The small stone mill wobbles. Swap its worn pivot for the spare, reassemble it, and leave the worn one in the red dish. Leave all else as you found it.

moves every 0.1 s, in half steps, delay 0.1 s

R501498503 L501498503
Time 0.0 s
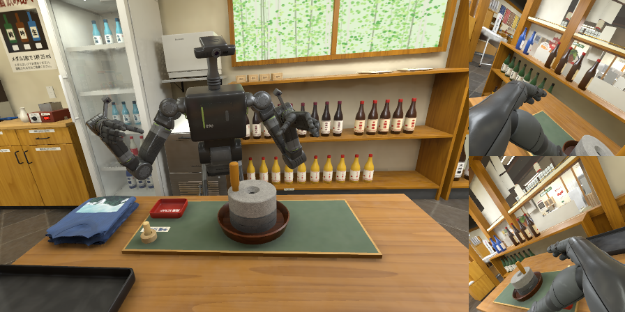C520 R408543444596525485491474404096t515488623i521606624m504606625r487607622l472604602e375605514 L546551440457533416418526552096t515512623i521394624m504394625r487393622l472396602e567609529

B501504498
B503514493
B507528487
B511541480
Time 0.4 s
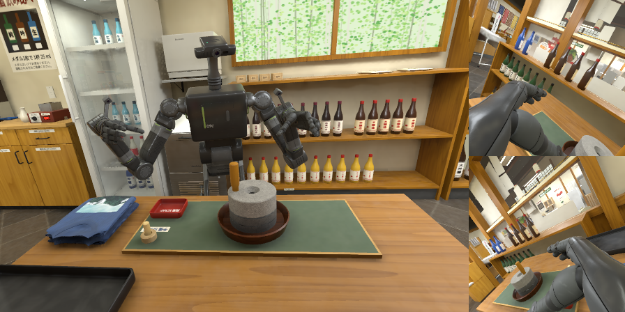C520 R410543444595524483489474404096t515488623i521606624m504606625r487607622l472604602e379605515 L548550438456533417419526553096t515512623i521394624m504394625r487393622l472396602e572609527

B514552476
B516558472
B517561471
R496500499 L496498499 B517561470
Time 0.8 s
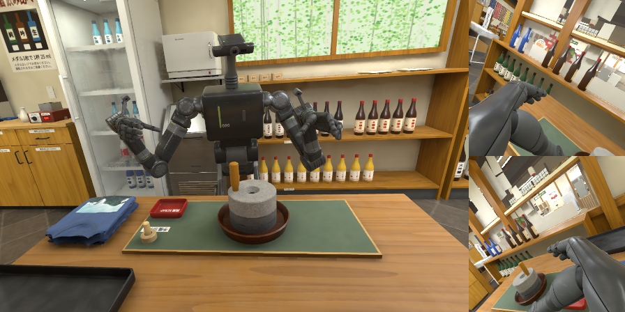C520 R427543445594525475482474405096t515488623i521606624m504606625r487607622l472604602e400605518 L564551427449533420424526559096t515512623i521394624m504394625r487393622l472396602e593609514

B515556473
B513549476
B510539481
B507527487
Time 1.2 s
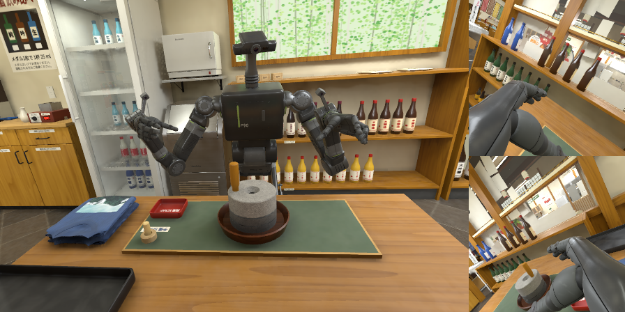C520 R441543443592525469476474407096t515488623i521606624m504606625r487607622l472604602e418605519 L576551417444533424428525565096t515512623i521394624m504394625r487393622l472396602e611609502

B503513494
hold
hold
hold
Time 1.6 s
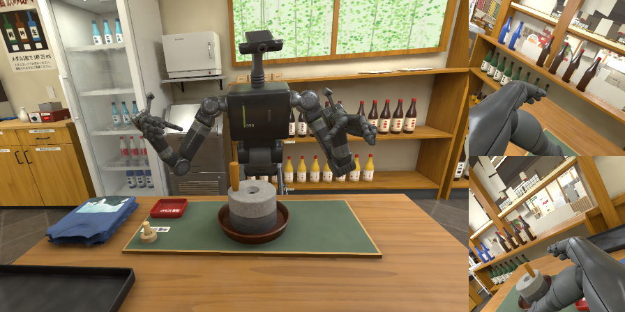C520 R441543444591525468474474407096t515488623i521606624m504606625r487607622l472604602e421605519 L577551415443533425429526565096t515512623i521394624m504394625r487393622l472396602e614609499

hold
hold
hold
hold
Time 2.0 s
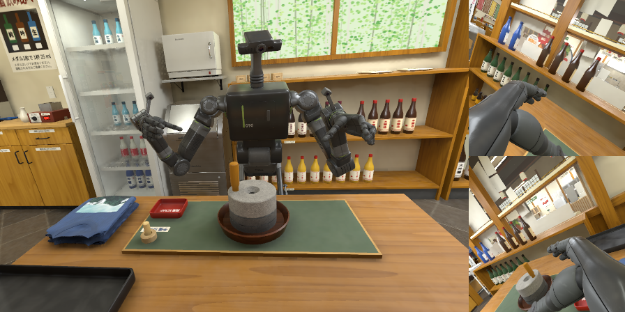C520 R442543443591525468475474407096t515488623i521606624m504606625r487607622l472604602e421605519 L577551415443533425429526565096t515512623i521394624m504394625r487393622l472396602e614609500

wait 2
Li501500500r500505501
Lm501500500r500528499l501515506
Li502500500m502500500r501560478l505546502
Lr502559452l507564478
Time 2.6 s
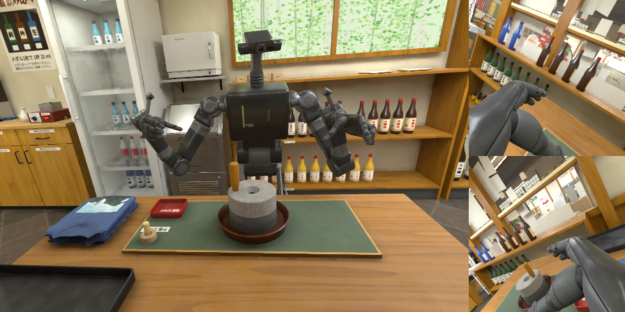C520 R442543443591525468475474407096t515488623i521606624m504606625r487607622l472604602e421605519 L577551415443533425429526565096t515512623i522395624m504394625r487411622l472404606e614609500

Lr504536447l506548454
Ll503521458
Ll500500478
Lr500499497l500499493
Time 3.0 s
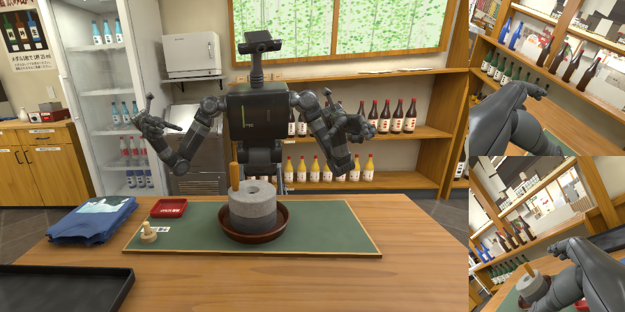C520 R442543443591525468475474407096t515488623i521606624m504606625r487607622l472604602e421605519 L577551415443533425429526565096t515512623i523394624m506394625r490460568l478462564e614609500

Ll500499497
Ri501500500r500495501 Ll501500498
Rm501500500r500472499l501485506
Ri502500500m502500500r501440477l505454502
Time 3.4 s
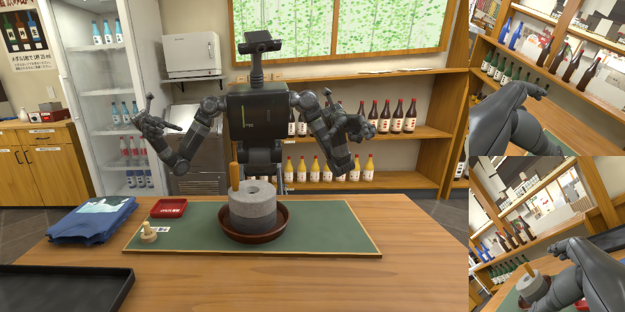C520 R442543443591525468475474407096t515488623i522605624m504606625r487598623l472602604e421605519 L577551415443533425429526565096t515512623i523394624m506394625r490459566l478461560e614609500

Rr502441452l507436478
Rr505465447l506452454
Rr502491467
Rl501499477
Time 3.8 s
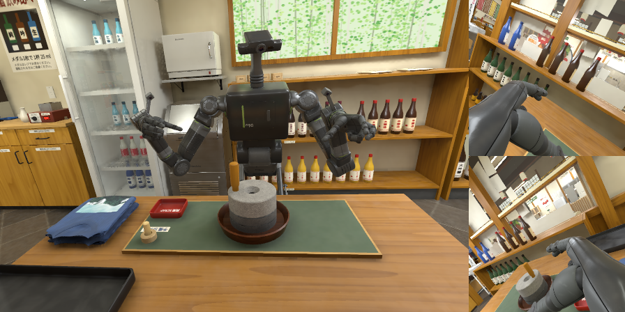C520 R442543443591525468474474407096t515488623i523606624m506606625r490540570l479538567e421605519 L577551415443533425429526565096t515512623i523394624m506394625r490459566l479461560e614609500

Rr500500497l501500495
R505500497t500504501i501493501m500496500l500501496 L498500500500502498500t500496501i501507501m500504500
R512504488503500505500t500505501i501492501m500495500 L489502492505506497500t500495501i501508501m500505500
R524510474507500509500t500504501i500493501m500495500r500500499l500501498 L474506484509512493500t500496501i500507501m500505500
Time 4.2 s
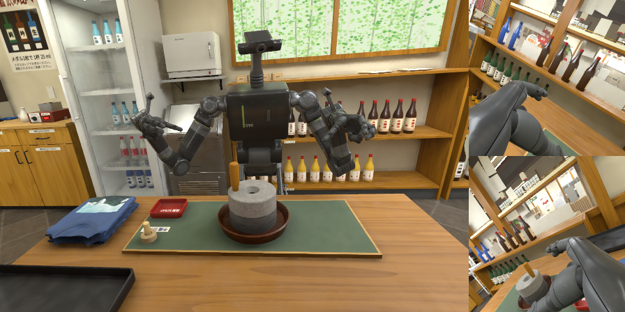C520 R443543443591526468475474407095t515491624i524599625m506603625r490540567l478539560e421605519 L576551415442534426430526566095t515509624i524401625m506397625r490459566l479461560e614609499

R537516455512500516500t500506501i500497500m500495500 L458512473514518490500t500494500i500503500m500505500
R548524441515500521500t500505500m500495500 L447516465517524484500t500495500m500505500
R555526432517500523500t500504501i500499500m500499500 L440518460519528483500t500492501i500503500m500503500r500500499l500500499
R558530428516500525500t500513502i500493501m500494501r500501498l500500498e488468446 L438518460521530483500t500499500i500501500
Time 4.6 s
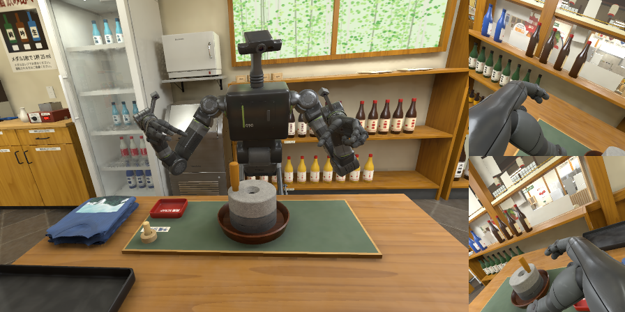C520 R451548432587539471478480405085t515497625i524596625m506598625r490540566l479539560e417600514 L567555409436547439443524578084t515502624i524404625m506403625r490459566l479461560e615604490

R560530427518500525500t500501500i500500499m501498500r500501500l501500500e496466437 L436518459521530483500i500499500m501501500
R563530425518502525500t500499499i500501500e503464430 L436518459521530481500i500499500
R563528425518502525500r500500501l500500501e510462427 L434518459521528481500r500500501
R562530427518500525500t500497499m500501500e518462424 L434518459521528483500
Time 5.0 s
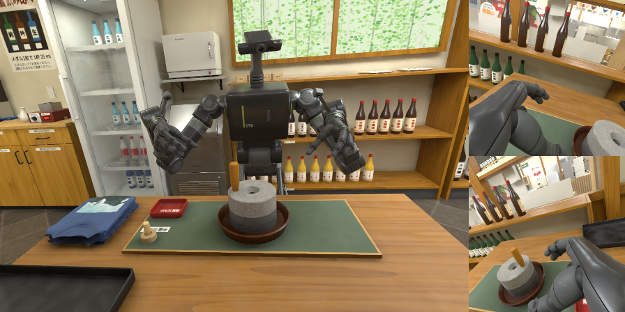C520 R462555418579556477481488403082t515499625i524596625m507596625r490541566l479539559e418593501 L554559401433562460462517591084t515503624i524404625m507403625r490460565l478461559e613596478

R563530425518500525500e527460421 L432518459521530483500
R565530425518500525500e535460421 L434518459521530483500
R565530425518502525500e543460422 L434518459521528483500
R562530429516500525500e548460425 L436518459519528483500
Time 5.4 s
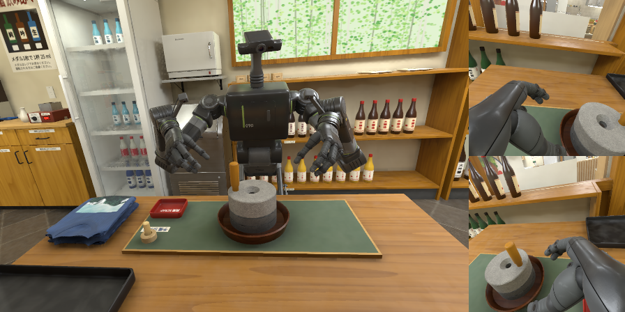C520 R474562403569571486482497402084t515497624i524596626m507596626r490541566l478539560e424586486 L541564394435574483482507598084t515503624i524404625m507403625r490460566l478461559e606588466

R557528434515500523500 L437518462519526483500
R547522445513500520500 L445516467517524484500
R537514459510502516500 L457510477512518490500
R524508475507502509500 L474506486507512493500
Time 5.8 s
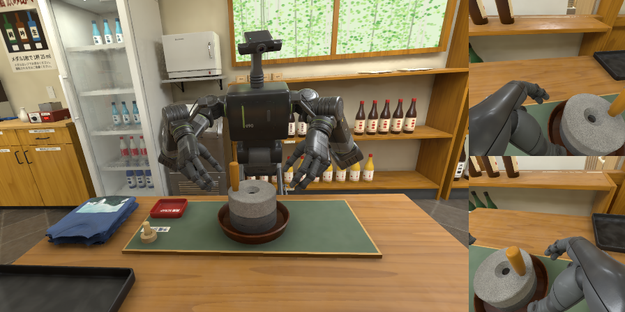C520 R482568392559581493482504402084t515497624i524596626m507596626r490541566l478539560e432579475 L530568387441581502498496600084t515503624i524404625m507403625r490460566l478461559e597579458

R512502490 L488500496
hold
hold
L500498502
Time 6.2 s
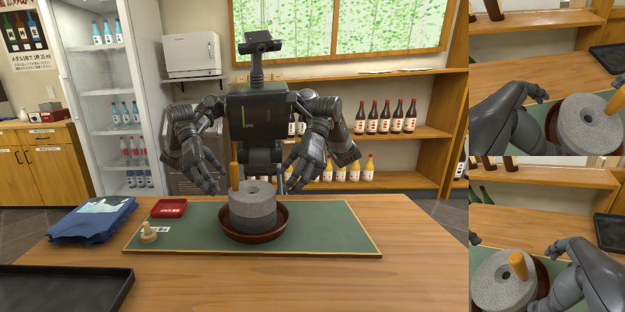C520 R484568391557582494482505402084t515497624i524596626m507596626r490541566l478539560e433578473 L529568387443582504500495600084t515503624i524404625m507403625r490460566l478461559e596578456

hold
hold
hold
R501496504
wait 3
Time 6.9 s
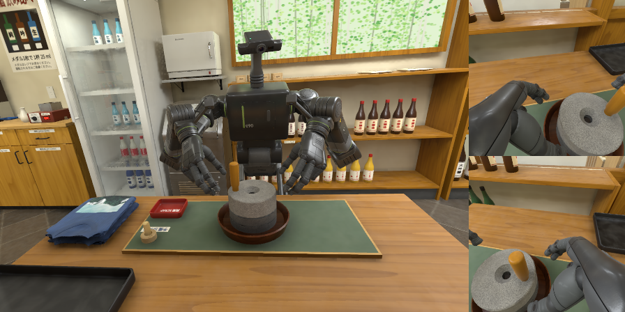C520 R484568391557582494482505402084t515497624i524596626m507596626r490541566l478539560e433578473 L529568387443582504500495600084t515503624i524404625m507403625r490460566l478461559e596578456

R506510501t500505500i500497500m500496500 L496512501t500495500i500504500m500505500
R512524500t500506500i500496500 L488526502t500494500i500505500
R520542499m500495500 L479544503m500505500
R527548498t500505500i500496500m500495500e517528509 L473548504t500495500i500505500m500505500
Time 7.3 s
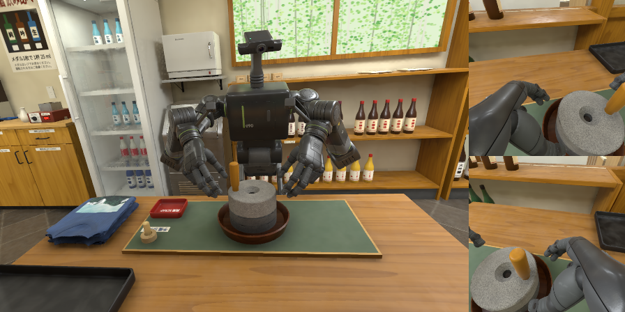C520 R486572391557582494482505402075t515503624i524593626m506592626r490541566l478539560e434580474 L527573387443582504500495600074t515497624i524408625m507408625r490460566l478461559e595581458

R531542499i500496500m500495500e521526505 L471540505t500498500i500501500m500501500
R535526499i500496500e522516500 L469524505t500493500i500503500m500503500r500500499
R535512499t500503500i500500499m500499500e521506495 L465512505t500499500i500501500m500501500r500501500
R537504498t501507500i500499500m500498499r500500499l500500499e524502492 L465504505t500495500i500503500m500503500r500500499
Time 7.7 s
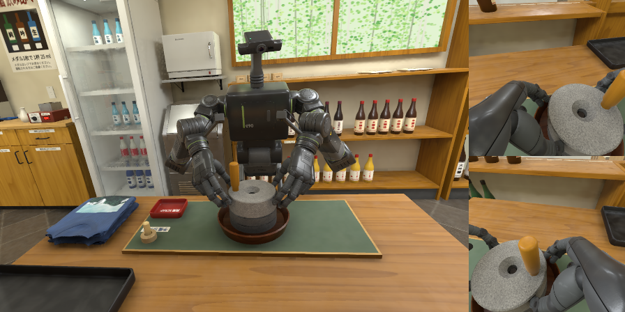C520 R491579390557582494481505402069t512505624i523590625m506588626r490541566l478539560e437583475 L521579387443582504500495600069t512495624i523410625m507411625r490460566l478461559e592584459

R543504499500498500500t504509500i501497500m500497499r500500497l501500497 L461504506t504492501m500503500r500500497l500499498
R545504499t506510501i501495501 L458504508t508491501i501505501l501500497
R540506500m500499500r500500497 L460506508t508491502r500500497l501500497
Rr500500497l500500498 Lt511491502r500500497l500500498
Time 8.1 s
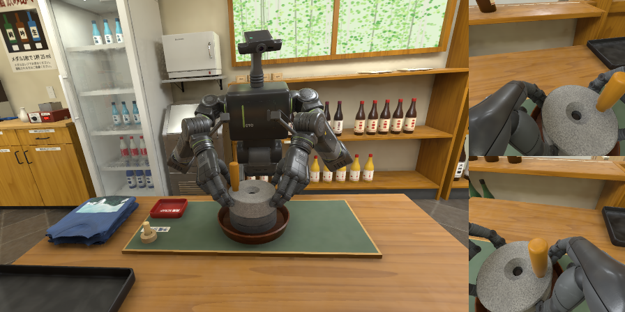C520 R493578390556583493480505402071t503504622i519595624m506586625r490540563l479539557e439582474 L519579387444582503498495600072t502497623i519406625m506413625r490460563l479461557e590583458

hold
hold
Rr499501498l500501499 Lt514489502r500499499l500499499
R532496503 L474496510
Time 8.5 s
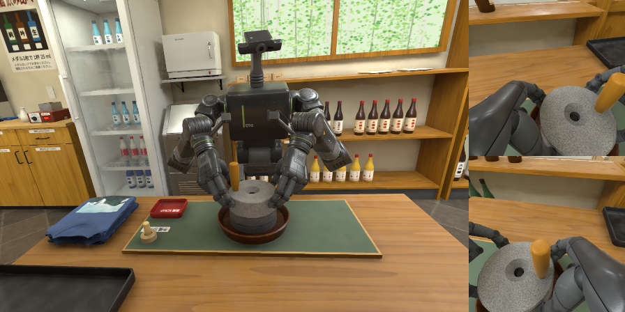C520 R494578389556583494480506402073t501503622i520596624m505587625r490541561l479539555e439582473 L518579387444583503499495600075t501498622i520405625m506412625r490460561l478460555e589583458

R532480503 L474478510
R532452503 L474452510
R532420505e519464473 L476418510
R543404507e528456466 L490404513
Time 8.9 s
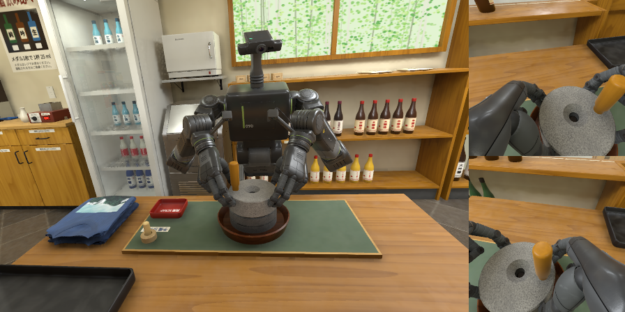C520 R495573388556583494480507402075t499503622i520597624m505589625r490541560l478540555e440579471 L518574386444583504498494600075t498497622i520404625m505411625r490459560l478459555e588580456

R562418508e540460466 L512418514
R590450504e542464468 L541450509
R618474497e537458469 L566474502
R636490495e535448469 L585490497
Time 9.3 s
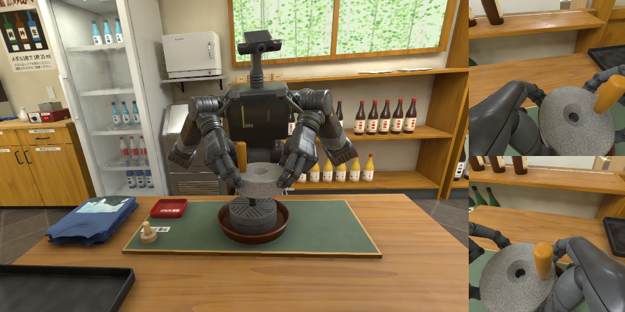C520 R505564388555583494480506402075t498503622i520597624m505589625r490541560l478540555e445571465 L528564386444583503498495600075t498497622i520404625m505411625r490459560l478459555e593575454

R645494495e540440468 L595496499
R646494499e546436467 L595496501
R644494499e562438467 L595496501
R642496498e573444473 L593500501
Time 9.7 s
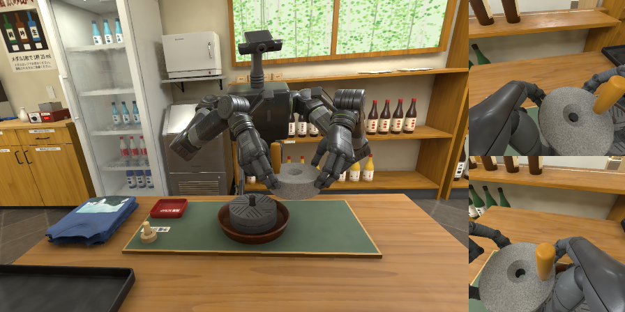C520 R527566386555583494480506402075t497503622i520597624m505589625r490541560l478540555e451560460 L550565384444583503498495600075t498497622i520403625m505411625r490459560l478459555e606576459

R642502496e591458478 L593506499
R632516499e593478487 L583522499
R617536502e580484493 L567542500
R588554504e551486496 L538560502
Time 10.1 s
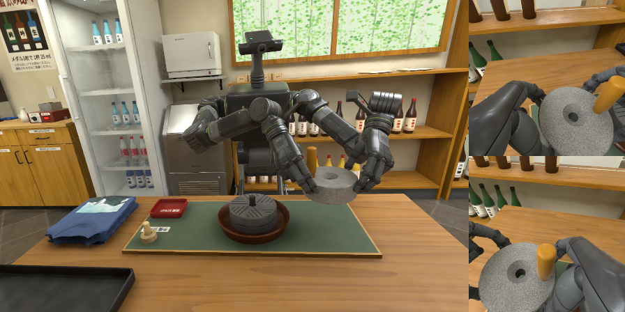C520 R548571384555583494481506402075t497503622i520597624m505589625r490541560l478540555e465555457 L571571382444583503498495600075t498497622i520403625m505410625r490459560l478459555e617578465

R558568507e525490498 L509574506
R535566508e512502500 L487574508
R523550508 L476556508
R523532510 L474538508
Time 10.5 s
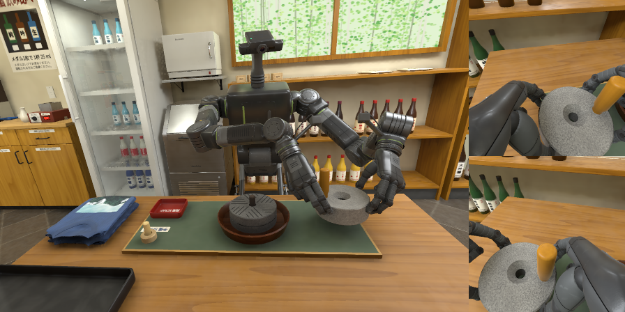C520 R553586383555583494481506402075t497502621i520597624m505589625r490541560l478540555e465555457 L576586382444583503498495600075t499497622i520403625m505410625r490459560l478459555e619585471

R523520510 L474526508
R525516510 L476522508
R525514508 L475520506
R523506508 L475514506
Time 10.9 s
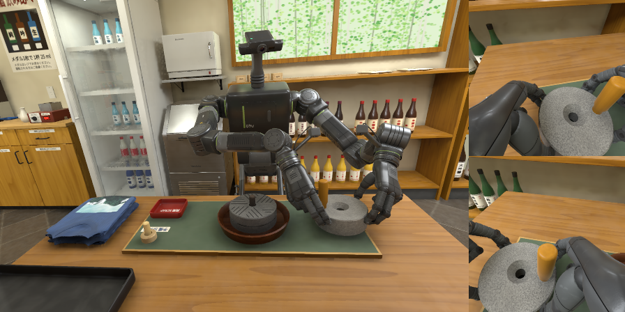C520 R553592383556583494481505402075t497502622i520597624m505589625r490541560l478540555e465558457 L576592382444583503498495600075t498497622i520403625m505410625r490459560l478459555e619587473

hold
hold
R523500508
hold
R521498509t512509502i502493501m500497500 L475498506t512493503i502509501m501503500
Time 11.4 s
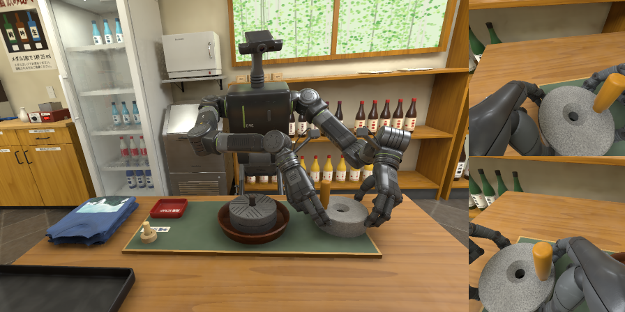C520 R553592383556583494481505402076t499502622i521597624m506589625r490541560l478540555e466558457 L576592382444583503498495600075t499497622i520402624m505410625r490459560l478459555e619588473

R511498510t504503501i501498500m500499500 L485498506t504498501i501503500m500501500
R498498510t500499500i500501500m500501500 L499498504t500501500i500499500m500499500
R478498511t500498500i500501500m500501500 L520498503t500501500m500498500
R460494510t500497500i500501500m500502500 L538494500t500502500i500498500m500497500
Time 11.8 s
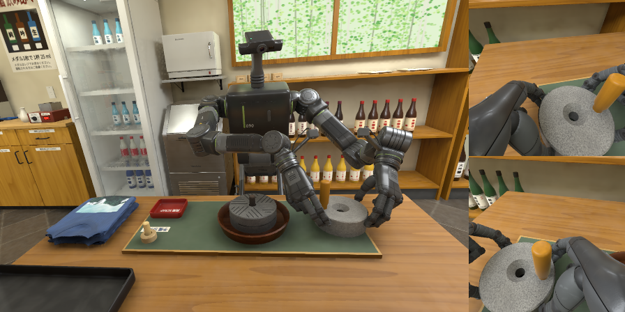C520 R552592385557582494482505402078t499501622i521599624m506590625r490541560l478540555e463559458 L577593382443582504500495600077t499498622i520401624m505409625r490459560l478459555e619587473

R448474508498500502500i500501500 L547476499499504504500t502505500i501497500m500495500r500500501l500500501
R450448506499498504500t507498501i501499500m500504500r500500502l500500502 L541456498499510506500t509505502i502499501m501495500r500500502l500500502
R453422505500496510500t511499502i502496501r500499504l501499503 L531442497500518510500t512503502i503502501r500501504
R450410506499496516500t513500502m501502500r500499505l501499504 L523438498502524512500t512501502i503505501l500500502
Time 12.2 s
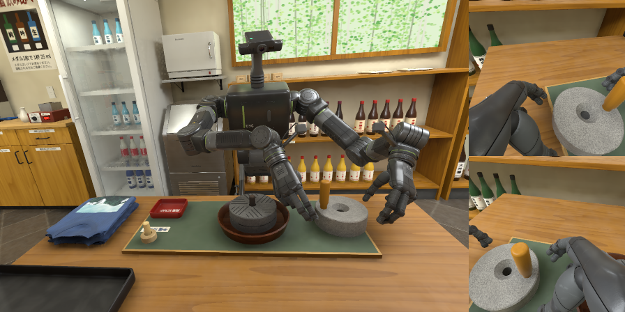C520 R542585385555584494483505402082t504499623i522598624m506593625r490541562l478540556e455555458 L585587381440580508506495600086t506503623i522400625m506404625r490459562l478460556e622583472

R436418508499494520500t509500502i502497501 L514446498500524512500t508500501r500501503
R416438509499494520500t506501501r500500502l500500502 L510460500500518510500r500500502l500500501
R399462510501494520500r500500501 L504478501t503500500l501501502
R395480512501494520500i500499500r500500501 L500488502500504502500
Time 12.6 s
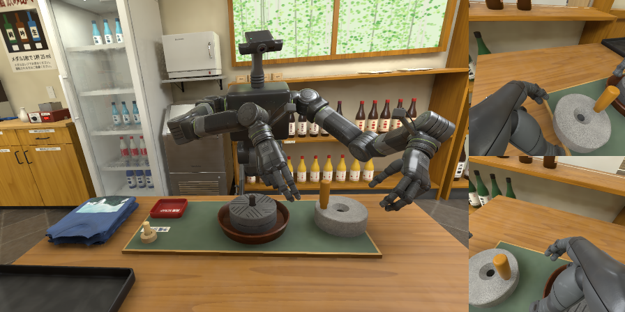C520 R527573387543590496486502401080t514499624i523595625m506594625r490540565l479539559e446545459 L587579381436575516519495598084t514503624i523404625m506404625r490460565l478460558e621577467

R397494512501494520500t501500500
R405496511499496518500m500501501
R428498509500496512500
R450500506501498508500
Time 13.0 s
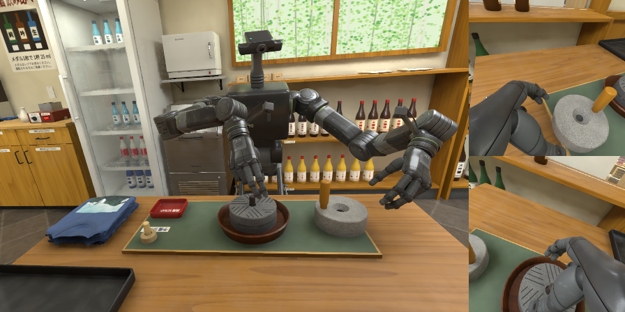C520 R509572388533594497489500401080t515500624i523594625m507595625r490540566l478539559e434543463 L587579381436575516519495598084t515503624i523404625m506404625r490460566l479461559e621577467

R473500504
R489498502500500502500
hold
hold
hold
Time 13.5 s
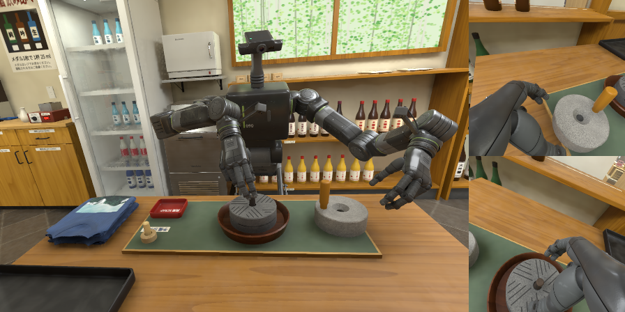C520 R506572389531595497489500401080t515499624i523594625m507595626r490540566l478539559e432543464 L587579381436575516519495598084t515503624i523404625m506404625r490460566l479461559e621577467

hold
L495494503
L495494505
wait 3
R497512504t500504500i500495500m500496500
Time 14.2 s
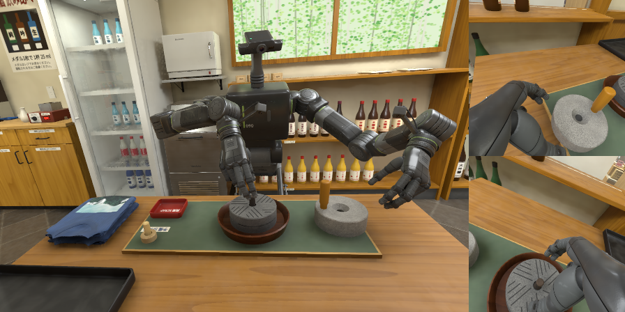C520 R506572389531595497489500401080t515499624i523594625m507595626r490540566l478539559e432543464 L587578382436575516519495598084t515503624i523404625m506404625r490460566l479461559e621577467

R497528504t500510500i500489500m500490500
R497536504t500511500i500487500m500489500
R497532504t500511500i500487500m500488500
R497524504t500510500i500488500m500488500
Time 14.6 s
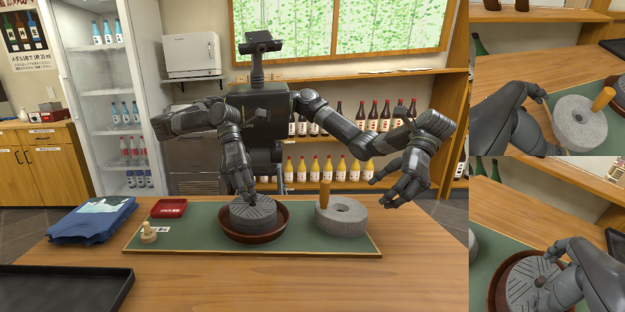C520 R506578389531595497489500401060t515509625i523583625m506585626r490540566l478539559e432546464 L587578382436575516519495598084t515503624i523404625m506404625r490460566l479461559e621577467

R498518502t500510500i500488500m500488500
R500512502t500509500i500488500m500487500
R500508502t500510500i500489500m500487500
R499506504t500510500i500488500m500487500
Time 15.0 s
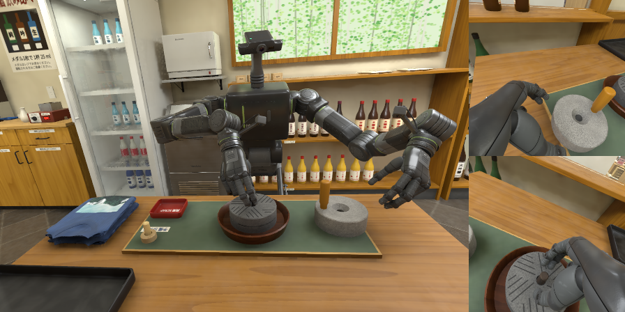C520 R506581389531595497489500401033t515520625i523568625m506570626r490540566l478539559e432547464 L587578382436575516519495598084t515503624i523404625m506404625r490460566l479461559e621577467

Rt500511500i500495500m500494499
R498498502t500511500i500495500m500494499
Rt500503499i500498499
Rt501506498i500494499m500493499r500500498l501500498
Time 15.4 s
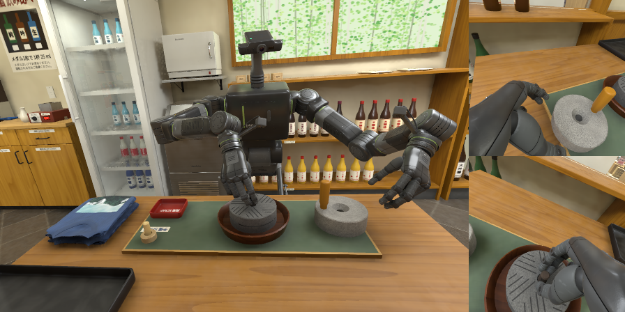C520 R506582389531595497489500401012t515532625i523559625m507560625r490540566l478539559e431548464 L587578382436575516519495598084t515503624i523404625m506404625r490460566l479461559e621577467

Rt501509496i499493498m499492497r500500497
Rl501500497
R499488504t501510497r500500497
R499470504t501507498m500494498r500500497l501500498
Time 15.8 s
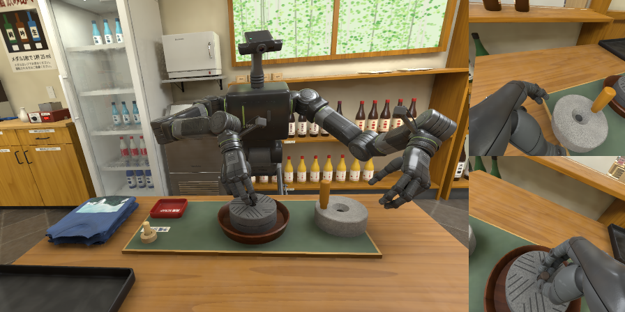C520 R506582389531595497489500401009t515533623i523556625m506558625r490540563l479539557e431547464 L587578382436575516519495598084t515503624i523404625m506404625r490460566l479461559e621577467

R497452504t500505499i500497500m500495499l500500498
R491446505r500500497l500500498
R474458508499502496500l500500498
R451476516498506489500t500507498i499498499r500501497l500501498
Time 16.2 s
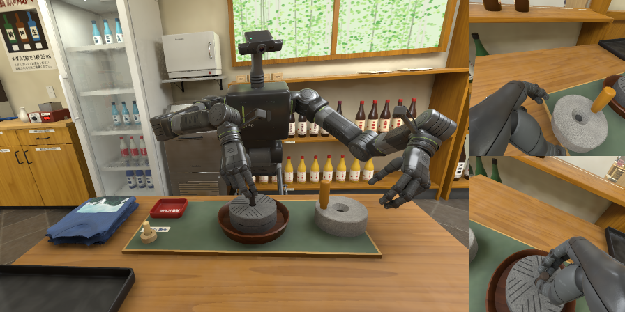C520 R505574389531595497489500401009t515532624i524555626m506557626r490540560l479539554e430543465 L587578382436575516519495598084t515503624i523404625m506404625r490460566l479461559e621577467

R423494524496510485500e432526544
R400502531495512481500e413534563
R385504534494514477500m500496498r500501499l500501499
R383510538494514475500
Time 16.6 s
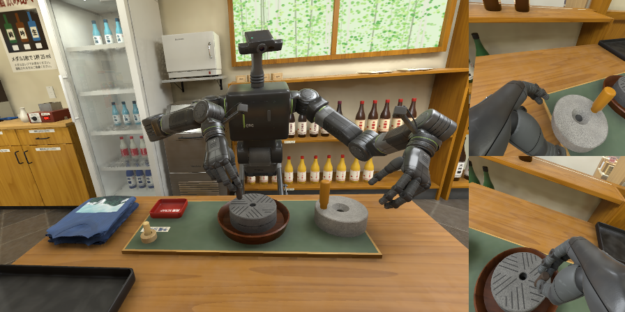C520 R491573393540591492483499402009t515532624i523556625m506557626r490541558l478540553e415548476 L587578382436575516519495598084t515503624i523404625m506404625r490460566l479461559e621577467

R383514538494516475500
R385518536494516477500t500506499i500497499r500501499
R385524536494516477500
R385528538494514477500
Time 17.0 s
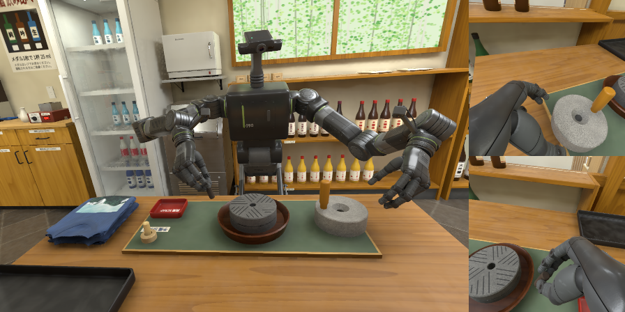C520 R469576400553583483472498404009t515532624i524556625m506557626r490542557l478541552e399553495 L587578382436575516519495598084t515503624i523404625m506404625r490460566l479461559e621577467

R389530537494514477500
R395530534496514477500
R412526529495512481500
R434520522496508485500
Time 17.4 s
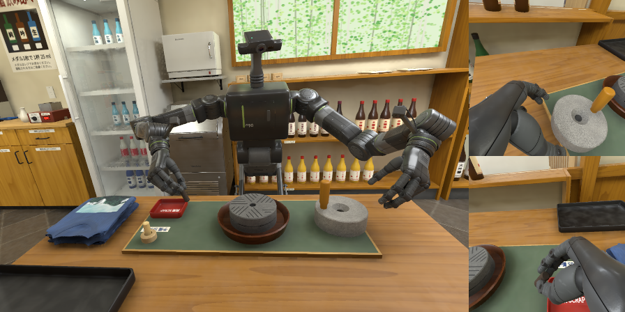C520 R449581406563573475463500407009t515532624i524555625m506557626r490542557l478541552e391553513 L587578382436575516519495598084t515503624i523404625m506404625r490460566l479461559e621577467

R461510514497506491500
R483504507
hold
hold
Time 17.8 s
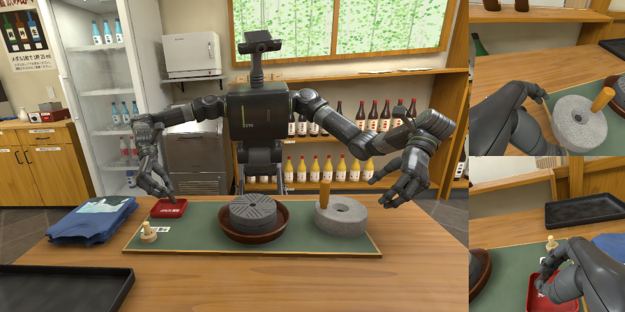C520 R441583408566569471460500408009t515532624i524555625m506557626r490542557l478541552e389552518 L587578382436575516519495598084t515503624i523404625m506404625r490460566l479461559e621576467

hold
hold
Rt499506498m500495497
R504498501
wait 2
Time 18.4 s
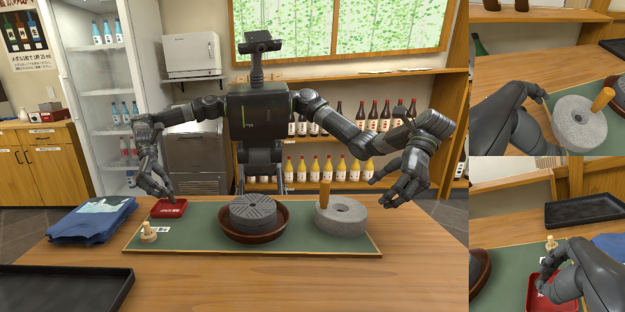C520 R442583408566570471460500408009t515532624i524555625m506557625r490542557l478541552e389553518 L586578382436575516519495598084t515503624i523404625m506404625r490460566l479461559e621576467

hold
R493506507502500502500
R484516510501500504500
R473528514504500511500
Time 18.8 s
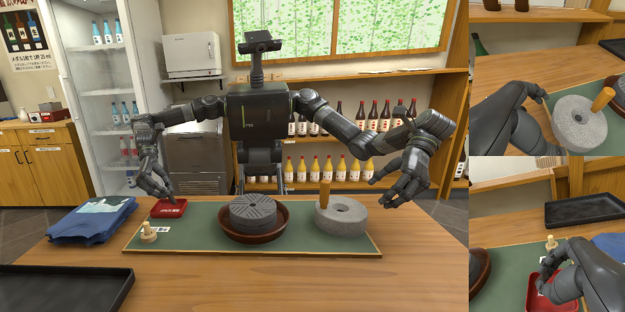C520 R441585409565571472460500408009t515532624i524555625m506557625r490542557l478541552e389552518 L587578382436575516519495598084t515503624i523404625m506404625r490460566l479461559e621576467

R471530516506500515500
R476526512509500520500
R487520508510500524500
R495514503510500526500
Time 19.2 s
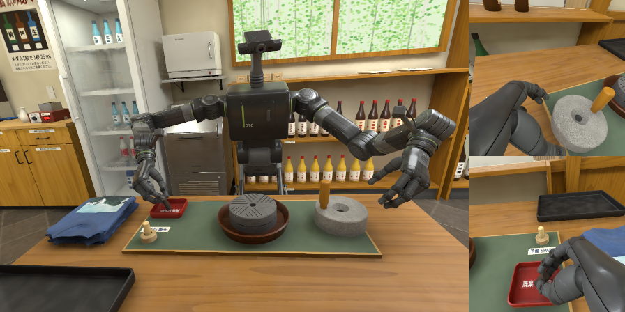C520 R435591411556579476460500408009t514532624i524555625m506557625r490542557l478541552e389552519 L586578382436575516519495598084t515503624i523404625m506404625r490460566l479461559e621576467

R497514504510500526500
R497514504510500524500t501506498
R500514502511500522500
R500512502509500518500
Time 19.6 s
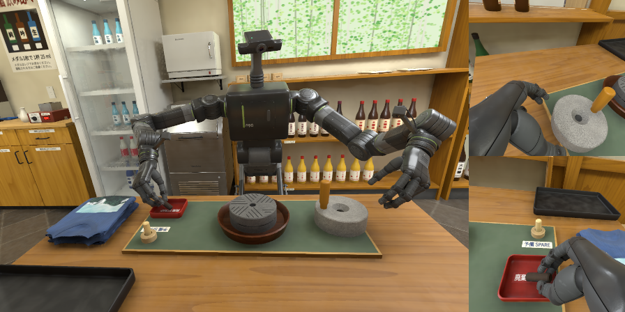C520 R434594411542589481460500408010t514531624i524556625m506556625r490542557l478541552e390553515 L587578382436575516519495598084t515503624i523404625m506404625r490460566l479461559e621576467

R502506500506500513500
R500504502t502508498i498496498
Rt502509498i498495498r499501499l500501499
Rt502510498
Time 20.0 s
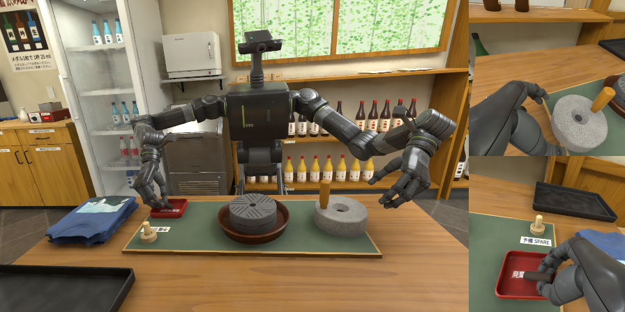C520 R434595411537591484460500408010t514531624i523556625m507556625r490542556l478541552e391553513 L587578382436575516519495598084t515503624i523404625m506404625r490460566l479461559e621576467

Rt502511497i499494498m499495498
hold
Rt501505499i500497499m500498499
R500502502t500499500i499500500m501500500
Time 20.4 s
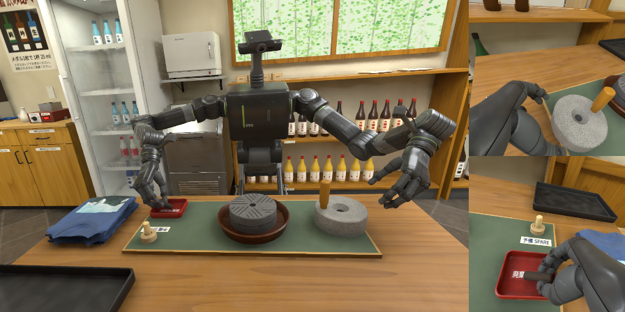C520 R434595411537591484460500408010t514531624i524556625m506556625r489543556l478542551e391553513 L587578382436575516519495598084t515503624i523404625m506404625r490460566l479461559e621576467

Ri500501500m500501500
R500500502t500498500i500502500m500502500
R500492502t500498500i500503500m500503500
R500484502t500498500i500503500m500504500e498488498
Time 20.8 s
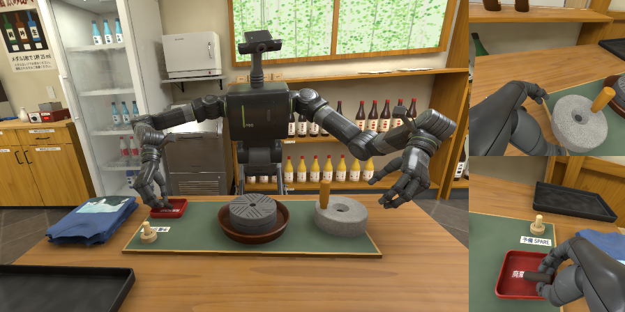C520 R434595411537591484460500408014t514528624i524558625m507557624r489543556l478542551e391553513 L587578382436575516519495598084t515503624i523404625m506404625r490460566l479461559e621576467

R500466498500502500500t501492500i500511500m500514500r500498504l500499501
R501448492502504502500t501492500i500513500m500514500r500499504l501497503
R504436476501506504500t501495500r500498507l501498506
R504436452503506505500l501499504
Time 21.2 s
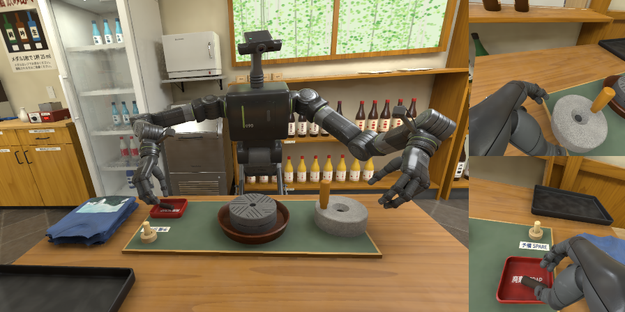C520 R434587409536592484458500409035t515521624i523571625m507572625r490541560l478540554e391550510 L586578382436575516519495598084t515503624i523404625m506404625r490460566l479461559e621577467

R506450424503508507500r500500504l500500502
R506468400503510507500r500500502l500500502
R507486390503510509500r500500502
R507496390503510509500
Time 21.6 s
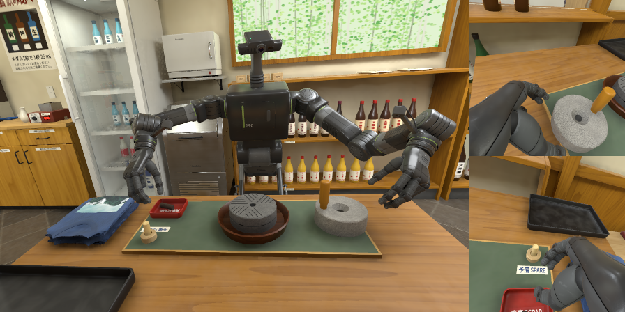C520 R435580392531594484453501412036t515521624i523572625m507573625r490541564l478540557e400550493 L587578382436575516519495598084t515503624i523404625m506404625r490460566l479461559e621577467

R507500406503510507500r500500502l501500502
R503500430501508504500
R501498458
Rl500499501
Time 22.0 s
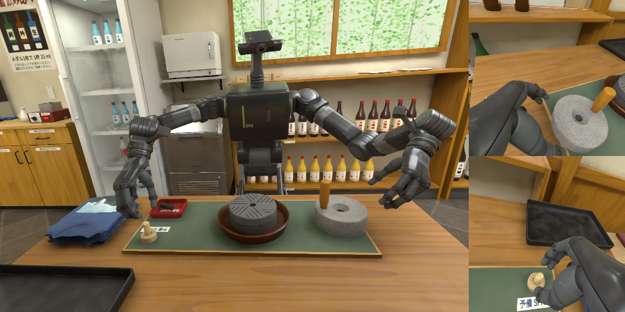C520 R436581377527595485449501414036t515521624i523572625m507573625r490541566l479540559e410549480 L587578382436575516519495598084t515503624i523404625m506404625r490460566l479461559e621577467

R498498498498502502500
hold
hold
R500514502t500502500i500498500m499498500
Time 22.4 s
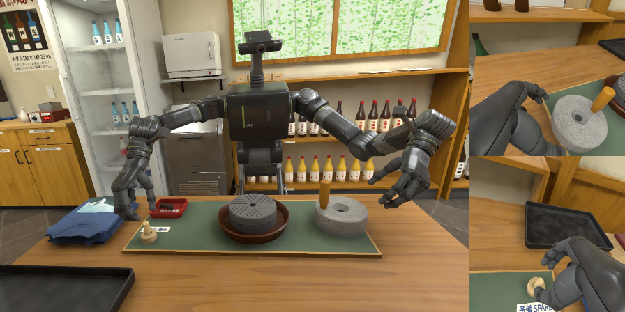C520 R436580376527595484448500415036t515521624i523572625m507573625r490541566l478539560e410549480 L587578382436575516519495598084t515503624i523404625m506404625r490460566l479461559e621577467

R500528502t500505500i500496500m499496500
R500536502
R500532502t500504500i500496500m500496500
R500524502t500504500i500496500m500496500
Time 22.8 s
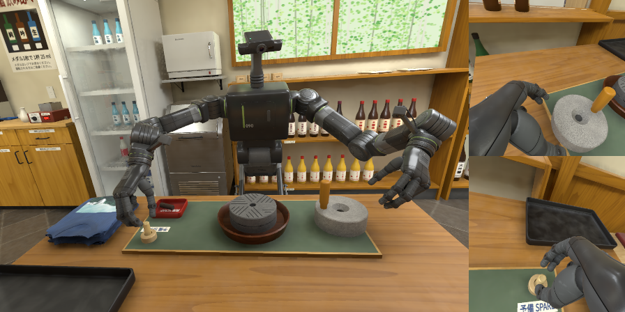C520 R436586376527595484448500414028t515526624i523568625m506569625r490541566l478539560e410552480 L587578382436575516519495598084t515503624i523404625m506404625r490460566l479461559e621577467

R500518502i500496500
R500512502t500504500i500496500m500496500
R500508502t500504500i500496500m500496500
R502504502i500496500m500496500
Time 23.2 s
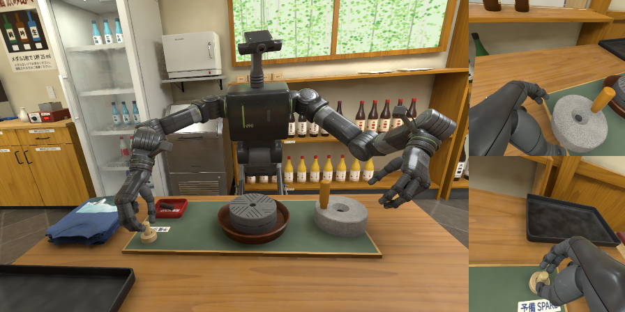C520 R436590376527595484448500414018t515530624i523563625m506564625r490541566l478539560e410553481 L587578382436575516519495598084t515503624i523404625m506404625r490460566l479461559e621577467

Rt500504500i500496500m500496500
Rt500504500i500496500m500496500
Rt500504500i500496500m500496500
Rt500499500i500495500m500496500
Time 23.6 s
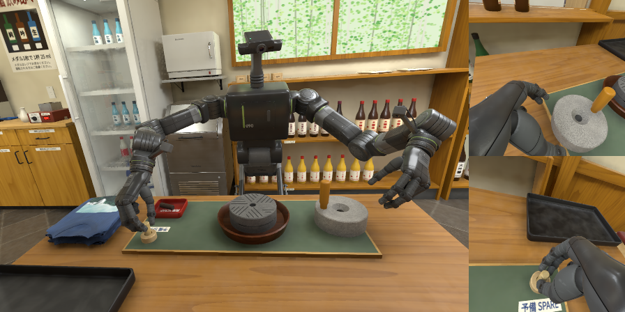C520 R436590376527595484448500415011t515533625i524559625m506560625r490541566l478539560e410553481 L587578382436575516519495598084t515503624i523404625m506404625r490460566l479461559e621577467

Rt500501500i500499500m501500500
Rt500506498i500499499m500499499r500500499l501501499
Rt501512496i499498498m500498498r500500497l501500497
Rt501513496i499496498m499496498
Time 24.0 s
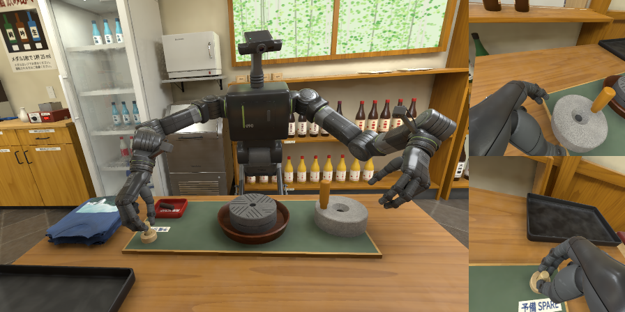C520 R436590376527595484448500415009t515534624i524558625m506560625r490541565l479539559e410553481 L587578382436575516519495598084t515503624i523404625m506404625r490460566l479461559e621577467

R498498502t501510497m500495498r500500497l501500497
Ri499494498r500500497l501501497
Rm500494498
Rr500500497l500500498
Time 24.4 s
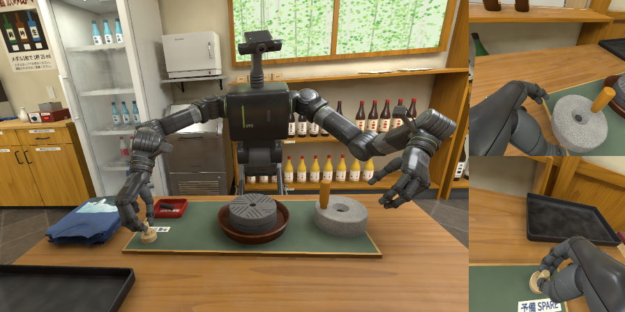C520 R436590376527595484448500414008t515535624i524558625m506560625r490541561l479540555e410553481 L587578382436575516519495598084t515503624i523404625m506404625r490460566l479461559e621577467

Rr500500497l500500498
hold
R500488502i499495499r500501497l500501498
R500470502
R506454503500498500500
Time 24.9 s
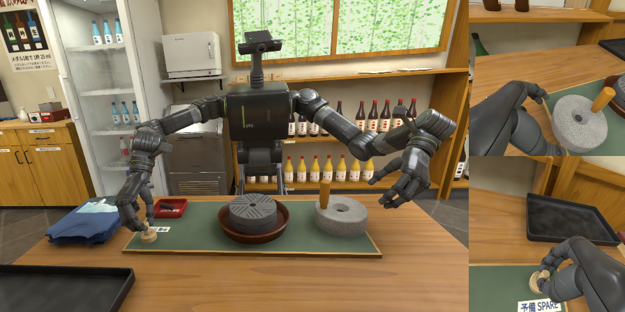C520 R436589376527595484448500415008t515535624i524558625m506559625r490541558l479540553e410552481 L587578382436575516519495598084t515503624i523404625m506404625r490460566l479461559e621577467

R517448505500496500500r500501498l500501499
R541454511500492500500
R567460513500488500500
R590468518500484500500
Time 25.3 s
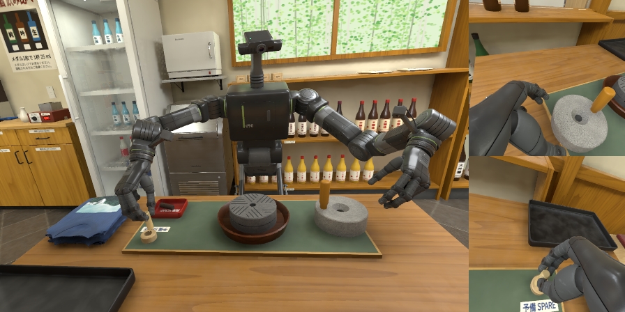C520 R440581377527595485451500413008t515535624i524558625m506559625r490542556l478541551e411549479 L587578382436575516519495598084t515503624i523404625m506404625r490460566l479461559e621577467

R604470521500480500500
R612472522500478500500
R614474522500478500500
R614480522500480500500
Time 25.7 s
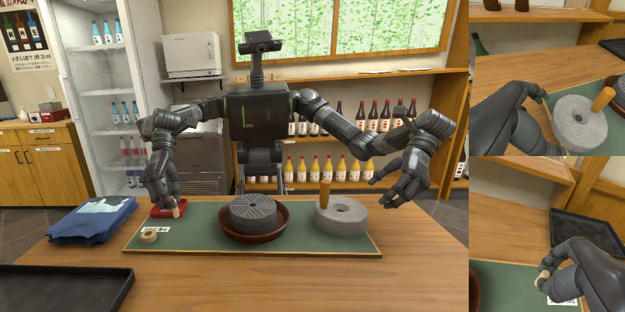C520 R460575381529595488463500407008t515535624i524558625m506559625r490542556l478541551e415548475 L587578382436575516519495598084t515503624i523404625m506404625r490460566l479461559e621577467

R614484522500480500500
R612490522500480500500
R616496523500478498500
R614500522500478498500
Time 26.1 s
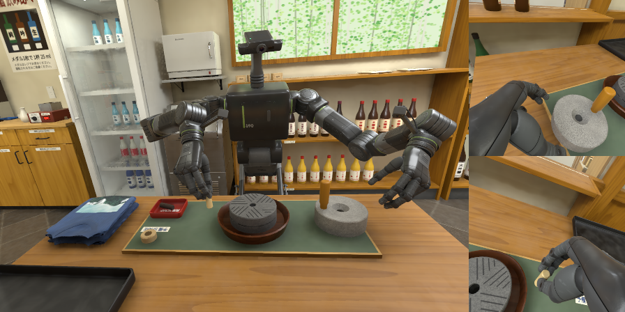C520 R482573385530595492475500403008t515535624i524558625m506559625r490542556l478541551e423547469 L587578382436575516519495598084t515503624i523404625m506404625r490460566l479461559e621577467

R606502519500480500500
R589502516500484500500
R565500512500488500500
R537500510
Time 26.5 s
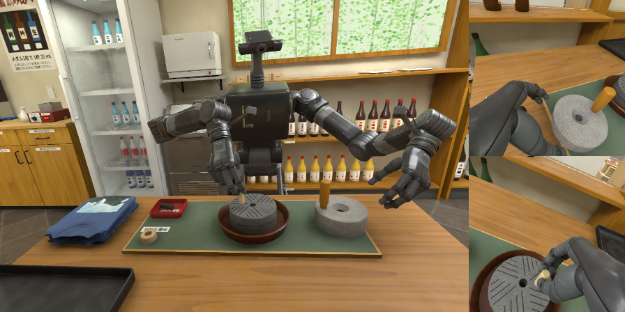C520 R502574388530595496488500401008t515535624i524558625m506559625r490542556l478541551e431547464 L587578382436575516519495598084t515503624i523404625m506404625r490460566l479461559e621577467

R515498506
hold
hold
hold
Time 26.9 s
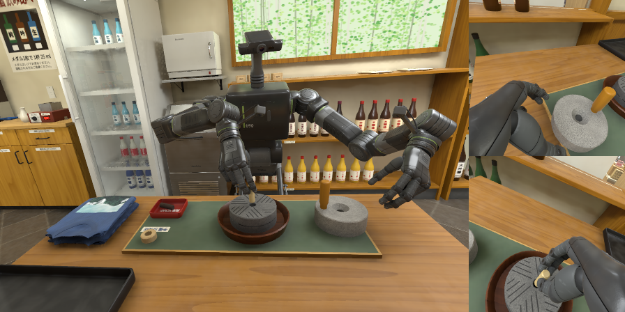C520 R505574389531595497489500401008t515535624i524558625m506559625r490542556l478541551e432547464 L587578382436575516519495598084t515503624i523404625m506404625r490460566l479461559e621577467

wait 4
R500500502495500503500
R503502505493498507500
R503504505493498507500
R503504505495500505500
R500508502
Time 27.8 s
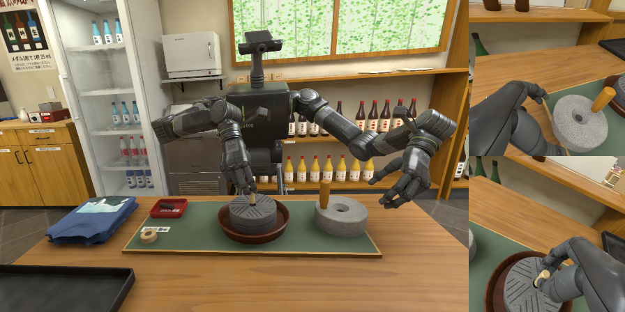C520 R506575389527596494490496401008t515535624i524558625m506559625r490542556l478541551e433547464 L587578382436575516519495598084t515503624i523404625m506404625r490460566l479461559e621577467

R500512502
R498518502
R497522504
R497526504
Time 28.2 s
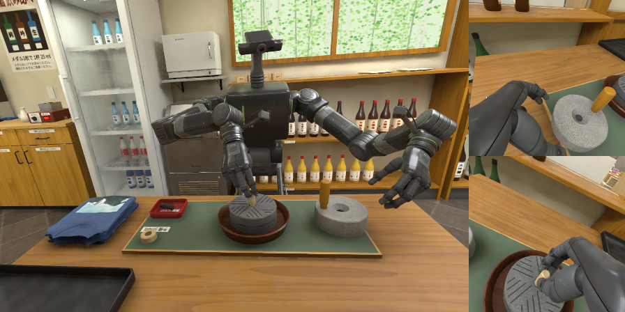C520 R506578389526596493490496401008t515535624i524558625m506559625r490542556l478541551e433549464 L587578382436575516519495598084t515503624i523404625m506404625r490460566l479461559e621577467

R500526502
R500516502
hold
hold
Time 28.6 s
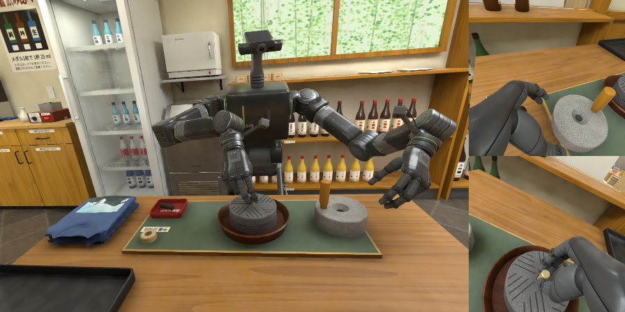C520 R506582389526596493490496401008t515535624i524558625m506559625r490542556l478541551e432551464 L587578382436575516519495598084t515503624i523404625m506404625r490460566l479461559e621577467

Rt500506498i499496498m500496498r500501500
R498496502t500502499i500499499m500498499 L500494502
Rt500499500i500501500m500501500r500499500
R498492502t500499500i500502500m500502500r500499500
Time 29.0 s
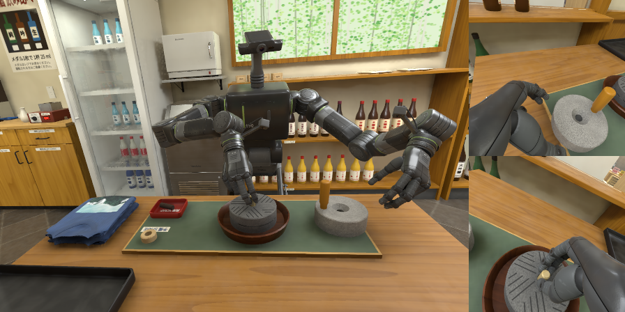C520 R506582389526596493490496401009t515534624i524558625m506560625r490543556l478541551e432551464 L587578382436575516519495598084t515503624i523404625m506404625r490460566l479461559e621576467

R498486502t500499500i500502500m500502500 L497496504500498498500
R498476502t500498500i500503500m500503500 L497498504500496498500
R500462502t500494500i500507500m500505500r500500501l500499501 L497502504500494498500
R506452503t500489500i500512500m500511500r500499502l500499504 L497504504499494496500
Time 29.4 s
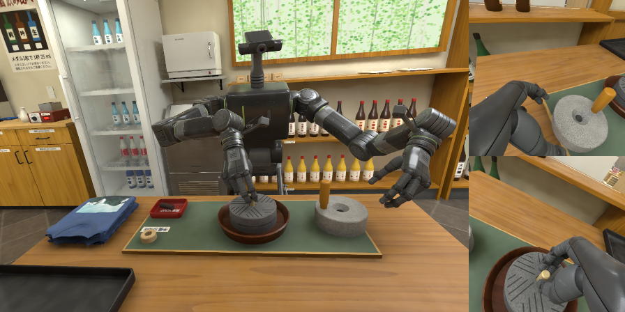C520 R506580389526596493490496401014t515532624i524561625m506563625r490542556l478541551e433549464 L587578382437576515518495598084t515503624i523404625m506404625r490460566l479461559e622577467

R518456501499500496500t500484500i500516500m500515500r500499506l500499503 L497504504499492494500
R536472500502502490500t500482500i500518500m500517500r500499504l501499506 L497504504499490494500
R563486496503504482500t500481500i500518500m500518500 L497508504499488494500
R586494493504506476500t500481500i500518500m500518500r500500502l501499504 L497508504499486494500
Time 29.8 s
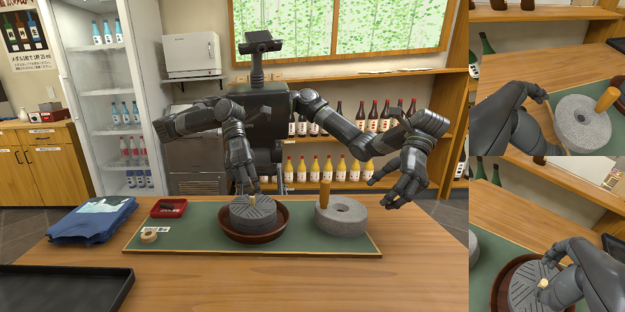C520 R511573389530595493489497401050t515515624i524580625m506580625r490540561l478540556e437546462 L587580382438578511512495599084t515503624i523404625m506404625r490460566l479461559e622579469

R603506492503506470500t500486500i500513500m500514500r500500502l500500502 L497508504499488494500
R603516492503506468500i500508500r500500502 L499508504499488494500
R594534493503506470500r500500502l500500501 L499504504499492494500
R580542494502506476500t500499500r500500502 L497502504499492496500
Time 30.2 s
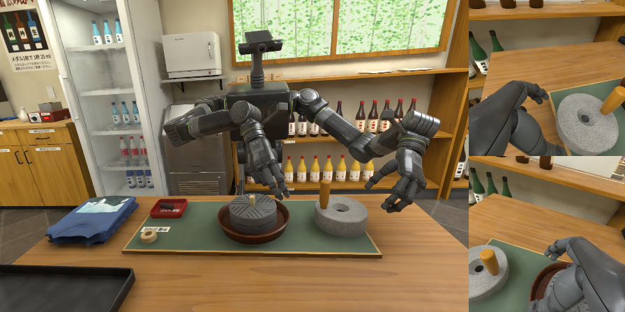C520 R531574387547588494485502401083t515498624i524596625m506596625r490540564l478539559e449551458 L587582382441580506503495600084t515503624i523404625m506404625r490460566l479461559e623581471

R559544497503504482500r500500502 L497502504501494496500
R535534497500502486500 L497502504500496498500
R514520500499502492500
hold
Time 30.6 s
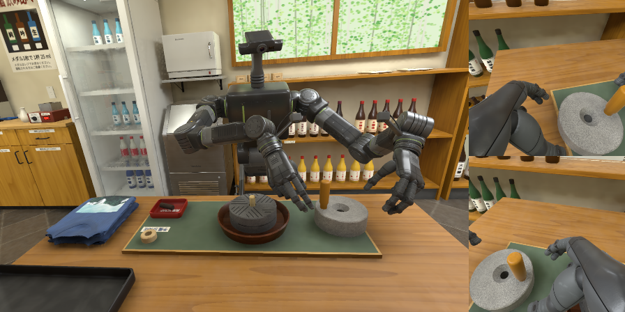C520 R542582386557582494483505402084t515497624i524597625m506597625r490540566l479539560e454557458 L587583382442582504500495600084t515503624i523404625m506404625r490460566l479461559e624582472

hold
hold
hold
R504510501t500506500i500495500m500495500 L491510503t500493500i500505500m500505500
R512524500 L485524504
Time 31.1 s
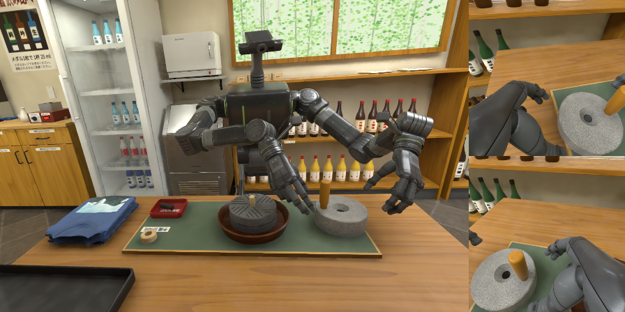C520 R542583386557582494482505402084t515497624i524597625m506596625r490540566l479539560e454557458 L587583382442582504500495600084t515503624i523404625m506404625r490460566l479461559e624582472

R520542501t500506500i500495500m500495500 L477542504t500494500i500505500m500505500
R524548500t500505500i500495500m500495500 L473546504t500496500i500505500m500505500
R528540500i500498500m500498500 L467538505t500495500i500502500m500502500
R531524499t500509500i500496500m500496500r500500498l500500498 L465526505t500490500i500504500m500504500r500500498l500500499
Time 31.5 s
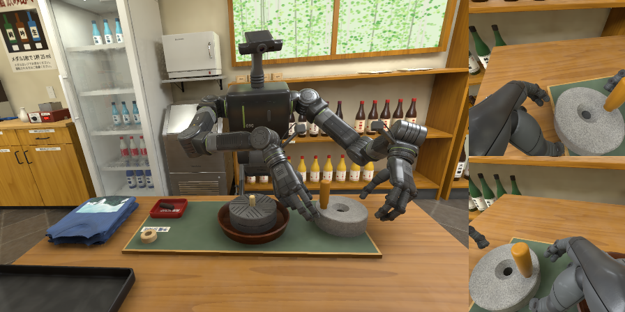C520 R546591385557582494482505402070t515505624i524590625m506590625r490540566l479539560e459561459 L583591382442582504500495600070t515495624i523411625m506410625r490460566l479461559e622586474

R535510499t500502500i500499500m500499500r500500501l501500500 L463512504t500498500i500501500m500501500r499500500l500500501
R535506499t501500500i500498500m500498500r500500501 L463506506t500502500i500502500m500502500r500500501
R540504500l500500501 L457504505t503502501i501502500r500500501
R544504503t508502501i502495500 L454506507t506501501i502505501
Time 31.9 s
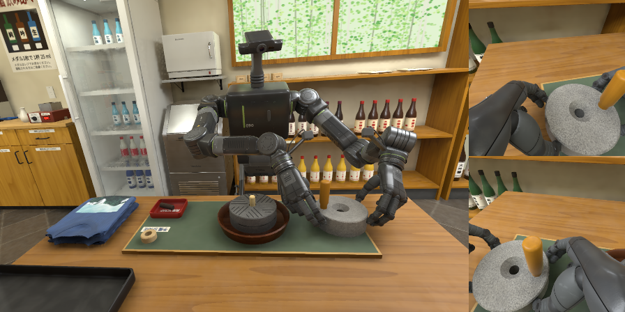C520 R550593384556582493482505402072t507503623i522592625m506588625r490540566l479539560e464561458 L578593383443582503499496600070t509495623i521408625m506412625r490460566l479461560e620588474

R540502506t510507502i502495501m500499500 L459504506t509498501i504508501
R533502507t512512502i502491501m500497500r500500498l500500498 Lt510493502i504507502m500502500l500500499
Rr500500497 L467504507t510488502i504509502m501504500r500500498l500500498
Rl501500497 Lt511484501i504511501m501506499r500500497l501500497
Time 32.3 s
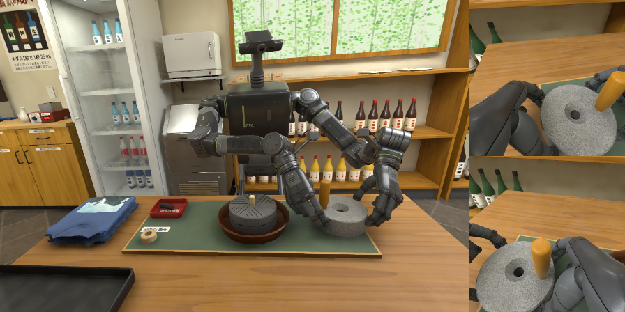C520 R552593384556583494481505402076t500501622i521596624m505588625r490540565l478539559e466560458 L577593383443582502497496600075t504499623i519404624m505412625r490460566l479460559e619588474

Rr500500497 Lr500500497
R527492508r500500497l501500498 L468496507r500500497l501499497
R527476508 L470478507r500500497
R527446508r499501498l500501498 L470450507
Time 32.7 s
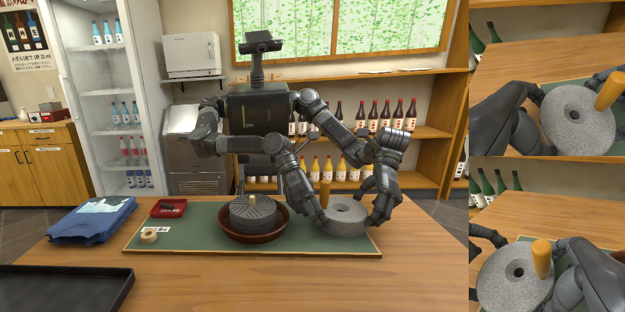C520 R552593384556583494481506402075t500501622i521595624m505588625r491540562l479539556e466560458 L576593383444583503498495600075t503497622i520403624m505412625r490460562l479460556e619588473

R527410510 L470414507r500500497l500500498
R520378513e506424489 L466386511
R510372516e500416490 L455380513
R487388516e483434493 L433396514r500499498l500499498
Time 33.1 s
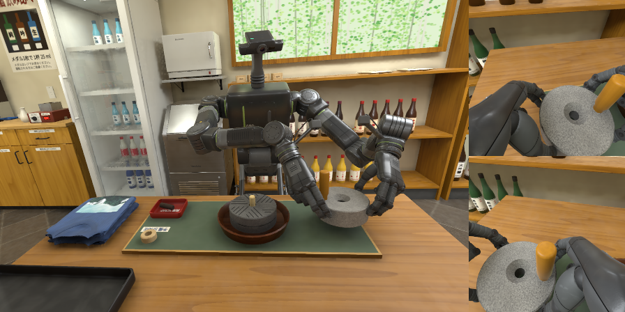C520 R552580383555583493480505402075t498501622i520596624m505588625r490541560l479540555e464549456 L576579382444583503497495600075t502497622i520403624m504411625r490460559l479460554e619580468

R461416516 L407424514
R434444518 L382452514
R418466519 L364474515r499499498l500499498
R410478520 L357486518
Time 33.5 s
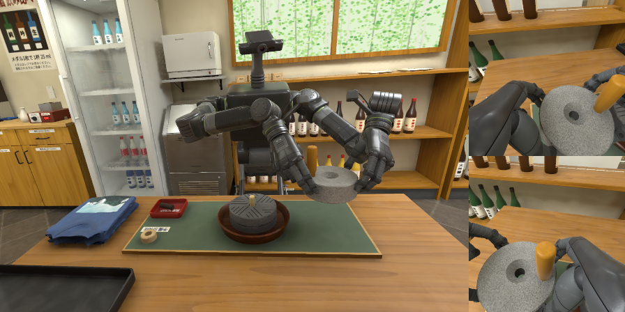C520 R539568384555583493480505402076t498501622i520596624m505588625r490541560l479540555e450545458 L563567383444583503497495600075t501497622i520403624m504411625r490459558l479459552e612577461

R409486522 L357492520
R409486522 L357492520r500498499
R409488522 L357492520
R412488520 L359492520
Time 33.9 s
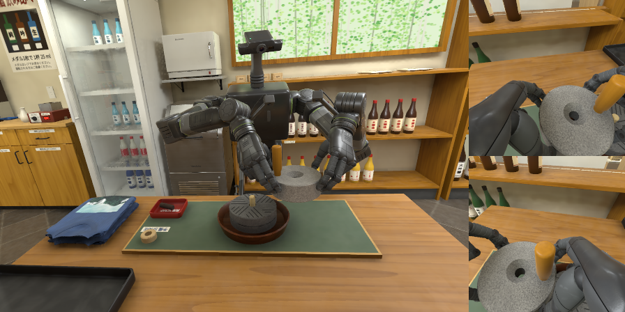C520 R517568387555583493480505402076t498502622i520596624m505589625r490541560l479540555e432547464 L541567385444583503497494600075t501497622i520403624m504411625r490458556l478458551e600578457

R418486519 L365492519
R437486516 L384492518
R461486514 L408492516
R488486512 L435490514
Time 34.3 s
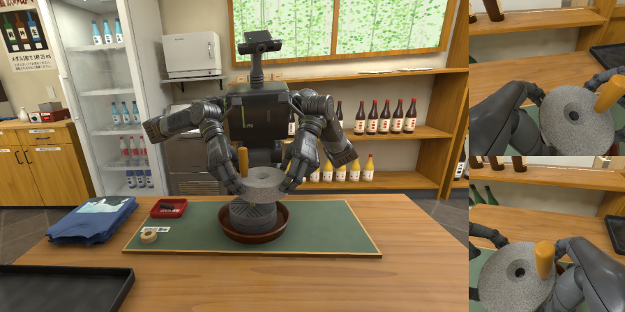C520 R498569388556583493480505402076t498502622i520596624m504589625r490541560l479540555e420548471 L521568387444583503498494600075t501497622i520403624m504411625r490457555l478458550e589577455

R511484510
hold
hold
hold
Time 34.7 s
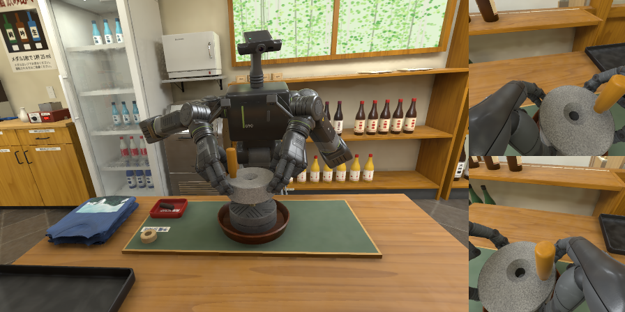C520 R494569389555583493480505402076t498502622i520596624m504589625r490541560l479540555e419548472 L517568387444583503497494600075t501497622i520403624m504411625r490457555l478458550e587577454

R531494511 L478500511e498502502
R533504511 L480510513
R535510512 L482514513
R533506509 L480510511
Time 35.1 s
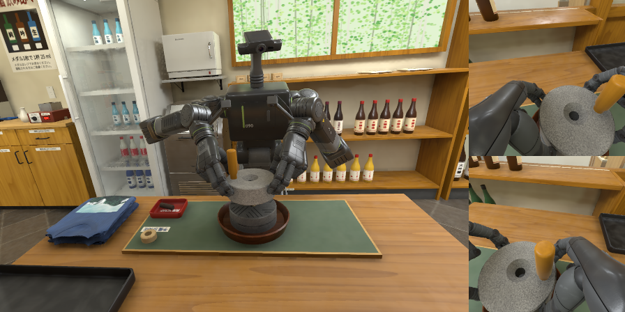C520 R494571389555583493480505402076t498502622i520597624m504589625r490541560l479540555e419549473 L518570387444583503498494600075t501497622i520403624m504411625r490457555l478458550e589578455

R531504509 L478510511
R529506509 L476512510
R529510509 L478516511
R529512509 L478516511
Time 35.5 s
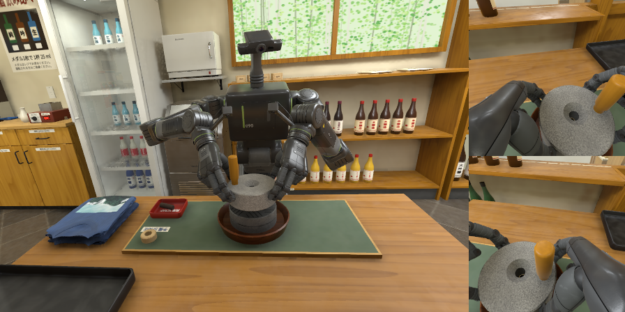C520 R494575389555583493480505402076t498502622i520597624m504589625r490541560l479540555e418551473 L518574387444583503498494600075t501497622i520403624m504411625r490457555l478458550e589581457

R529514509 L478518511
R529512507 L478516511
R529502507
L476502510
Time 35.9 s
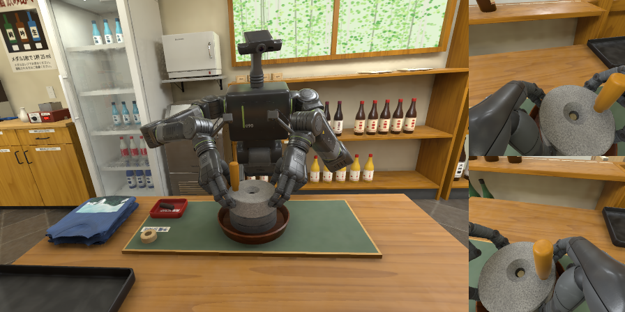C520 R494579389556583493480505402076t499502622i520597624m505589625r490541560l479540555e418553474 L518579388444583503498495600075t501497622i520403624m505411625r490457555l478458550e590583458

hold
hold
R515498508t508506502i502495501m501498500 L491500507t507493501i502507501m501504500
R498496512t500501500i499500500m500500501 L509498507t500499500i499500500m500500501
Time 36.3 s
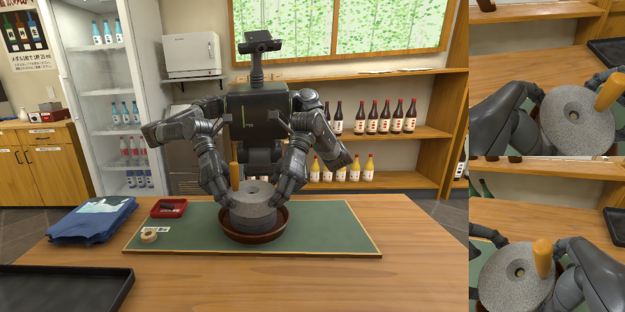C520 R494579389556583493480505402076t499502622i520597624m505589625r490541560l479540555e418553474 L518579388444583503498495600075t502497622i520402624m505411625r490457555l478458550e590583458

R475490514t500499500i500501500m500501500 L531490507t500501500i500499500m500499500
R452478519t499497500i500501500m499501500 L553480508t498502500i500499500m499498500
R437460526t499496499i500501500m500503499 L569460513t501505500i501497500m500495499r500501501l500501501
R438444533t507495501i502501501m500506500r500500502l500500502 L570446519t507506501i502498501m501493500r500501502l501503503
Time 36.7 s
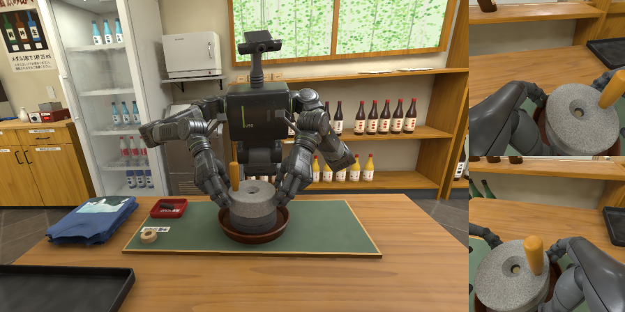C520 R488577392557582494482505402079t499501622i520599624m505590625r490541560l479540555e412552479 L525577389443582504500495600077t502498622i520401624m505410625r490457555l478458550e596583460

R439432539t511497502i503499501m501505500r500499503l500499504 L569432527t510505501i503501501r500501505l500502504
R443424542t512498502i503497501m501504500 L566424531t509503501i502504501r500501504l501502506
R447426542t509500502r500499503 L560426532t506500501i502504501r500501506
R454434537r500500502l500500502 L552434529r500500504l501500504
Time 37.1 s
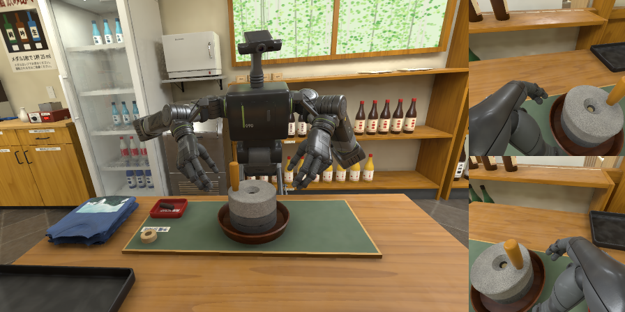C520 R477564399557582493482504402085t510497624i523598625m506596625r490540563l478539558e405547486 L537564394442582504500495600085t512503624i523402625m506404625r490459560l478461556e604578459

R465450529t503501500r500500502 L541450521l500500502
R477464519 L530464515t501500500r500500502l500500502
R490480511l501500500 L515480508t501500500
R497490506
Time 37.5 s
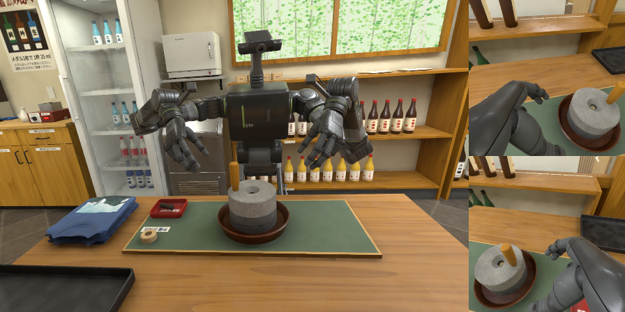C520 R470556403557582494482505402084t514498624i523597625m506597625r490540565l478539560e401544490 L545556397442582504500495600084t514503624i524403625m506404625r490459564l479461559e607575459

Lr500501501
hold
L502498502r500501501
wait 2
R504496501 L504498501
L506498501
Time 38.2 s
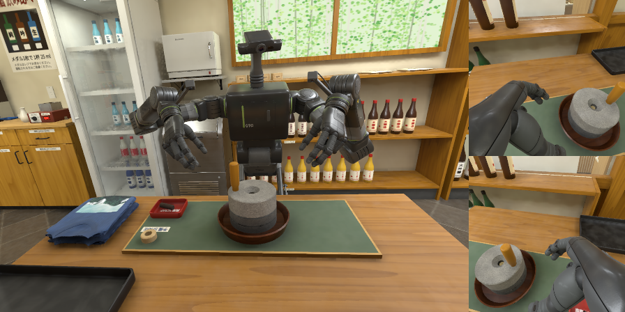C520 R470556404557582494482505402084t514498624i523597625m506597625r490540565l479539559e401544490 L545555397442582504500495600084t514503624i524403625m506404625r490460566l479461559e607575458

hold
R502498502
hold
hold
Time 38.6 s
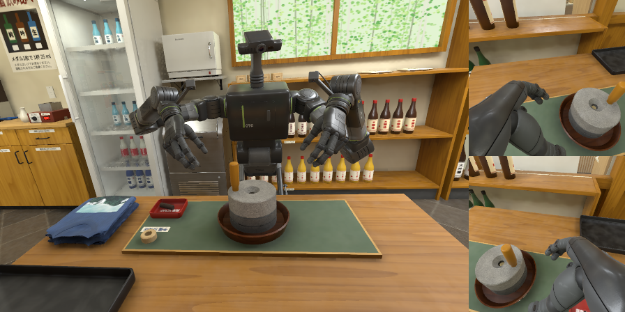C520 R471555404557582494482505402084t514498624i523597625m506597625r490540565l479539559e402544490 L545555397442582504500495600084t514503624i524404625m506404625r490460566l479461559e607575459

hold
hold
hold
hold
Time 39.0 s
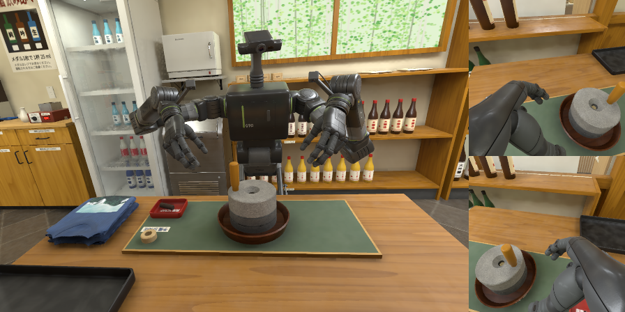C520 R471555404557582494482505402084t514498624i523597625m506597625r490540565l479539559e402544490 L545555397442582504500495600084t514503624i524404625m506404625r490460566l479461559e607575459

hold
hold
hold
hold
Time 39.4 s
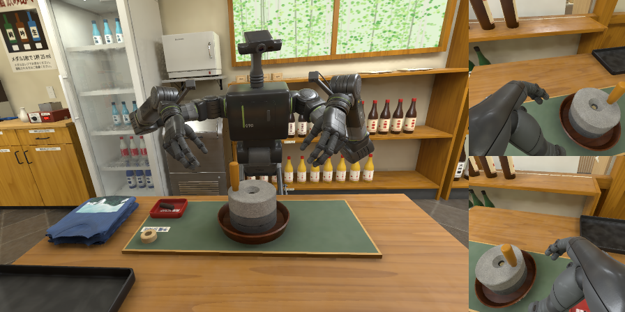C520 R471555404557582494482505402084t514498624i523597625m506597625r490540565l479539559e402544490 L545555397442582504500495600084t514503624i524404625m506404625r490460566l479461559e607575459

done
